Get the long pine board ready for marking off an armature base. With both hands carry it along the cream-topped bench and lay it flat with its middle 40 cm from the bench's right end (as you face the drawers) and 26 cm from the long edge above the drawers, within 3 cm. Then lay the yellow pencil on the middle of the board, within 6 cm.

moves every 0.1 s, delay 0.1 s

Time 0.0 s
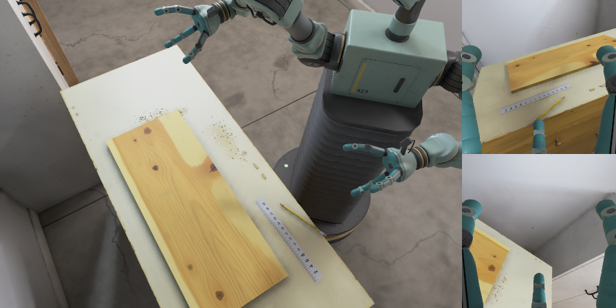C559 R459667449418513445443483581142t500418647i571541647m429541647e523617429 L587706360404513474471465589142t500582647i571459647m429459647e709685356

R501499501 L501499501
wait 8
R500499501t500501500i499500500m501500500 L500498500t500499500i499500500m501501500
R492504498500500498500t500509500i492496500m508496500 L494499496504498499500t500491500i492505500m508505500
R482510493501499495500t500512500i490494500m510494500 L486499489508497498500t500488500i490506500m510506500
R469518487502498493500t500511500i491494500m509494500 L475500480514496497500t500489500i490506500m510505500
R460523483503498491500t500507499i491495499m509495499 L468501472518495496500t500492500i491505500m510505500
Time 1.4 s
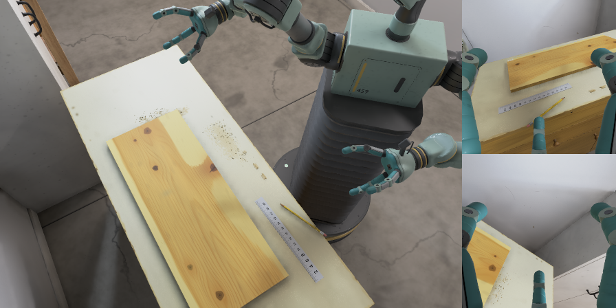C559 R456669448418515445443484580131t500427647i563537647m437537647e521620426 L585706358405515473469462587131t500574647i564463647m436464647e706683355

R455526481503499491500t500506500i491495500m509495500 L464501466520495496500t500494500i490506500m510505500
R454526482503499491500t500505500i491495500m509495500e475554468 L465500464521495497500t500495500i490505500m509506500
R454525482502499493500t500506500i490494500m510494500e477552475 L467500463522497499500t500495500i490505500m509506500
R455523482501499494500t500507500i490494500m510494500 L469500463522498501500t500493500i490506500m510506500
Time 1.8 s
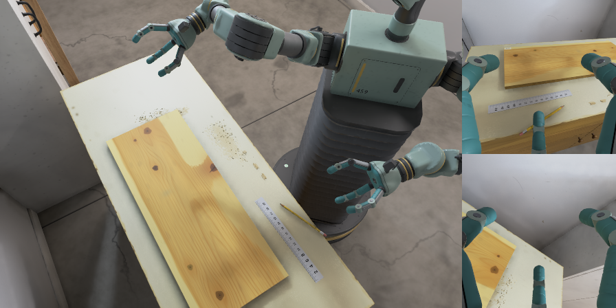C559 R440679441422527444439487578108t500436647i552530647m448530647e511638414 L572708346408527472462444573107t500564647i552470647m448470647e694676352

R456523482501499495500t500508500i490494500m510494500 L471502464522498502500t500492500i491506500m509505500
R456524482501500496500t500508500i496498500m504498500 L472504464522499503500t500491500i496503500m504502500
R455525481500500497500t500508500i496498500m504498500 L473505466521499504500t500491500i497502500m503502500
R455526482499499499500t500508500 L475506467521500505500t500492500m502501500
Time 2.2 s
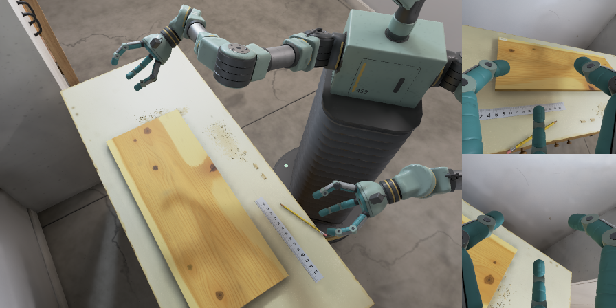C559 R423689434425534443437491577085t500445647i542524647m458524647e503655410 L560709333408533479461425553085t500555647i542476647m458476647e683672350

R456527482t500499500i496498500m504498500 L476507470521500506500t500501500i494503499m506503499
R457528483498499501500t500508499i485491497m515491497 L477508471521500506500t500492499i484509497m516509497
R458529483498499502500t500502500i498498500m502498500 L478510474521500506500t500496499i497502499m503502499
R460530484497498503500t500512499i490494498m510494498 L479511476521499506500t500498500i505497501m495497501
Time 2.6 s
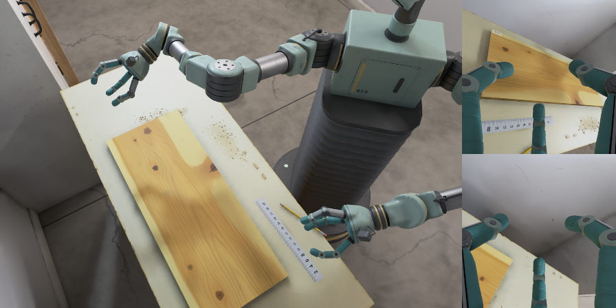C559 R404701426427534441436493576065t500453646i532519646m468519646e495671412 L549713320405531489467410528064t500546647i532482645m468481645e666673350

R465528485497498503500t500501500i507504501m493504501 L482511480519499505500
R470525488497498503500 L485510484516500505500
R478519491498498503500 L490507489512500504500e469511504
R485513494 L493505493509500503500e475510504
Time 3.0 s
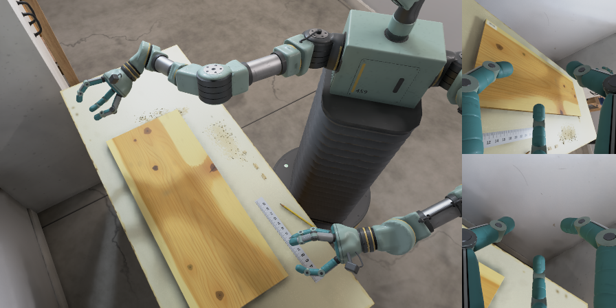C559 R391711420427530438434494575068t500457646i536520646m464520646e490677417 L542716313404527495473404508075t500546647i539478647m461477647e657676350

R493506497499500502500 L497501497
hold
hold
hold
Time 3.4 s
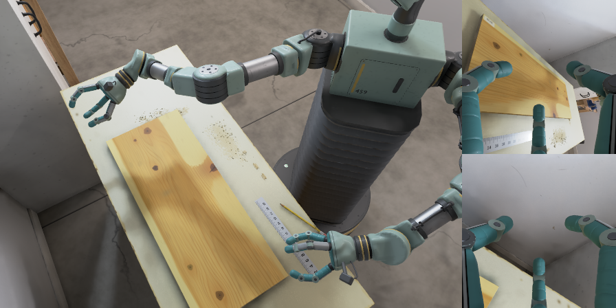C559 R387715419427527437433493574073t500456646i539522647m461522647e488681420 L540718311403525497475403500076t500546647i539477647m460477647e652678351

hold
R501498501
R502497502 L502498503
hold
L503497503
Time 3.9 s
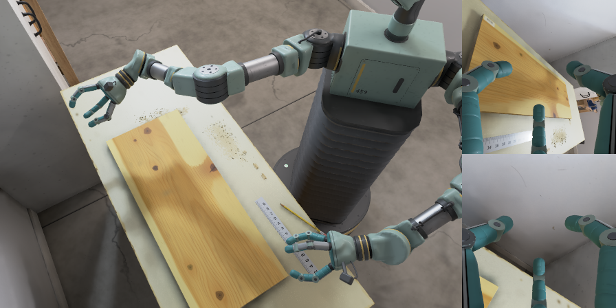C559 R387715419427527437433493574073t500456646i539522647m461522647e488681420 L540718311403525497475403500076t500546647i539477647m460477647e652678351

hold
hold
hold
R502499501 L502500501
R502503501e500506501 L502505501e495508501
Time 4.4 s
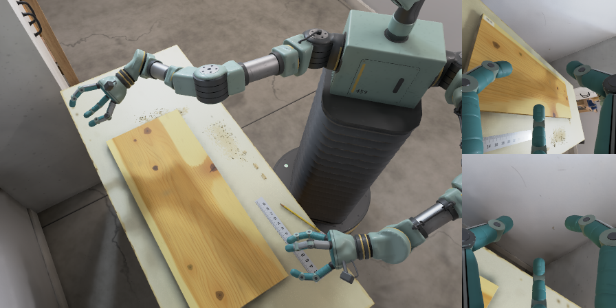C559 R387715419427527437433493574073t500456646i539522647m461522647e488681420 L540718311403525497475403500076t500546647i539477647m460477647e652678351

R502511501e500514501 L502512501e496517500
R502520501e499523501 L501521502501500500500e495525501
R501526501e499529501 L501526501e496529501
R501529501e499530501 L501529501e495531501
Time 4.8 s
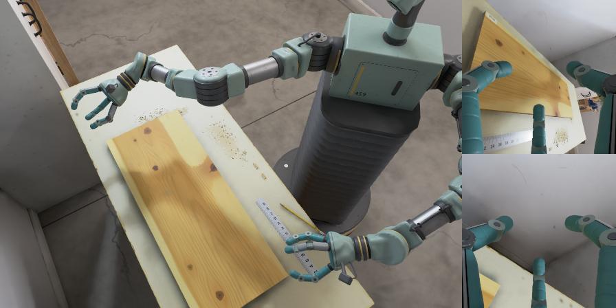C559 R387719419427527437433493574073t500456646i539522647m461522647e488685420 L540722311403525497475403500076t500546647i539477647m460477647e652682351

R501525501e499527501 L502526501e496529500
R502520501e500523500 L502520502e496524501
R502519501e500523500 L502519502e496523501
R502519501e500523500 L502520502e496524501
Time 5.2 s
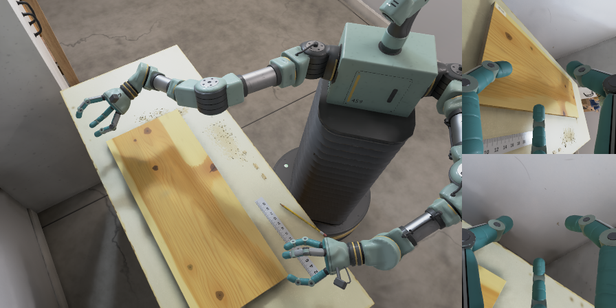C559 R387729419427527437433493574073t500456646i539522647m461522647e488694421 L540733311403525497475403499076t500546647i539477647m460477647e652692351

R502518501e500522500 L501519501e495523501
R502517500e500521500 L501518501e495521501
R502517501e500521500 L501518501e496521502
R502516501e500521500 L502516502e496520501
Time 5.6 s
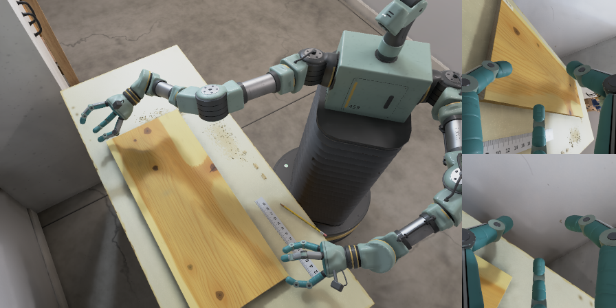C559 R387737419427527437433493574073t500456646i539522647m461522647e488702420 L540740311403525497475403499076t500546647i539477647m460477647e652700351

R501510501e500517501 L502510502e497515501
hold
hold
hold
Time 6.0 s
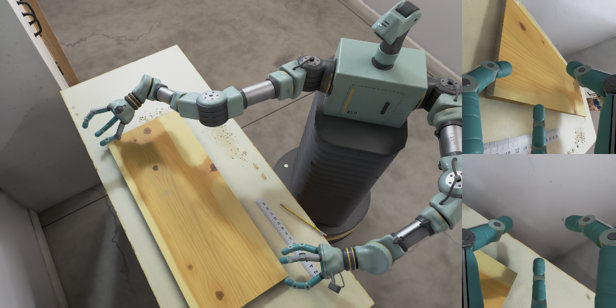C559 R387742419427527437433493574073t500456646i539522647m461522647e488708420 L540745311403525497475403499076t500546647i539477647m460477647e652705351

hold
R502499501
hold
R501505500 L501506501
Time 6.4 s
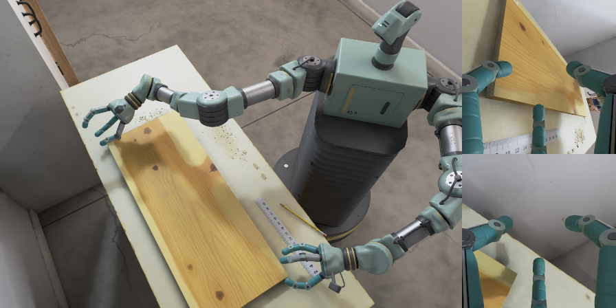C559 R387742419427527437433493574073t500456646i539522647m461522647e488708420 L540745311403525497475403499076t500546647i539477647m460477647e652705351

R500518499500499500500 L500518500500499500500
R499527499 L499528500
R500528499 L499528500
R502522499 L498522501
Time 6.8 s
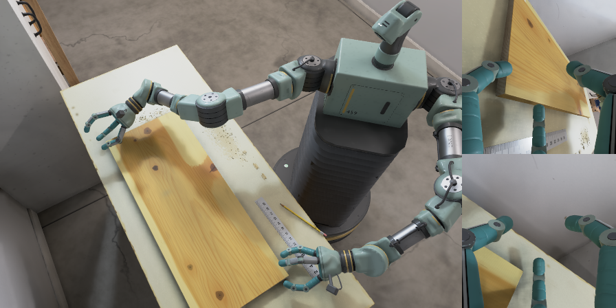C559 R387749418428527437433493574073t500456646i539522647m461522647e487711421 L540752311403525496475403499076t500546647i539477647m460477647e652710351

R504515499 L498516502
R506508498 L495510504
R508505495500500499500 L492504505
R510503493m494499500 L488503507
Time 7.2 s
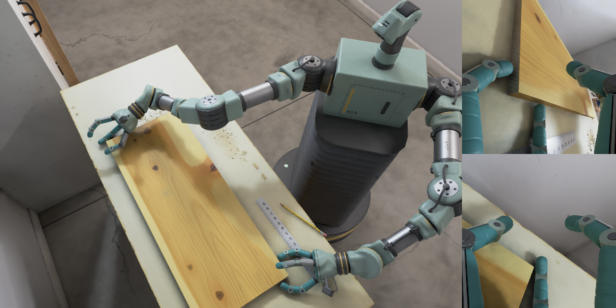C559 R388754418427527437433493574071t500456646i539522647m467524646e487714421 L539757311403525496475403499075t500546647i540479647m460479647e650716351

R511502491 L487502508
R512501491m491499500 L487502509i499497500m500497500
R512501491m490498500 L486502511
R513501490m490493500 L484502513500500501500i496497500
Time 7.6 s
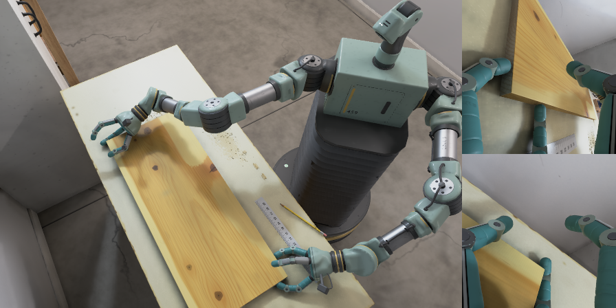C559 R391754415427527437433492574074t500456646i539522647m467532646e489714418 L536757312404526496474403499078t500546647i544478646m460479646e647716352

R513501490m490488501 L484502514i493497500m501497500
R512500489m490483501 L483502514i489499500m501497500
R512501489m491479501 L484503514i484501501m501497501
R511501489m492476501 L484503514i480503501e485506505
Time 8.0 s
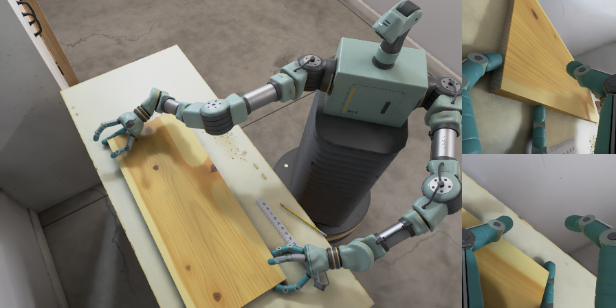C559 R393754414428527436432490573080t500456646i539522647m463541645e491714415 L533757314404527494473404500087t500546647i556474645m460477646e646715352

R510501489m493473500 Li475505501
Rm494470500 Li471506501
Rm494468499 Li467507500
Rm495465499 Li463508500
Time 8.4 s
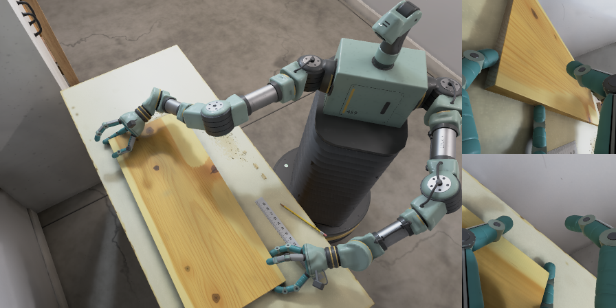C559 R394754414428527436432489572081t500456646i539522647m462541645e491714415 L533757313404527492473404500089t500546647i559474645m459477647e645715353

Rm495463498 Li459509499m503497501
Rm496461498 Li456510497
Rm496458497 L488503516i453511496m504497501
R510500487m496456496 L485503518i451511494m505497500
R512499485m496454496 L483502520i448512493m506497500
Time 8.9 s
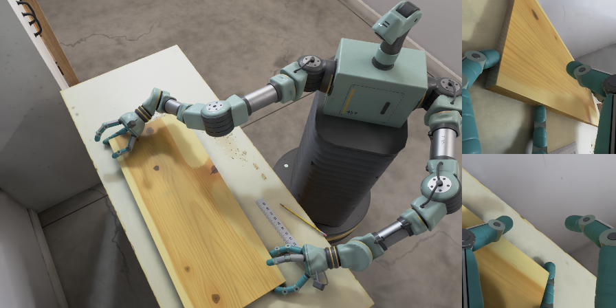C559 R394754414428528437432488573080t500456646i539522647m463540645e491714415 L533757313404527492473404500089t500546647i557474646m457478647e645715352

Rm497452495 Li446512491m507497500
R511498485m497451495 L483501521i444512490
R510495485m499450495 L483498521i443512489m508497501
R510490485m500449494 L483494521i442512488
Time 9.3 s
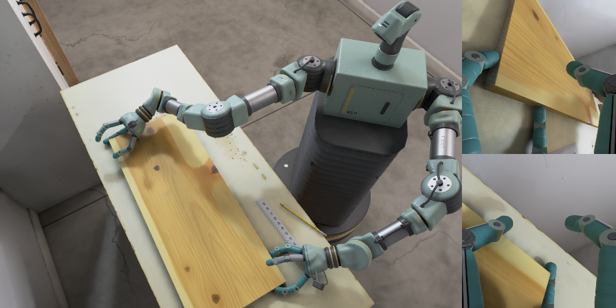C559 R395754414428528436432488572081t500456646i539522647m464542645e492714414 L533757313404528491472404500090t500546647i557473646m457476646e645714352

R510484485m501448494 L484488521i442512487m510498500
R510477486m504447494e512485485 L484482522i442512487
R511471487m508446493 L485475522i442514487m512502500
R511467487m511445492 L485470522m514506500
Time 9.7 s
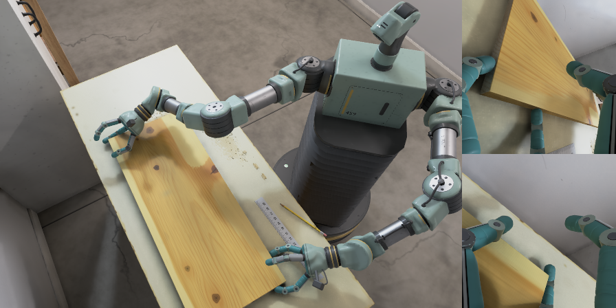C559 R394751414428528437432489572083t500456646i539522647m459543645e492712414 L532754312405529491471404501096t500546647i554463645m454467646e646712352

R511469487m513444491 L486469522i445523488m518510500
R511473487m514443490 L485472522i447526488m521514499
R510482487m516443490 L485481521i448528489m522516499
R510488487m517442489 Li448529489m523519498
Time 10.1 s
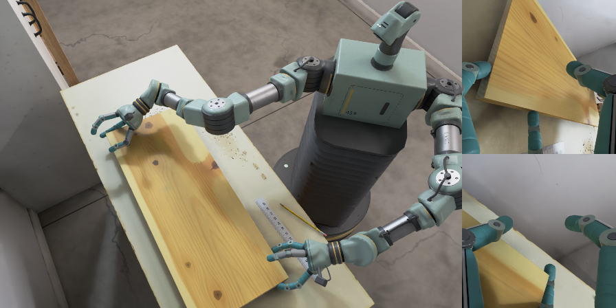C559 R395743414428528437432489573082t500456646i539522647m460543645e493707413 L532746313405529491471404502100t500546647i552457644m454462646e647705353

Rm518442488 L484492520i448530489m524521497
Rm518442487 Lm524522497
Rm518442486 Li447528489m524523496
Lm523523496
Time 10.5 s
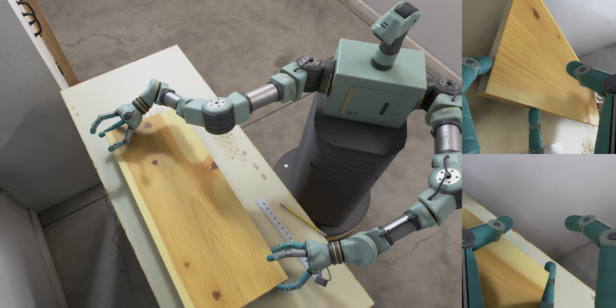C559 R394742414427528437433489573079t500456646i539522647m466541645e493706413 L532746313405529492471404502094t500546647i557464645m459468646e647704353

Rm517443485 Li445526489m523523495
Rm516443485 Li445525489m522523495
R511493487m516443485 L483492522m521523495
R510493490 L481492525m519523495
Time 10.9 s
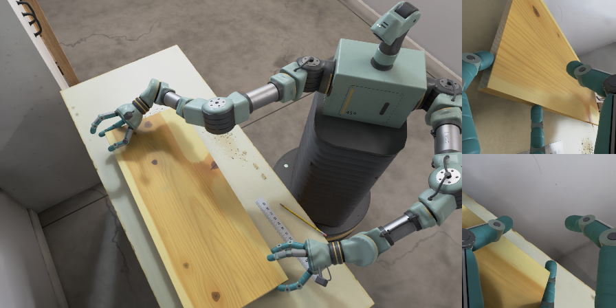C559 R395742414427528437433489573078t500456646i539522647m468540645e493706413 L533746313405529492471404502091t500546647i560469645m462475646e647704353

R509492495496502497500 L478492530i442521489
R507492503496503497500 L475492536504504505500
R504492510496504498500m515442486 L473492542m516518496
R501493518496505498500 L470493549i440520488m515517497
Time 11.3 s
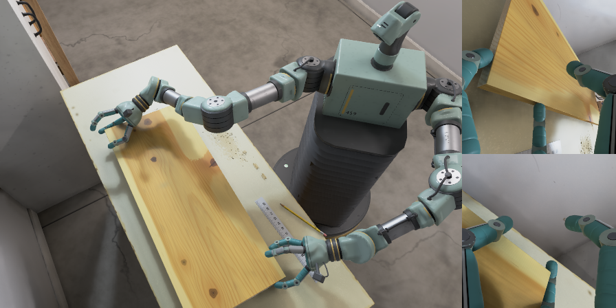C559 R394742418427528438434489574078t500455646i539522647m468541644e492706414 L531746316404529493471404503089t500546647i562469645m464480645e647704353

R499493524496506498500 L467492554504504504500i439520488m514515498
R497493531496507497500 L465493560i439519488m513514499
R495493536496508497500e492500514 L462492564505505505500i438519488m512513500
R494493541495509497500 L461492569
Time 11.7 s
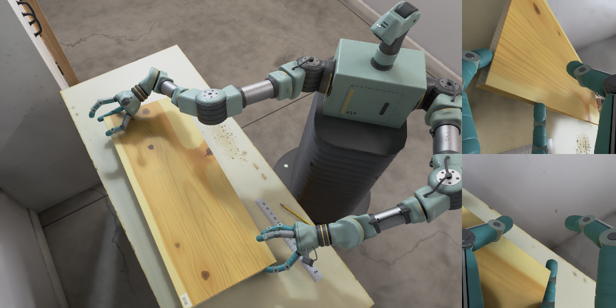C559 R389742432423528442438489577077t500455646i539522647m470540645e488706422 L525746328404529495471404503089t500546647i562469645m464480645e646705353

R493493543495509498500 L460491571504505505500i438518488m511514500
R492493544496510498500 L459492574i438518488m510515500
R492492545496510498500 L459491575504505505500i437518488
R492492544496511497500m510445486 L460491575i438518488m509518500
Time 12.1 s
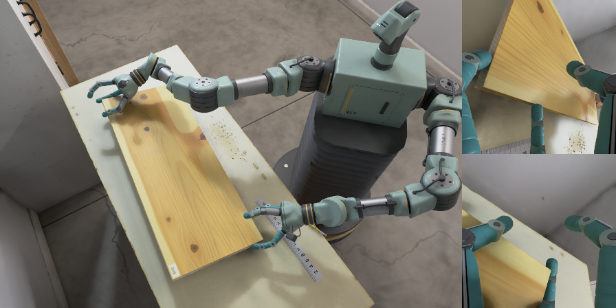C559 R383742453419528449444489582075t500455646i539522647m472539645e481708435 L516747345404529497470405504091t500546647i561466645m463474646e642710354

R492493543495511497500 L461490574505505505500m510519499e464534516
R492493539495511498500m509445486 L462490572m510520499e463534518
R493493536495511498500m508446487 L464490569505505506500i438522488e461534520
R494493531496510498500m506447487 L467491565m504512499
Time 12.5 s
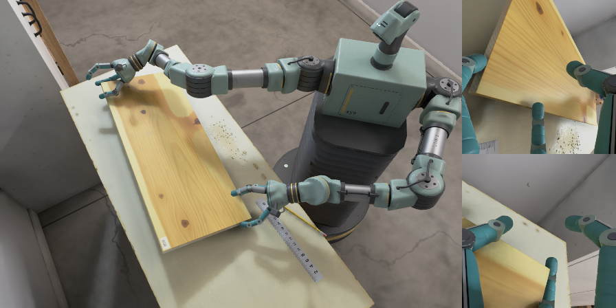C559 R377742474415528455451489586072t500455646i539522647m474534644e477710451 L507746362405530499470405504088t500546647i557455644m467485647e635716356

R495495531497510498500m501466490 L477498547503503504500i478518495m493492500
R494501533499508499500m485516508 L488502527i523500508m490487501
R494504525499506500500m481527512 L491504521i532495510m492489500
R496508518m484526509 L494509515i525495506
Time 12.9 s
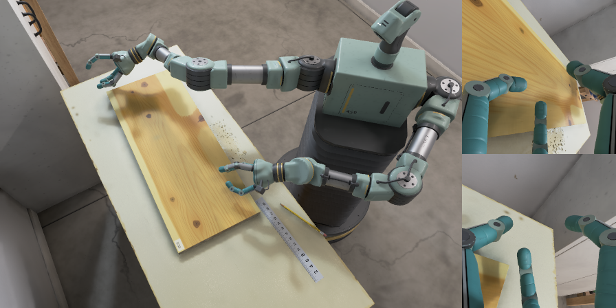C559 R375741484412528462459493591063t500455646i539522647m471498640e477710458 L498745380403526505474403502062t500547647i521481644m463481647e624725363

R498511512m492515503 L497511510
R500514506m498510501 L500514505
R502515502 L501515502
R502515500 L501516501500501500500
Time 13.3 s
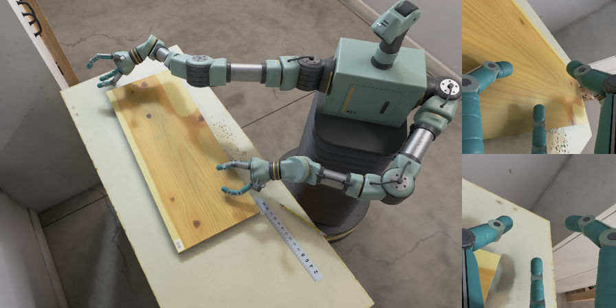C559 R373746488411527464461493592073t500455646i539522647m461520646e476712463 L496750384403525505475403502076t500547647i539477647m460477647e622730365

R502515500 L501515501
R502513501 L502513501
R501511501 L501515501i500497499m500496500
R500508500 L500515500i501495500m498494501
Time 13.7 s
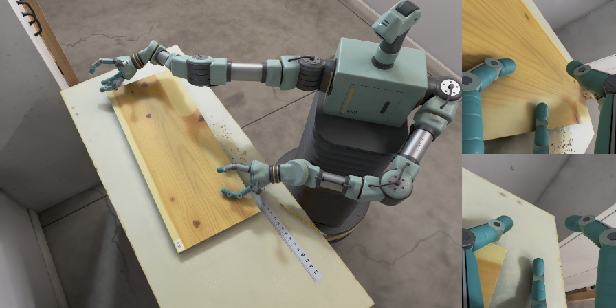C559 R374752488411527464461493592073t500455646i539522647m461522646e476713465 L496754384403525506475403502072t500547647i540484647m461484646e622734366

R500505500 L500514500i502492500m497492501
Li502489501m496488501
Li502486501m496485501
Rm495500501 Li502483501m495482501
Rm494501501 Li503481501m495480501
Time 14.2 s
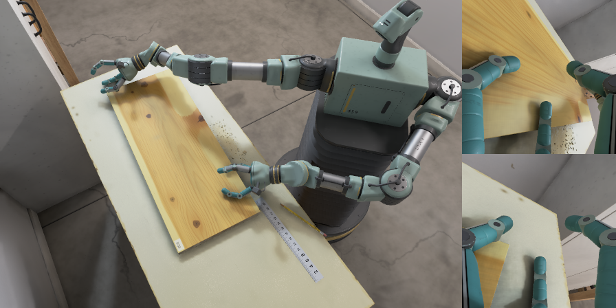C559 R374754488411527464461493592071t500455646i539522647m466522646e476714466 L497755384403525506475403502069t500547647i540489646m461490646e622734366

Rm492501501 Li503480501m494478501
Li503479500m494477500
Rm491501500 Li503478500m494476500
Rm491501500 Li504477500m494475499
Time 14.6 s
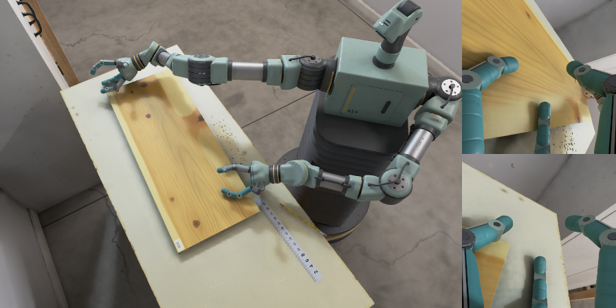C559 R374753488411528464461493592071t500455646i539522647m465522647e476714466 L496754384403525506475403502071t500547647i540487646m461487646e622734366

Rm490501500 Li504476500m493475499
R500500500m490501500 L500512499t500502500i506474499m491473498
R500494500m489501500e501501496 L501507499i507474498m490472498
R500487500e500502494 L501500499i507473498m490471497
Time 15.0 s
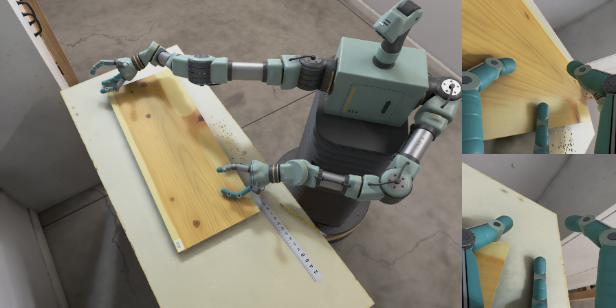C559 R374753488411528464461493592072t500455646i539522647m463523647e476714466 L496754384403525506475403502074t500547647i540482647m460483647e621733366

R500481501m491500500e501498494 L502494499i507473497m490471496
R501477500m496500500e500497495 L505490498500499500500i507476497m490473496
R502477497500498500500m504500500e500496498 L513488493500497500500i506481496m491479496
R503480493500495499500m507500500 L522487486500495499500i504485497m495483497
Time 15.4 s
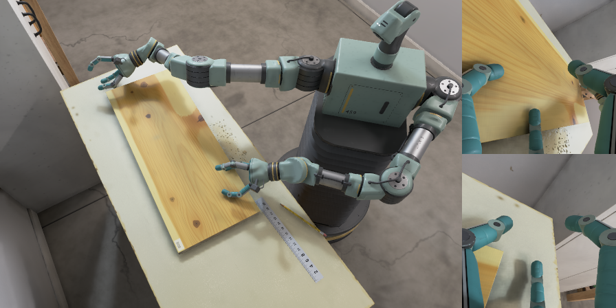C559 R373748488411528464461493592078t500455646i539522647m454523647e476713463 L496750384403525505475403502091t500548647i543464646m455464645e621730365

R503483489500491499500 L532487477500492498500i502491498m498489498
R503486486500489499500 L539487472500490497500i500498500m502497500e531496482
R503491485501488499500 L542491469500489496500i497512503m504503501e532498483
R503497485501488499500 L542495470500489496500i496517503m506516503
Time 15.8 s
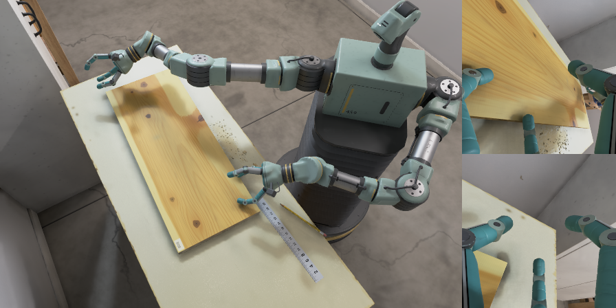C559 R374742483416529455451494587074t500455646i539522647m460523647e476713464 L507746375404528495472404498103t500548647i545455644m453453644e630729360

R502502488501489499500 L536501474500490497500i497515502m505518503
R502505490500491499500 L529504479500492497500i499511501m504514502
R502505493500494500500 L521505486500495498500m501510500
R502504495500496500500 L515504490500496498500i500504500
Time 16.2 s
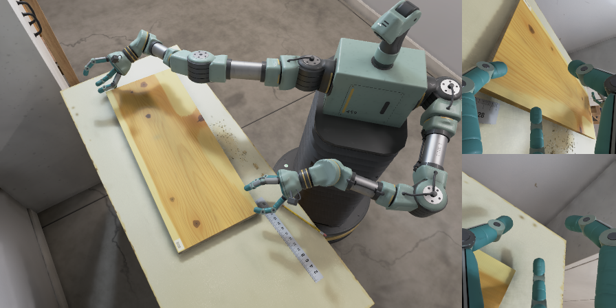C559 R374743478423531444440493580074t500455646i539522647m461523647e476714470 L519747365407532484468405495084t500549647i542473647m458471647e641730355

R502501497 L509503495
Lm500501500
hold
hold
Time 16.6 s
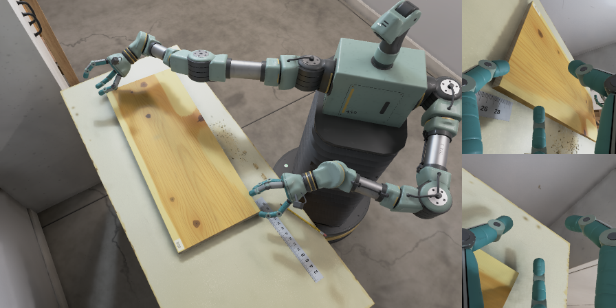C559 R374745477424531443438493578074t500455646i539522647m461523647e476715472 L522748363408534482467406494081t500549647i542476647m458476646e645730354

hold
L501498501
hold
R503498500 L501498500
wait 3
R502505500 L501504501
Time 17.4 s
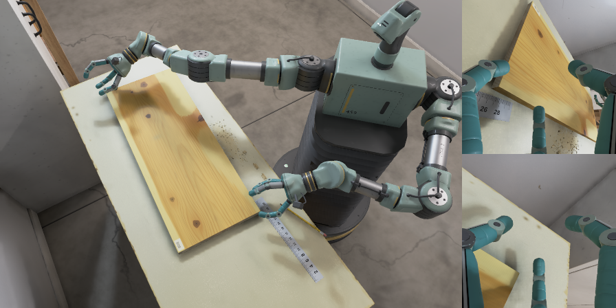C559 R374745477424531443438493578074t500455646i539522647m461523647e476715471 L522748362408534482467406494081t500549647i542476647m458476646e645730354

R503511499 L500511501
R503518499 L500518502
R504520499 L499520502
R504517500 L498518502
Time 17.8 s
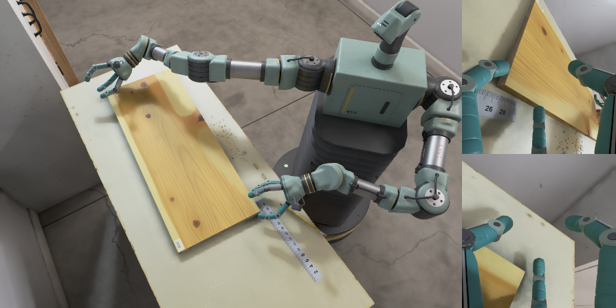C559 R374750476424531443438493578074t500455646i539522647m461523647e476715472 L522753363408534482467406494081t500549647i542476647m458476646e644733354

R505512499 L497513502
R507506496 L494507504
R509502493 L490502505
R511501491 L488500507
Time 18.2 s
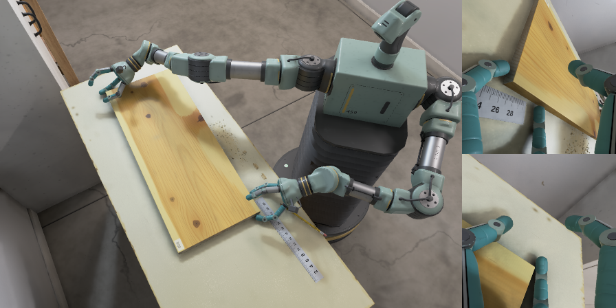C559 R376754476424531443438493578072t500455646i539522647m466525647e476716472 L520757363407533482467406494081t500549647i542476647m458476646e643737356

R511500491m494498500 L488500508
R511500491m493498500 L488500510m499499501
R511499490m492491500 L487500511i495500500
R512499490m492486500 L486499512i491500500
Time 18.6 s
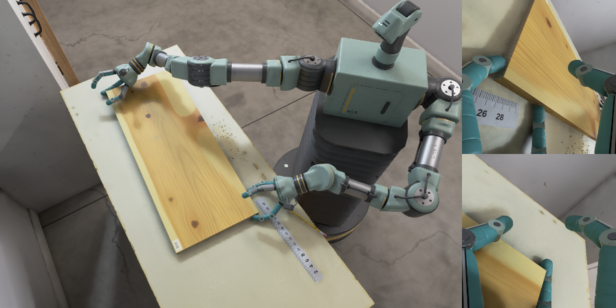C559 R379754473424531443438491578077t500455646i539522647m465536646e476715465 L517757365408534482466406494086t500549647i551475646m459476646e639737357

R512498489m492481500 L486499512i486502501e485510509
R511498489m493477500 L486500512i481504501m497500502e484511510
R510498489m494473500 L487500512i475507501e487511509
R509498490m495469500 L489500512i467506501m496501502e488509508
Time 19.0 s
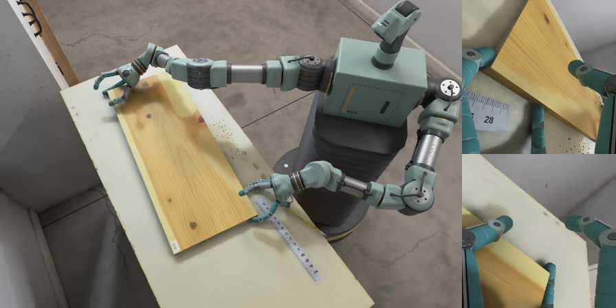C559 R381754472425531442437489577082t500455646i539522647m462542645e476714462 L515757366408535481465406495094t500549647i564472644m460475646e637737358

Rm497466499 Li462507501e489510508
Rm498463499 Li456508500m496501502
Rm499461498 Li452510498
Rm500458498 Li449511497
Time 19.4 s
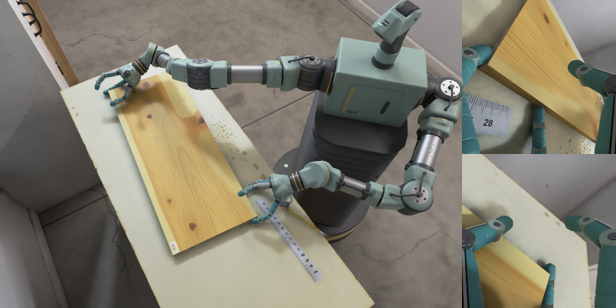C559 R382754472425531442436488576082t500455646i539522647m461543645e476714461 L514757366409535481465407496097t500548647i566472644m458476646e636737358

Rm500455497 Li445512495
Rm501453496 Li442513493
R506498489m501451495 L489499516i440513490
R508497487m501448494 L487498518i439513489
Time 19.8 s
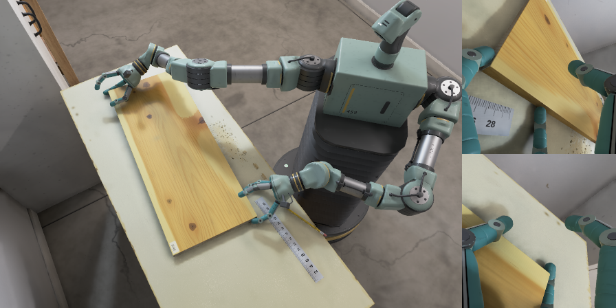C559 R382754472425531442436488576081t500455646i539522647m462542645e476714461 L515757365409535480465407496096t500548647i562472645m455476646e636737358

R508496487m501446493 L486498520m502499502
Rm502445493 Li440512489m503500502
R507493487m504443492 L487497521i439512489m504500502
R507490487m505442492 L487494521i440513489
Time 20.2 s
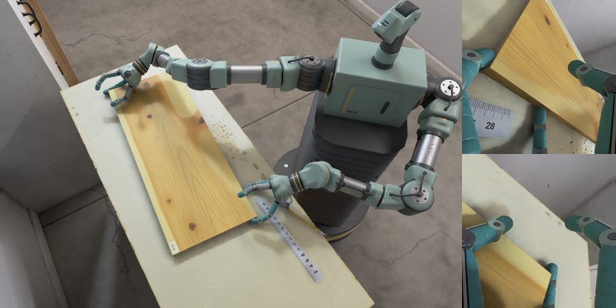C559 R383754472425532442436488576082t500455646i539522647m463544644e476714461 L514757365409536480464407496096t500548647i562471645m454475646e636736358

R506485488m506442491 L487489521i439513489m505500502
R506481489m508441491 L487485522i439513488m506501502
R505479492m510441490 L485482524i438513488m507504502
R503480496m511440489 L482482526503502505500m508507502
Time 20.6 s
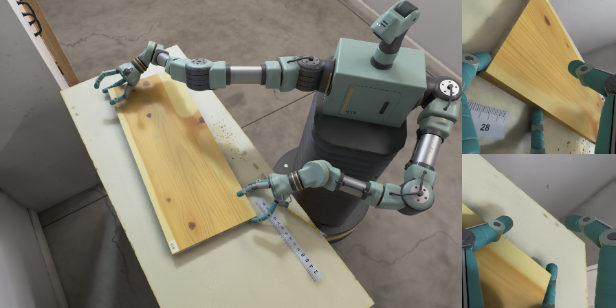C559 R383752472425532442436489576082t500455646i539522647m463545644e476713460 L513755365409537480463407496101t500548647i560464645m453468647e636734358

R500482502496504497500m512439488 L477482529m511510502
R497486508495505497500m513439488 L472484532503503505500m514514501
R495489512m514438487 L469486535504503505500i443525489m516518500
R494491514496505498500m514438487 L468489536504504505500i443526490m517521500
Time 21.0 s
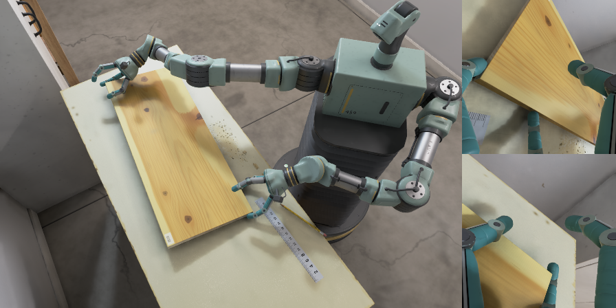C559 R380748478424532443438489577081t500455646i539522647m466545644e476712464 L509752368409537481463407498106t500548647i558457644m452461647e632731359

R493493514496505498500m513438486 L468492537i443527490m518523499
R494495512496505498500m513438486 L469495536504504506500i443527490m519525498
R495498509496505498500m513438486 L472497533i443527490m519526497
R497501504m513438486 L476500531505503506500m520526497
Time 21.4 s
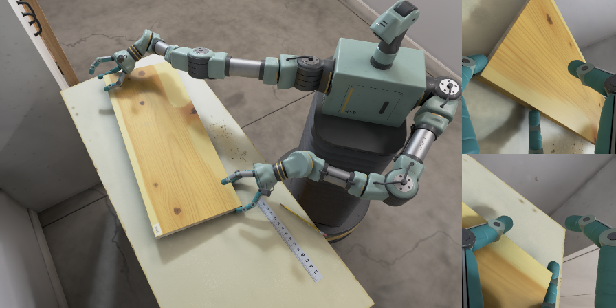C559 R375749488422532446441489580079t500455646i539522647m469543644e477715478 L500753374408537484463407499103t500548647i561461644m454466646e623729364

R500502498m513438486 L481501528i442526490m520526496
R502503494 L485502526m520526496
R503502490 L488501524m520527496
R504502488 L489502522i439521490m519527496
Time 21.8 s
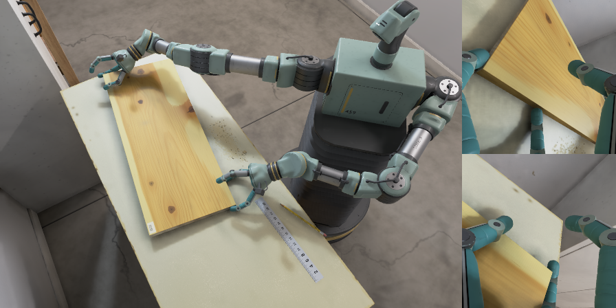C559 R374752491421532447441489580078t500455646i539522647m470543644e478717483 L497756376408537485463407499099t500548647i564467644m457472645e621731366

R504501487 L489501521i438520490m518526496
R504499487 L489501521i437516490
R503497486 Li435513490m515520498
L490498520i434511490m514517499
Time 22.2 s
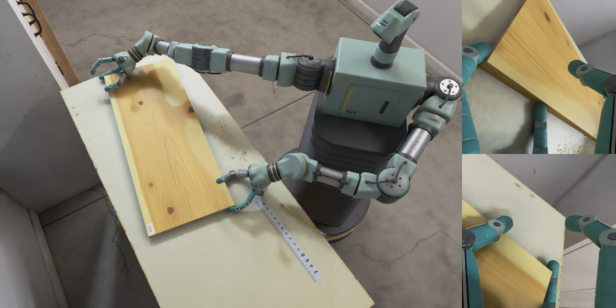C559 R374755492422532447441489580078t500455646i539522647m470543644e479718486 L497758377408536486464407500094t500549647i567474644m461481644e620733367

R503494486 Li433509490m513516499
L489497520505500504500m513515500
Li432507489m512514500
Li432506489m511513500
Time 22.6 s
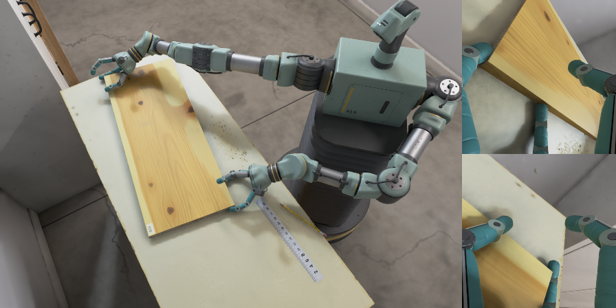C559 R374755491422533447441489580079t500455646i539522647m470543644e479719487 L498758377408536487464407501094t500549647i567474644m460482646e621733366

Li431505489m511512500
Li431504488m510511500
Li430503488m510510501
Li430502488m509509501
Li429501487m509507501
Li429500487m508506501
Lm508505502
Lm507504502
Lm507503502
Lm507503502
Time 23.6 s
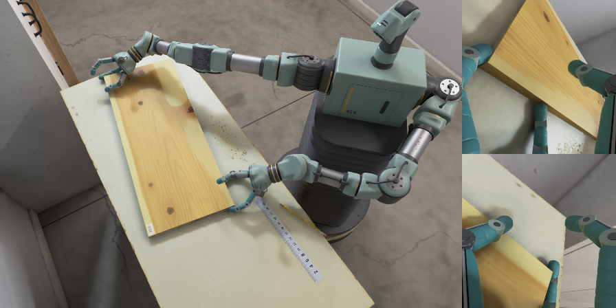C559 R374755491422533447441489580079t500455646i539522647m470543644e479719487 L498757376407536487464407500094t500549647i566472645m460480646e621732366

Lm506502502
Lm506501502
Lm505500502
hold
Lm505501501
Lm506501501
Lm506501501
Li430502486
Lm506501501
hold
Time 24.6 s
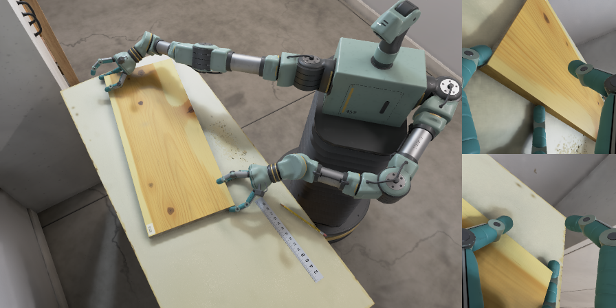C559 R374755491422533447441489580078t500455646i539522647m470543644e479719487 L498757376408536486464407500096t500548647i565471645m458476646e621732366

Lm506501501
hold
hold
hold
Lm506501502
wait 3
L489501522m506501502
R501493489495505499500t500492500i507504500m506440488 L491501519t500512500i438497492m494494503
R497493494495508499500t500484500i514508500m498444493 L495501512t500520500i443492496m484488502
R493494499495512499500t500479500i518511500m490447497 L500501505t500518500i446493498m480485501
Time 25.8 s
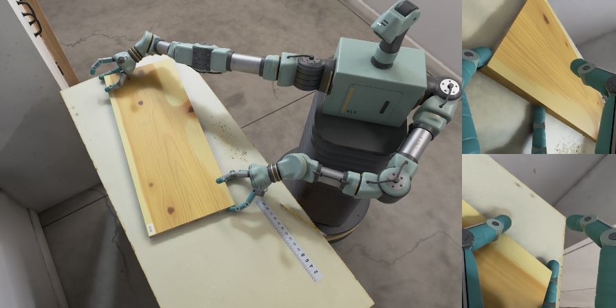C559 R374755492421532448442489581084t500451647i542524647m469542645e479719487 L498756376408536486464407500102t500555647i563469645m456475647e621732366

R491494504495513499500m488451497 L505503499t500512500i448492497m479485499
R491495507496514499500m486457497 L508504497t500505499m483485496
R491495507497512499500t500498500m483465496 L509503495i461493495m486484495
R493495506497510498500m481474496 L509502495i469492495m489485494
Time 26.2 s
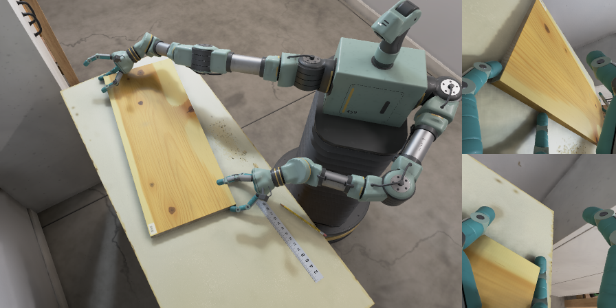C559 R370754495414531458454490588101t500433647i557534647m463520648e478718484 L500755371407533486467406499114t500571647i543466649m437471649e623732364

R496494504497507498500m478482495 L508500496i478491496
R498493502497505498500m475488495 L507498498i487491497m496488496
R500488501m474494495 L505492500i496490498m499489497e504494497
R502482501m474500495 L504485501i504490499m502490498e500490498
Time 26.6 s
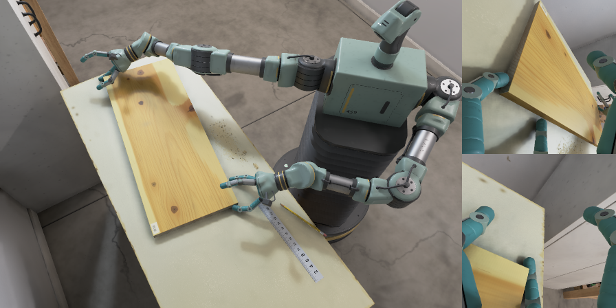C559 R367751497412531464460492591106t500433647i558534647m452509647e478717483 L502754368406533487467406497116t500571646i529463648m430463645e626731362

R504475501m477504495 L503476502i510492499m504492499
R504474501m482507496 L503474502i515495499m506501501
R504481500m490508497 L503482501i524506500m506508502
Rm506513502 Li523509500m505509502
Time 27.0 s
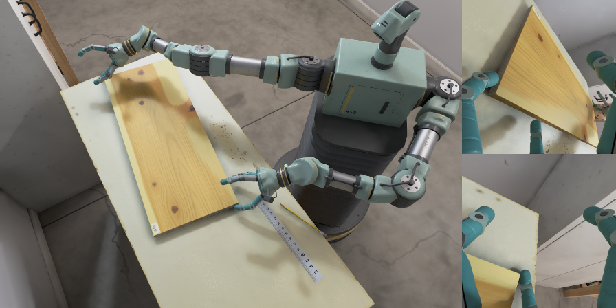C559 R367744497412532465461493592123t500433647i558534647m428515643e477715479 L503747369407533488467406496124t500571646i540454647m435457645e627726361

Rm512514504 Li516508499
Rm512511503 Li508504499
Rm508506501 L501498501
R501493496504500500500t500507500i494496500m510501501 L504494499500499499500
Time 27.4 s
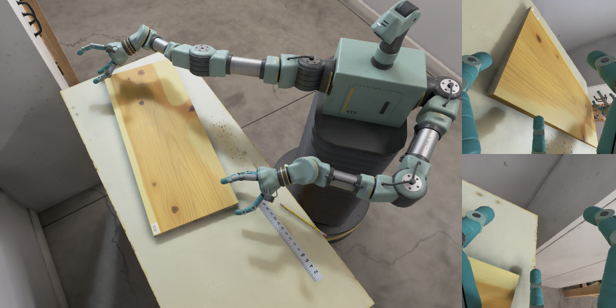C559 R367743497412531465461494592120t500433647i558534647m438531646e477715478 L503747369407534488467406496126t500571646i560464647m438464646e627725361

R499482486512500500500t500511500i490494500m513496500 L509485496501497497500
R497466472524501501500t500510500i490494500m512495500e496491455 L518475489502495494500
R495449459536502504500t500506500i490494500m511495500e499491436 L527468481503492491500
R496437452545503508500t500504500i490494500m511494500 L535466475503491490500
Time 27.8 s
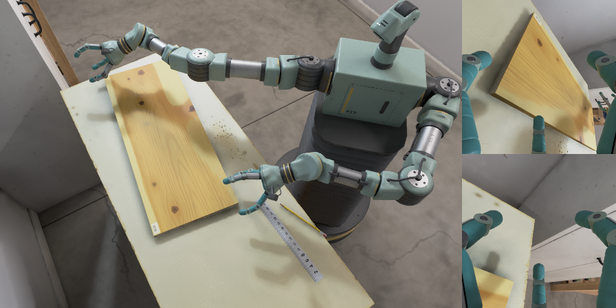C559 R366736491412538472461476589096t500443647i548528647m452528646e476713471 L506741366409538484462408493126t500571646i561465647m438464646e628719360

R498433451549503511500t500504500i490494498m511494498 L539468473503490491500
R500435454550503514500t500507500i490494494m510494494 L542473472502490492500
R502439455549503516500t500508500i490494490m511494489 L544477472501490492500
R505441454548503518500t500511496i489494489m510494489e513519452 L546481471501491493500
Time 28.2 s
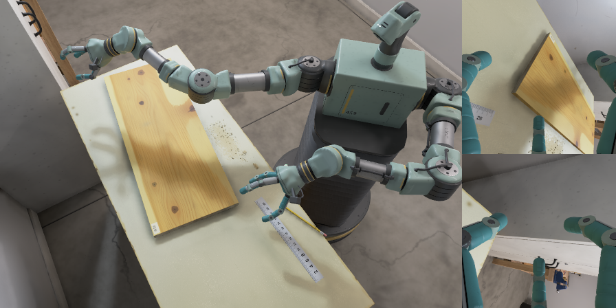C559 R364713474406534498471424558071t500450647i535520643m466520642e478710445 L521731355416549475454413485126t500571646i561465647m438464646e638701357

R508443452547503520500t500512492i490494492m509494492e513527460 L547484471501491494500
R512444450547503521500t500512489i491495496m508495497e513532468 L548487471500491495500
R515446448546503522500t500512490i498499498m503498499e510534478 L549490472500491495500
R519447446545502523500t500509494i497498499m503498500e509534485 L550491473500491495500
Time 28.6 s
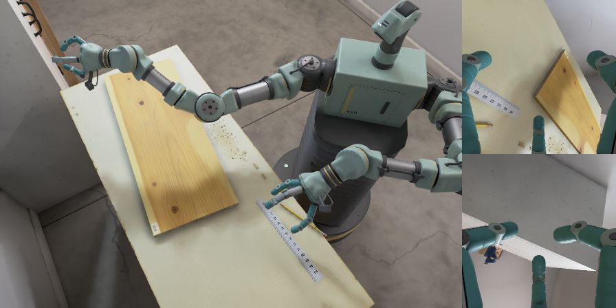C559 R367691456401506515494400503043t500466637i523513633m477513633e483718429 L538726344424555466450416478126t500571646i561465647m438464646e651690354

R523449444545501525500t500507497e507536494 L550492474500491495500
R527451442545501526500t500505499e504536504 L551494476500491496500
R531454438544501527500t500495503i497499499m503498498e501534513 L552495477500491497500
R536458436543501528500t500499500i491495495m510495494 L553497478500490497500
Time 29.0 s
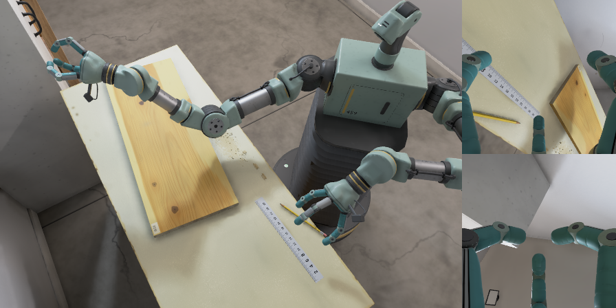C559 R375672434406468510522418448034t500474633i521512632m479512633e486731426 L556724333431559458448419472126t500571646i561465647m438464646e665685354

R541463434541500529500t500503499i500500501m500501500 L553497479500490497500
R545468434540499529500i502501502m497502502 L554499480500491497500
R548474433539499530500 L555500481500491497500
R551479435538499531500m498501501 L555500483500490498500
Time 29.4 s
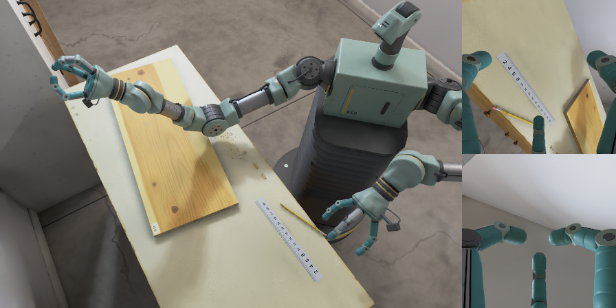C559 R390658408423438485543467416031t500475633i519511632m480512632e485741434 L576723325439561450449421466126t500571646i561465647m438464646e681683355

R555486436536498532500 L555501485500490498500
R558491439535497532500i501500500 L556502486501490498500
R561497441534497533500 L556502487501489499500
R563502445533497534500 L554502489502489500500
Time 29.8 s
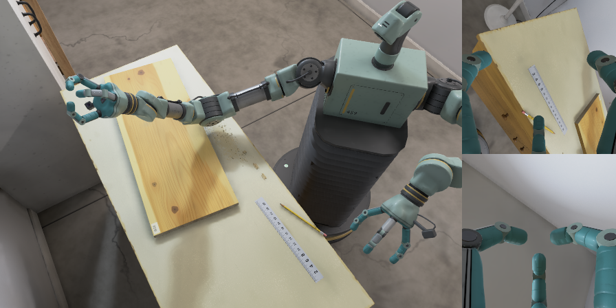C559 R411654382451428451546526415032t500476632i520512633m479512633e482742444 L596724318447563443452422459126t500571646i561465647m438464646e696683358

R566508448531496536500e495489513 L548503492503489501500
R568513453530495537500 L540502494503491502500
R571518458529493539500 L529501497503492503500
R572523464528492540500 L519500498502495502500
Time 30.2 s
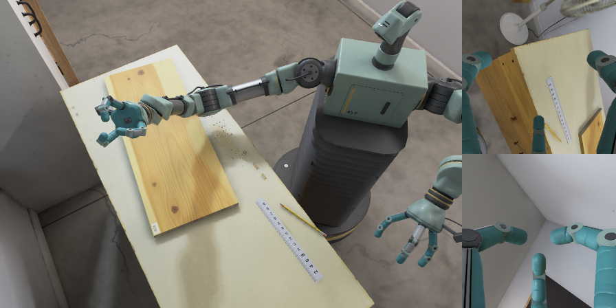C559 R436659361485439422527573437032t500476632i521512633m479512633e480738451 L613725315453564439459423451126t500571646i561465647m438464646e709684362

R573528470527491541500 L510499500501497501500
R573532477525489542500
R574535484523487544500
R575538490522485544500
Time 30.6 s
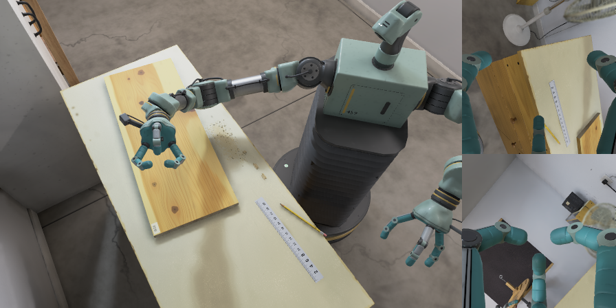C559 R463672349520470407488594468032t500476632i521512633m479512633e478732454 L616726315455564438462423449126t500571646i561465647m438464646e713685363

R574541496520483545500
R573542501518480544500
R573544504516477543500
R572546506516475542500
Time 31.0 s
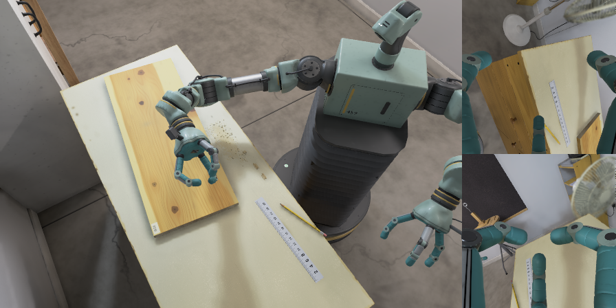C559 R491690346546513412443580482032t500476632i521512633m479512633e477726453 L616726315455564438462423449126t500571646i561465647m438464646e713685363

R572548507515473541500
R571549507515471539500
R570550507514469538500
R568553506515469537500
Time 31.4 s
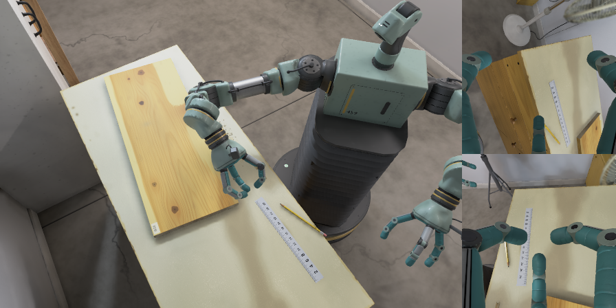C559 R517710349555555437418548470032t500476632i521512633m479512633e479723442 L616726315455564438462423449126t500571646i561465647m438464646e712685363

R566556506516468537500
R562561505517469537500
R558565505519470537500
R549564505518473535500
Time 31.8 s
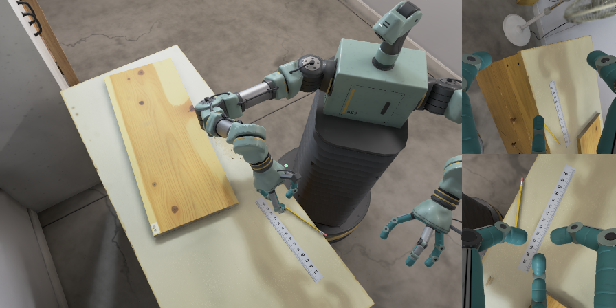C559 R541733352539587471420518443032t500476632i521512633m479512633e486718423 L616726315455564438462423449126t500571646i561465647m438464646e712685363

R537557505516478531500
R525545504512484525500e533500460
R516533504508489518500
R509521503505493512500
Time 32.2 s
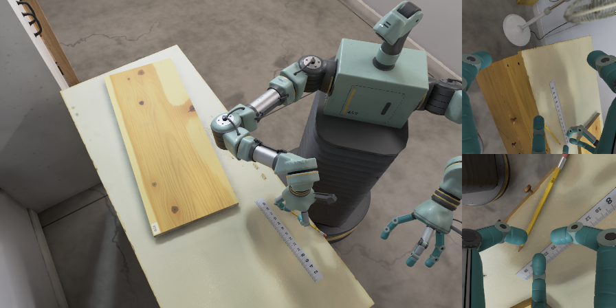C559 R553753353508600496434502425032t500476632i521512633m479512633e499715404 L617726314455564438462423449126t500571646i561465647m438464646e712685363

R504510502
R501502501501499502500
hold
hold
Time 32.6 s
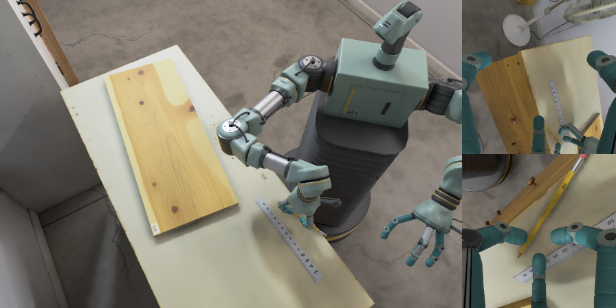C559 R554757354500600500437500422032t500476632i521512633m479512633e503715400 L617726315455564438462423449126t500571646i561465647m438464646e712685363

hold
hold
R499499502 L500499501
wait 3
R500499501
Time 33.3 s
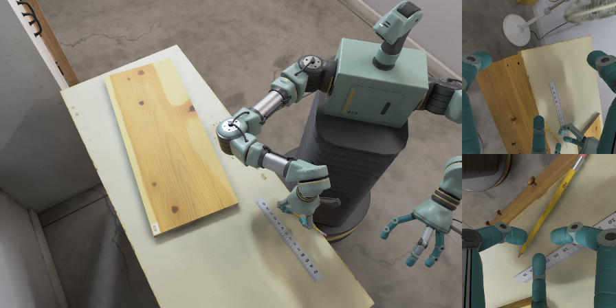C559 R554757354500600500437500422032t500476632i521512633m479512633e503715400 L617726315455564438462423449126t500571646i561465647m438464646e713685363

R500501501
R500503502
R501504502500499500500
R501505502
R501505502
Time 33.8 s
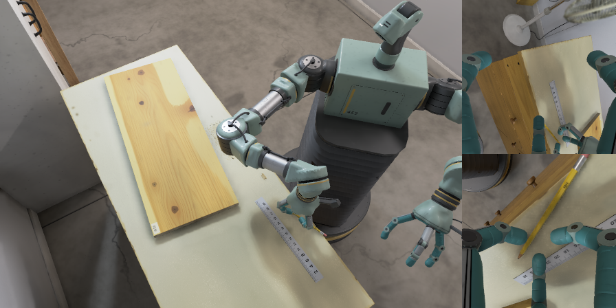C559 R554759354500600500437500422032t500476632i521512633m479512633e503716400 L617726314455564438462423449126t500571646i561465647m438464646e712685363

R501506502 L500499501
R501505502
R501505502500499500500
R500504501
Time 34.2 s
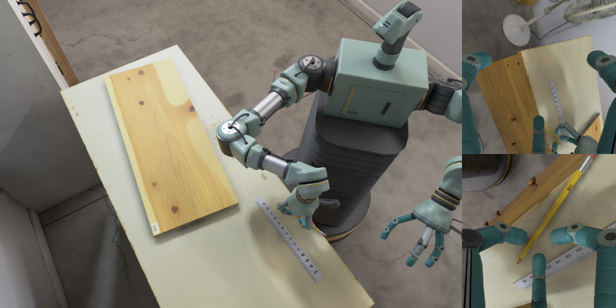C559 R554761354500600500438500422032t500476632i521512633m479512633e503718400 L617726314455564438462423449126t500571646i561465647m438464646e712685363

R500505501
R500504501
R501504501
R500504501
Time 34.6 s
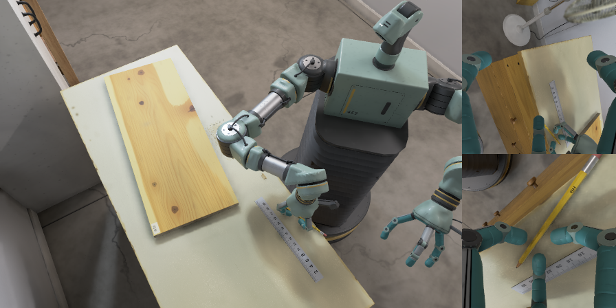C559 R554763355500600500439500421032t500476632i521512633m479512633e503720400 L617726314455564438462423449126t500571646i561465647m438464646e712685363

R500504501
R500504501
R500504501
R500504501
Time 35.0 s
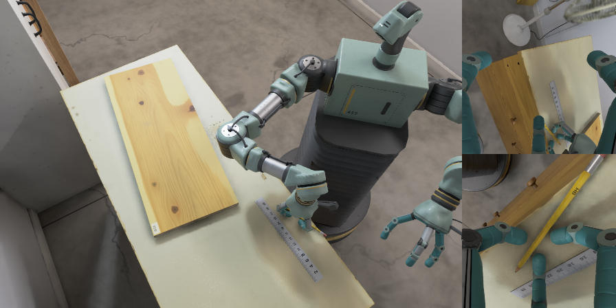C559 R554765354500600500439500421032t500476632i521512633m479512633e503721400 L617726314455564438462423449126t500571646i561465647m438464646e712685363

R500499501
hold
hold
hold
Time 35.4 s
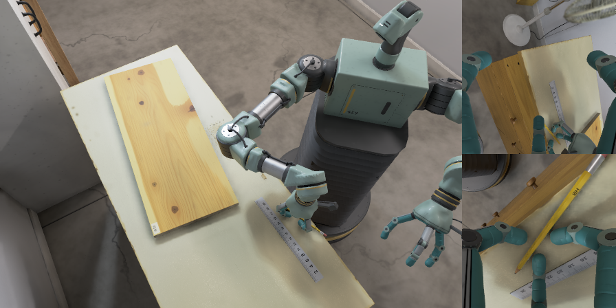C559 R554766354500600500438500421032t500476632i521512632m479512632e503721400 L617726314455564438462423449126t500571646i561465647m438464646e712685363

Ri500501500
hold
Rt500502500i499500500m501499500
Rt500505500i496498500m504498500
hold
Rt500504500i496498500m504498500
Rt500503500i496497500m504498500
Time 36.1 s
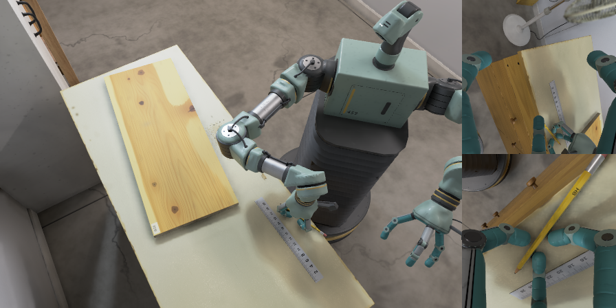C559 R554766354500600500439500421024t500481632i517510632m483510632e503721400 L617726314455564438462423449126t500571646i561465647m438464646e712685363

Rt500503500i496497500m504498500
Rt500503500i496498500m504498500
Rt500504500i496498500m504497500
Rt500504500i496498500m504497500
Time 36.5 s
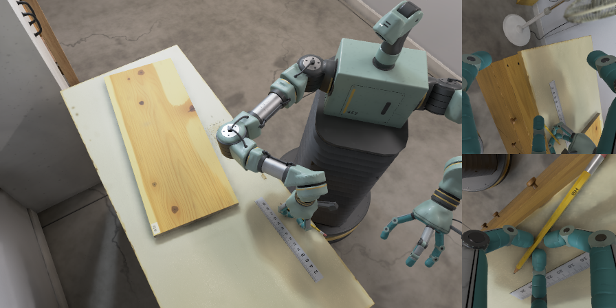C559 R554766354500600500439500421015t500484632i513507632m487508632e503721400 L617726314455564438462423449126t500571646i561465647m438464646e712685363

Rt500504500i496498500m504497500
Rt500499500i496497500m504498500
R501499502i496497500m504497500
Ri496497500m504497500
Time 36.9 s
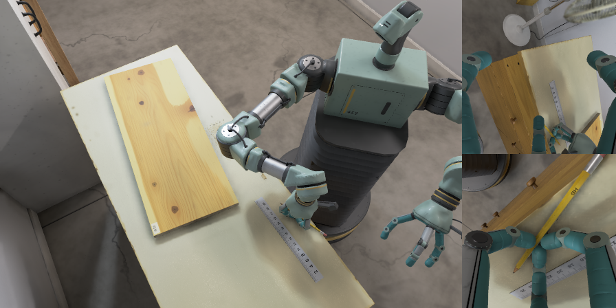C559 R554766354500600500438500421007t500486633i509506633m491505633e503721400 L617726314455564438462423449126t500571646i561465647m438464646e712685363

Ri496497500m504497500
R500499501t500502499i498499498m502499498
R500499501t500504498i496498496m504498496
hold
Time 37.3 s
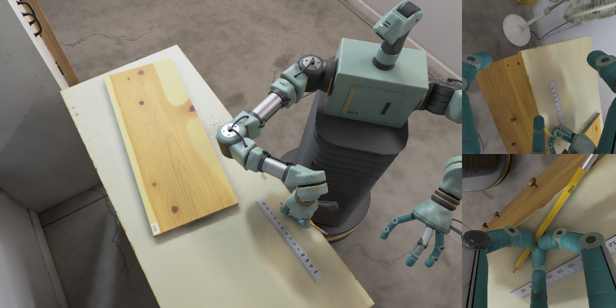C559 R554765355500600500439500421004t500485632i507504633m493504633e503721400 L617726314455564438462423449126t500571646i561465647m438464646e712685363

Rt500504498m505497496
Ri495498497
hold
hold
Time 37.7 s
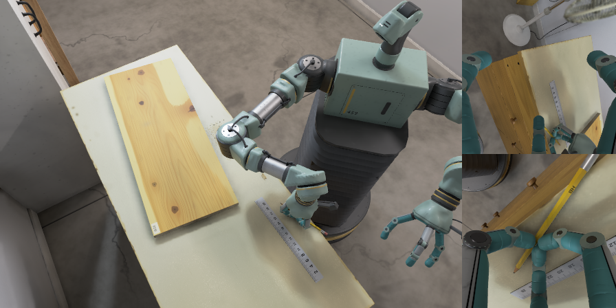C559 R554765355500600500439500421004t500486632i507504633m493504633e503721400 L617726314455564438462423449126t500571646i561465647m438464646e712685363

R500495501
R500491501
R500488501
R500487501499501500500
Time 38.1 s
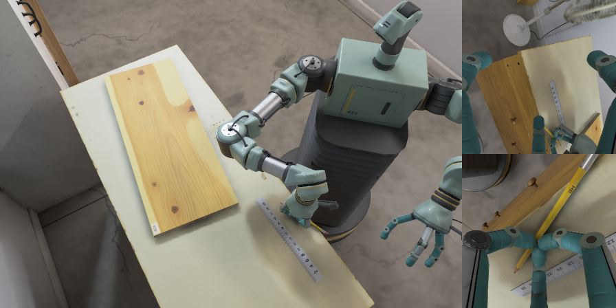C559 R554764355500600500439500421004t500487632i507504633m493504633e503720400 L617726314455564438462423449126t500571646i561465647m438464646e712685363

R497484502496502500500
R492480504491504501500
R484473505487507502500
R478467507484510502500e480487523
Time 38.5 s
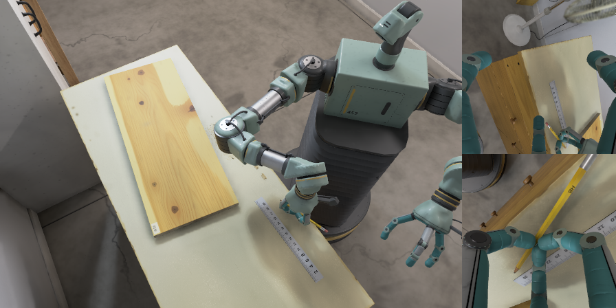C559 R552758355499600493436494423004t500487632i507504633m493504633e501716402 L617726314455564438462423449126t500571646i561465647m438464646e712685363

R470464509483512502500e478486528
R465465511483512503500e475490533
R458466513484513504500e475488537
R453469515485513505500e475493540
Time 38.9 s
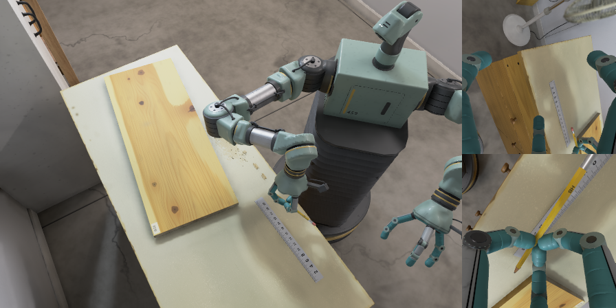C559 R541746357494596473426477437004t500487632i507504633m493504633e493711412 L616726314455564438462423449126t500571646i561465647m438464646e712685363

R448473518487514505500
R446477520489514505500
R445481522491513505500
R446484524493513505500
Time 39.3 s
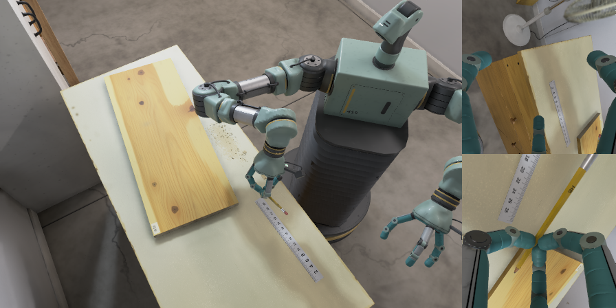C559 R519735364480589459418462457004t500487632i507504633m493504633e482708433 L616726315455564438462423449126t500571646i561465647m438464646e712685363

R446487527495513505500
R447490529497513505500
R447493531499512504500
R448495532500512503500
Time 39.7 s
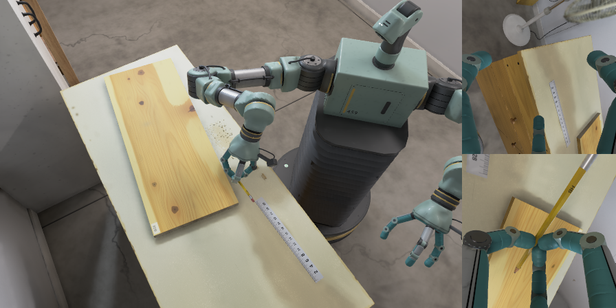C559 R501732373470586458415456471004t500487632i507504633m493504633e478708446 L616726315455564438462423449126t500571646i561465647m438464646e712685363

R449497534501512503500
R451499536502512502500
R453502538503512501500
R454504540503512499500
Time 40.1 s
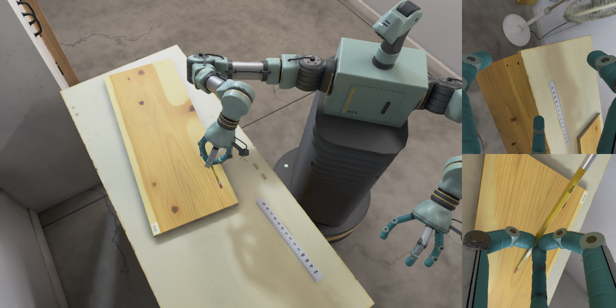C559 R481732386462585465413454484004t500487632i507504633m493504633e476710462 L616726315455564438462423449126t500571646i561465647m438464646e712685363

R456506542504512498500
R457508543504512497500
R459510544505512495500
R460513545505512494500
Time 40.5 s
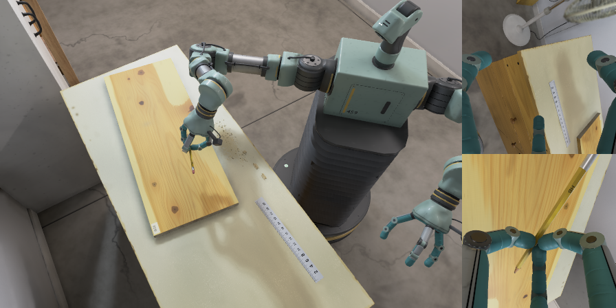C559 R465735401460588475410458495004t500487632i507504633m493504633e477712477 L616726315455564438462423449126t500571646i561465647m438464646e712685363

R463516546505512492500
R465518547505513490500
R468521546505513487500
R471524545505513486500
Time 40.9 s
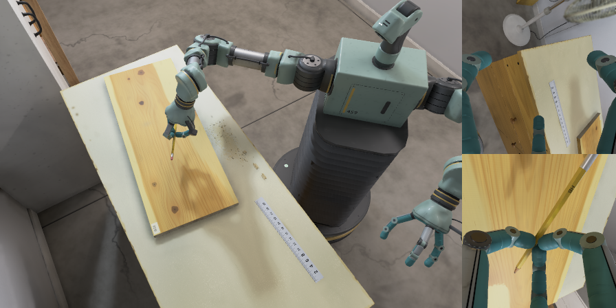C559 R451741419468594486405468508004t500487632i507504633m493504633e479713490 L616726315455564438462423449126t500571646i561465647m438464646e712685363

R475525541505513484500
R479526536505512484500
R484524528504510485500
R489521521503508487500
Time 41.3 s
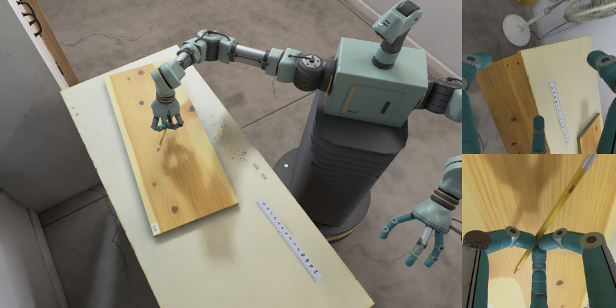C559 R442752433486599496403487521004t500487632i507504633m493504633e481713496 L616726315455564438462423449126t500571646i561465647m438464646e712685363

R494515514502507490500
R497510510502505492500
R499505505
R500501503
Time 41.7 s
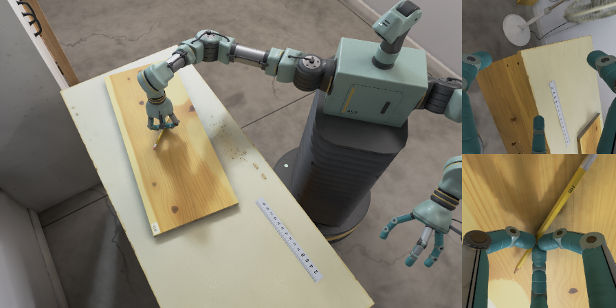C559 R440758439499600499404499529004t500487632i507504633m493504633e481713495 L616726315455564438462423449126t500571646i561465647m438464646e712685363

hold
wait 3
R502498500
hold
hold
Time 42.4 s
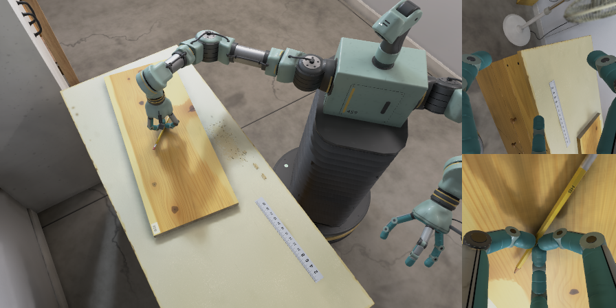C559 R439758439500600500404500529004t500487632i507504633m493504633e481713494 L616726315455564438462423449126t500571646i561465647m438464646e712685363

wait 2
R501500501
R501502501
R501504501e499504499
R501504501
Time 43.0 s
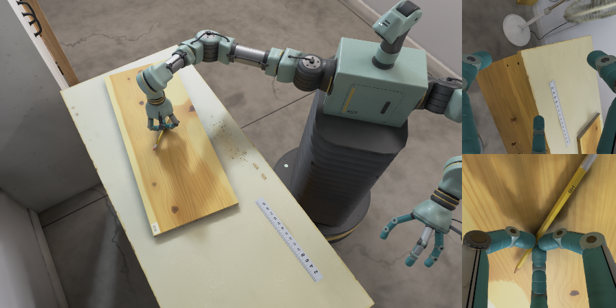C559 R440759439500600500404500529004t500487632i507504633m493504633e481713495 L616726315455564438462423449126t500571646i561465647m438464646e712685363

R501503500
R501503500
R502503501
R502504501
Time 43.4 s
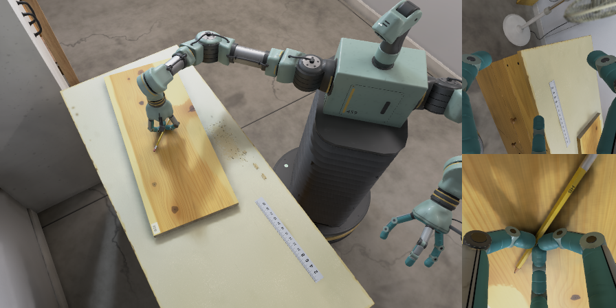C559 R439761438500600500404500529004t500487632i507504633m493504633e481714495 L616726315455564438462423449126t500571646i561465647m438464646e712685363

R501498501
hold
Rm504497497
Ri496497497
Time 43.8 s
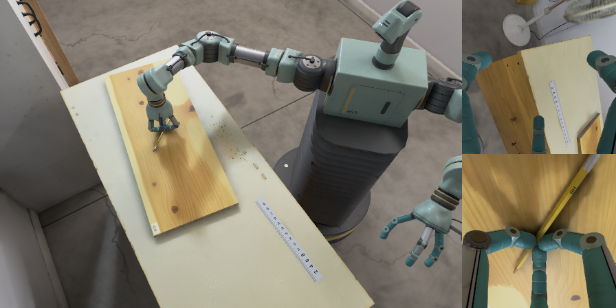C559 R439761439500600500404500529003t500487632i506504632m493504632e481714495 L616726315455564438462423449126t500571646i561465647m438464646e712685363

hold
hold
hold
Rt500500499i501500498m499500498
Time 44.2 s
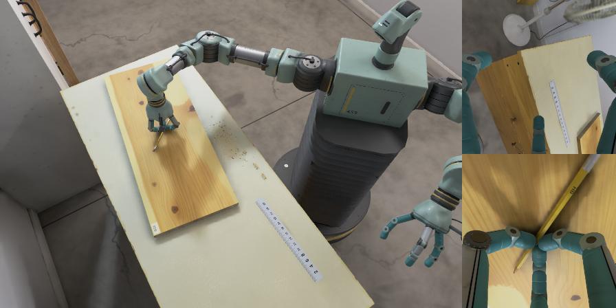C559 R439761439500600500404500529003t500487632i506504632m493504632e481714495 L616726315455564438462423449126t500571646i561465647m438464646e712685363

Rt500494501i509504500m492504500
R502498501t500491502i513507500m487507501
Rt500492501
hold
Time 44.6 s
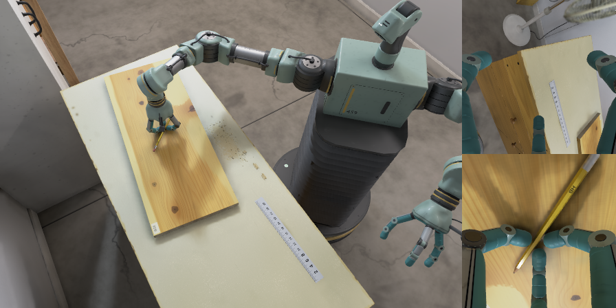C559 R440761439500600500404500529021t500480633i515509632m485509632e481714495 L616726315455564438462423449126t500571646i561465647m438464646e712685363

hold
hold
R501497501
R501492501
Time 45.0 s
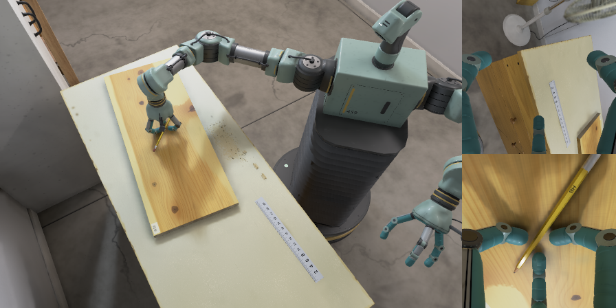C559 R440761439500600500404500529029t500477633i519511632m481511633e481714495 L616726315455564438462423449126t500571646i561465647m438464646e712685363

R501486501500500501500
R503479501499500505500
R506473501498500509500t500496500i504502500m496502500
R509467503497500514500t500489502i510506503m490506502
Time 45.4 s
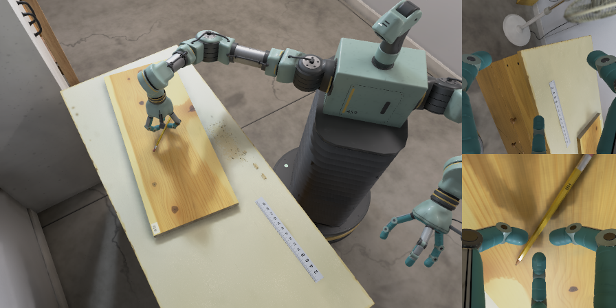C559 R440756439496600499404497529030t500477633i520511632m480512633e481714495 L616726314455564438462423449126t500571646i561465647m438464646e712685363

R512464503496500517500m491505502
R515464504496500519500i506504502e508500520
R518466504496500520500e508500518
R519469504496500520500e508502518
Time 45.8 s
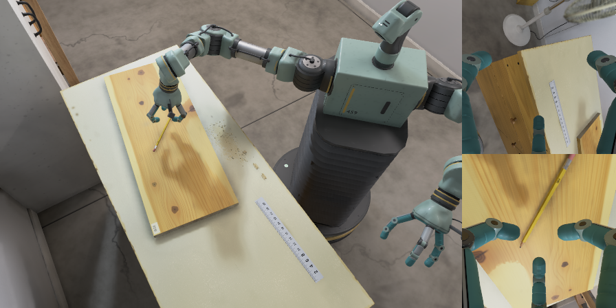C559 R443743440475597495407477530051t500466635i529517635m471517635e484713502 L616726315455564438462423449126t500571646i561465647m438464646e712685363

R520471505496500520500e508500516
R520473505495500519500e508500515
R519476504496500518500e507499514
R515480504496500516500e505500508
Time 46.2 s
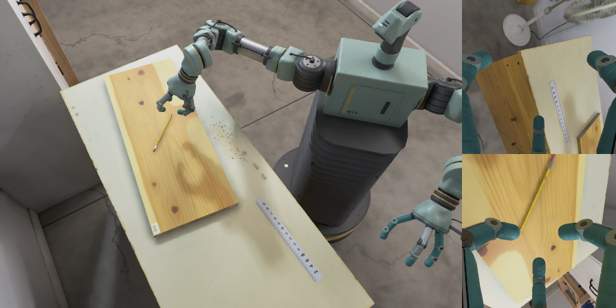C559 R450733441451587490416456532052t500466635i529517635m471517635e487713509 L616726315455564438462423449126t500571646i561465647m438464646e712685363

R511485502498500512500
R506491502
R503496501500500502500
hold
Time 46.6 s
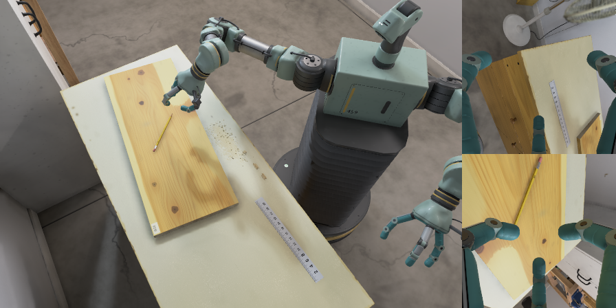C559 R453728441440579488422446533052t500466635i529517635m471517635e489713512 L616726315455564438462423449126t500571646i561465647m438464646e712685363

hold
hold
hold
hold
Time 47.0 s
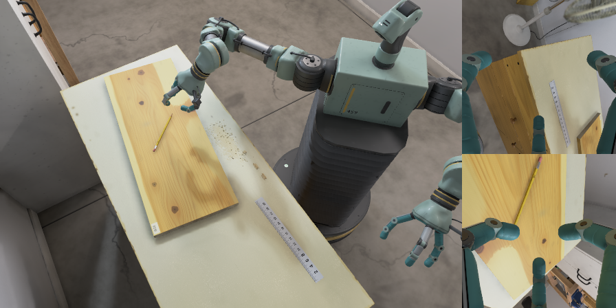C559 R453728441440579488422446533052t500466635i529517635m471517635e489713512 L616726315455564438462423449126t500571646i561465647m438464646e712685363

hold
hold
hold
hold
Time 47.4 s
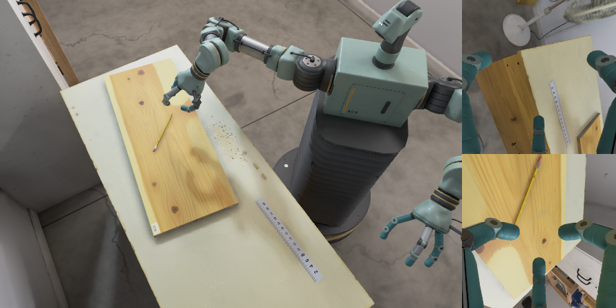C559 R453728441440579488422446533052t500466635i529517635m471517635e489713512 L616726315455564438462423449126t500571646i561465647m438464646e712685363

done
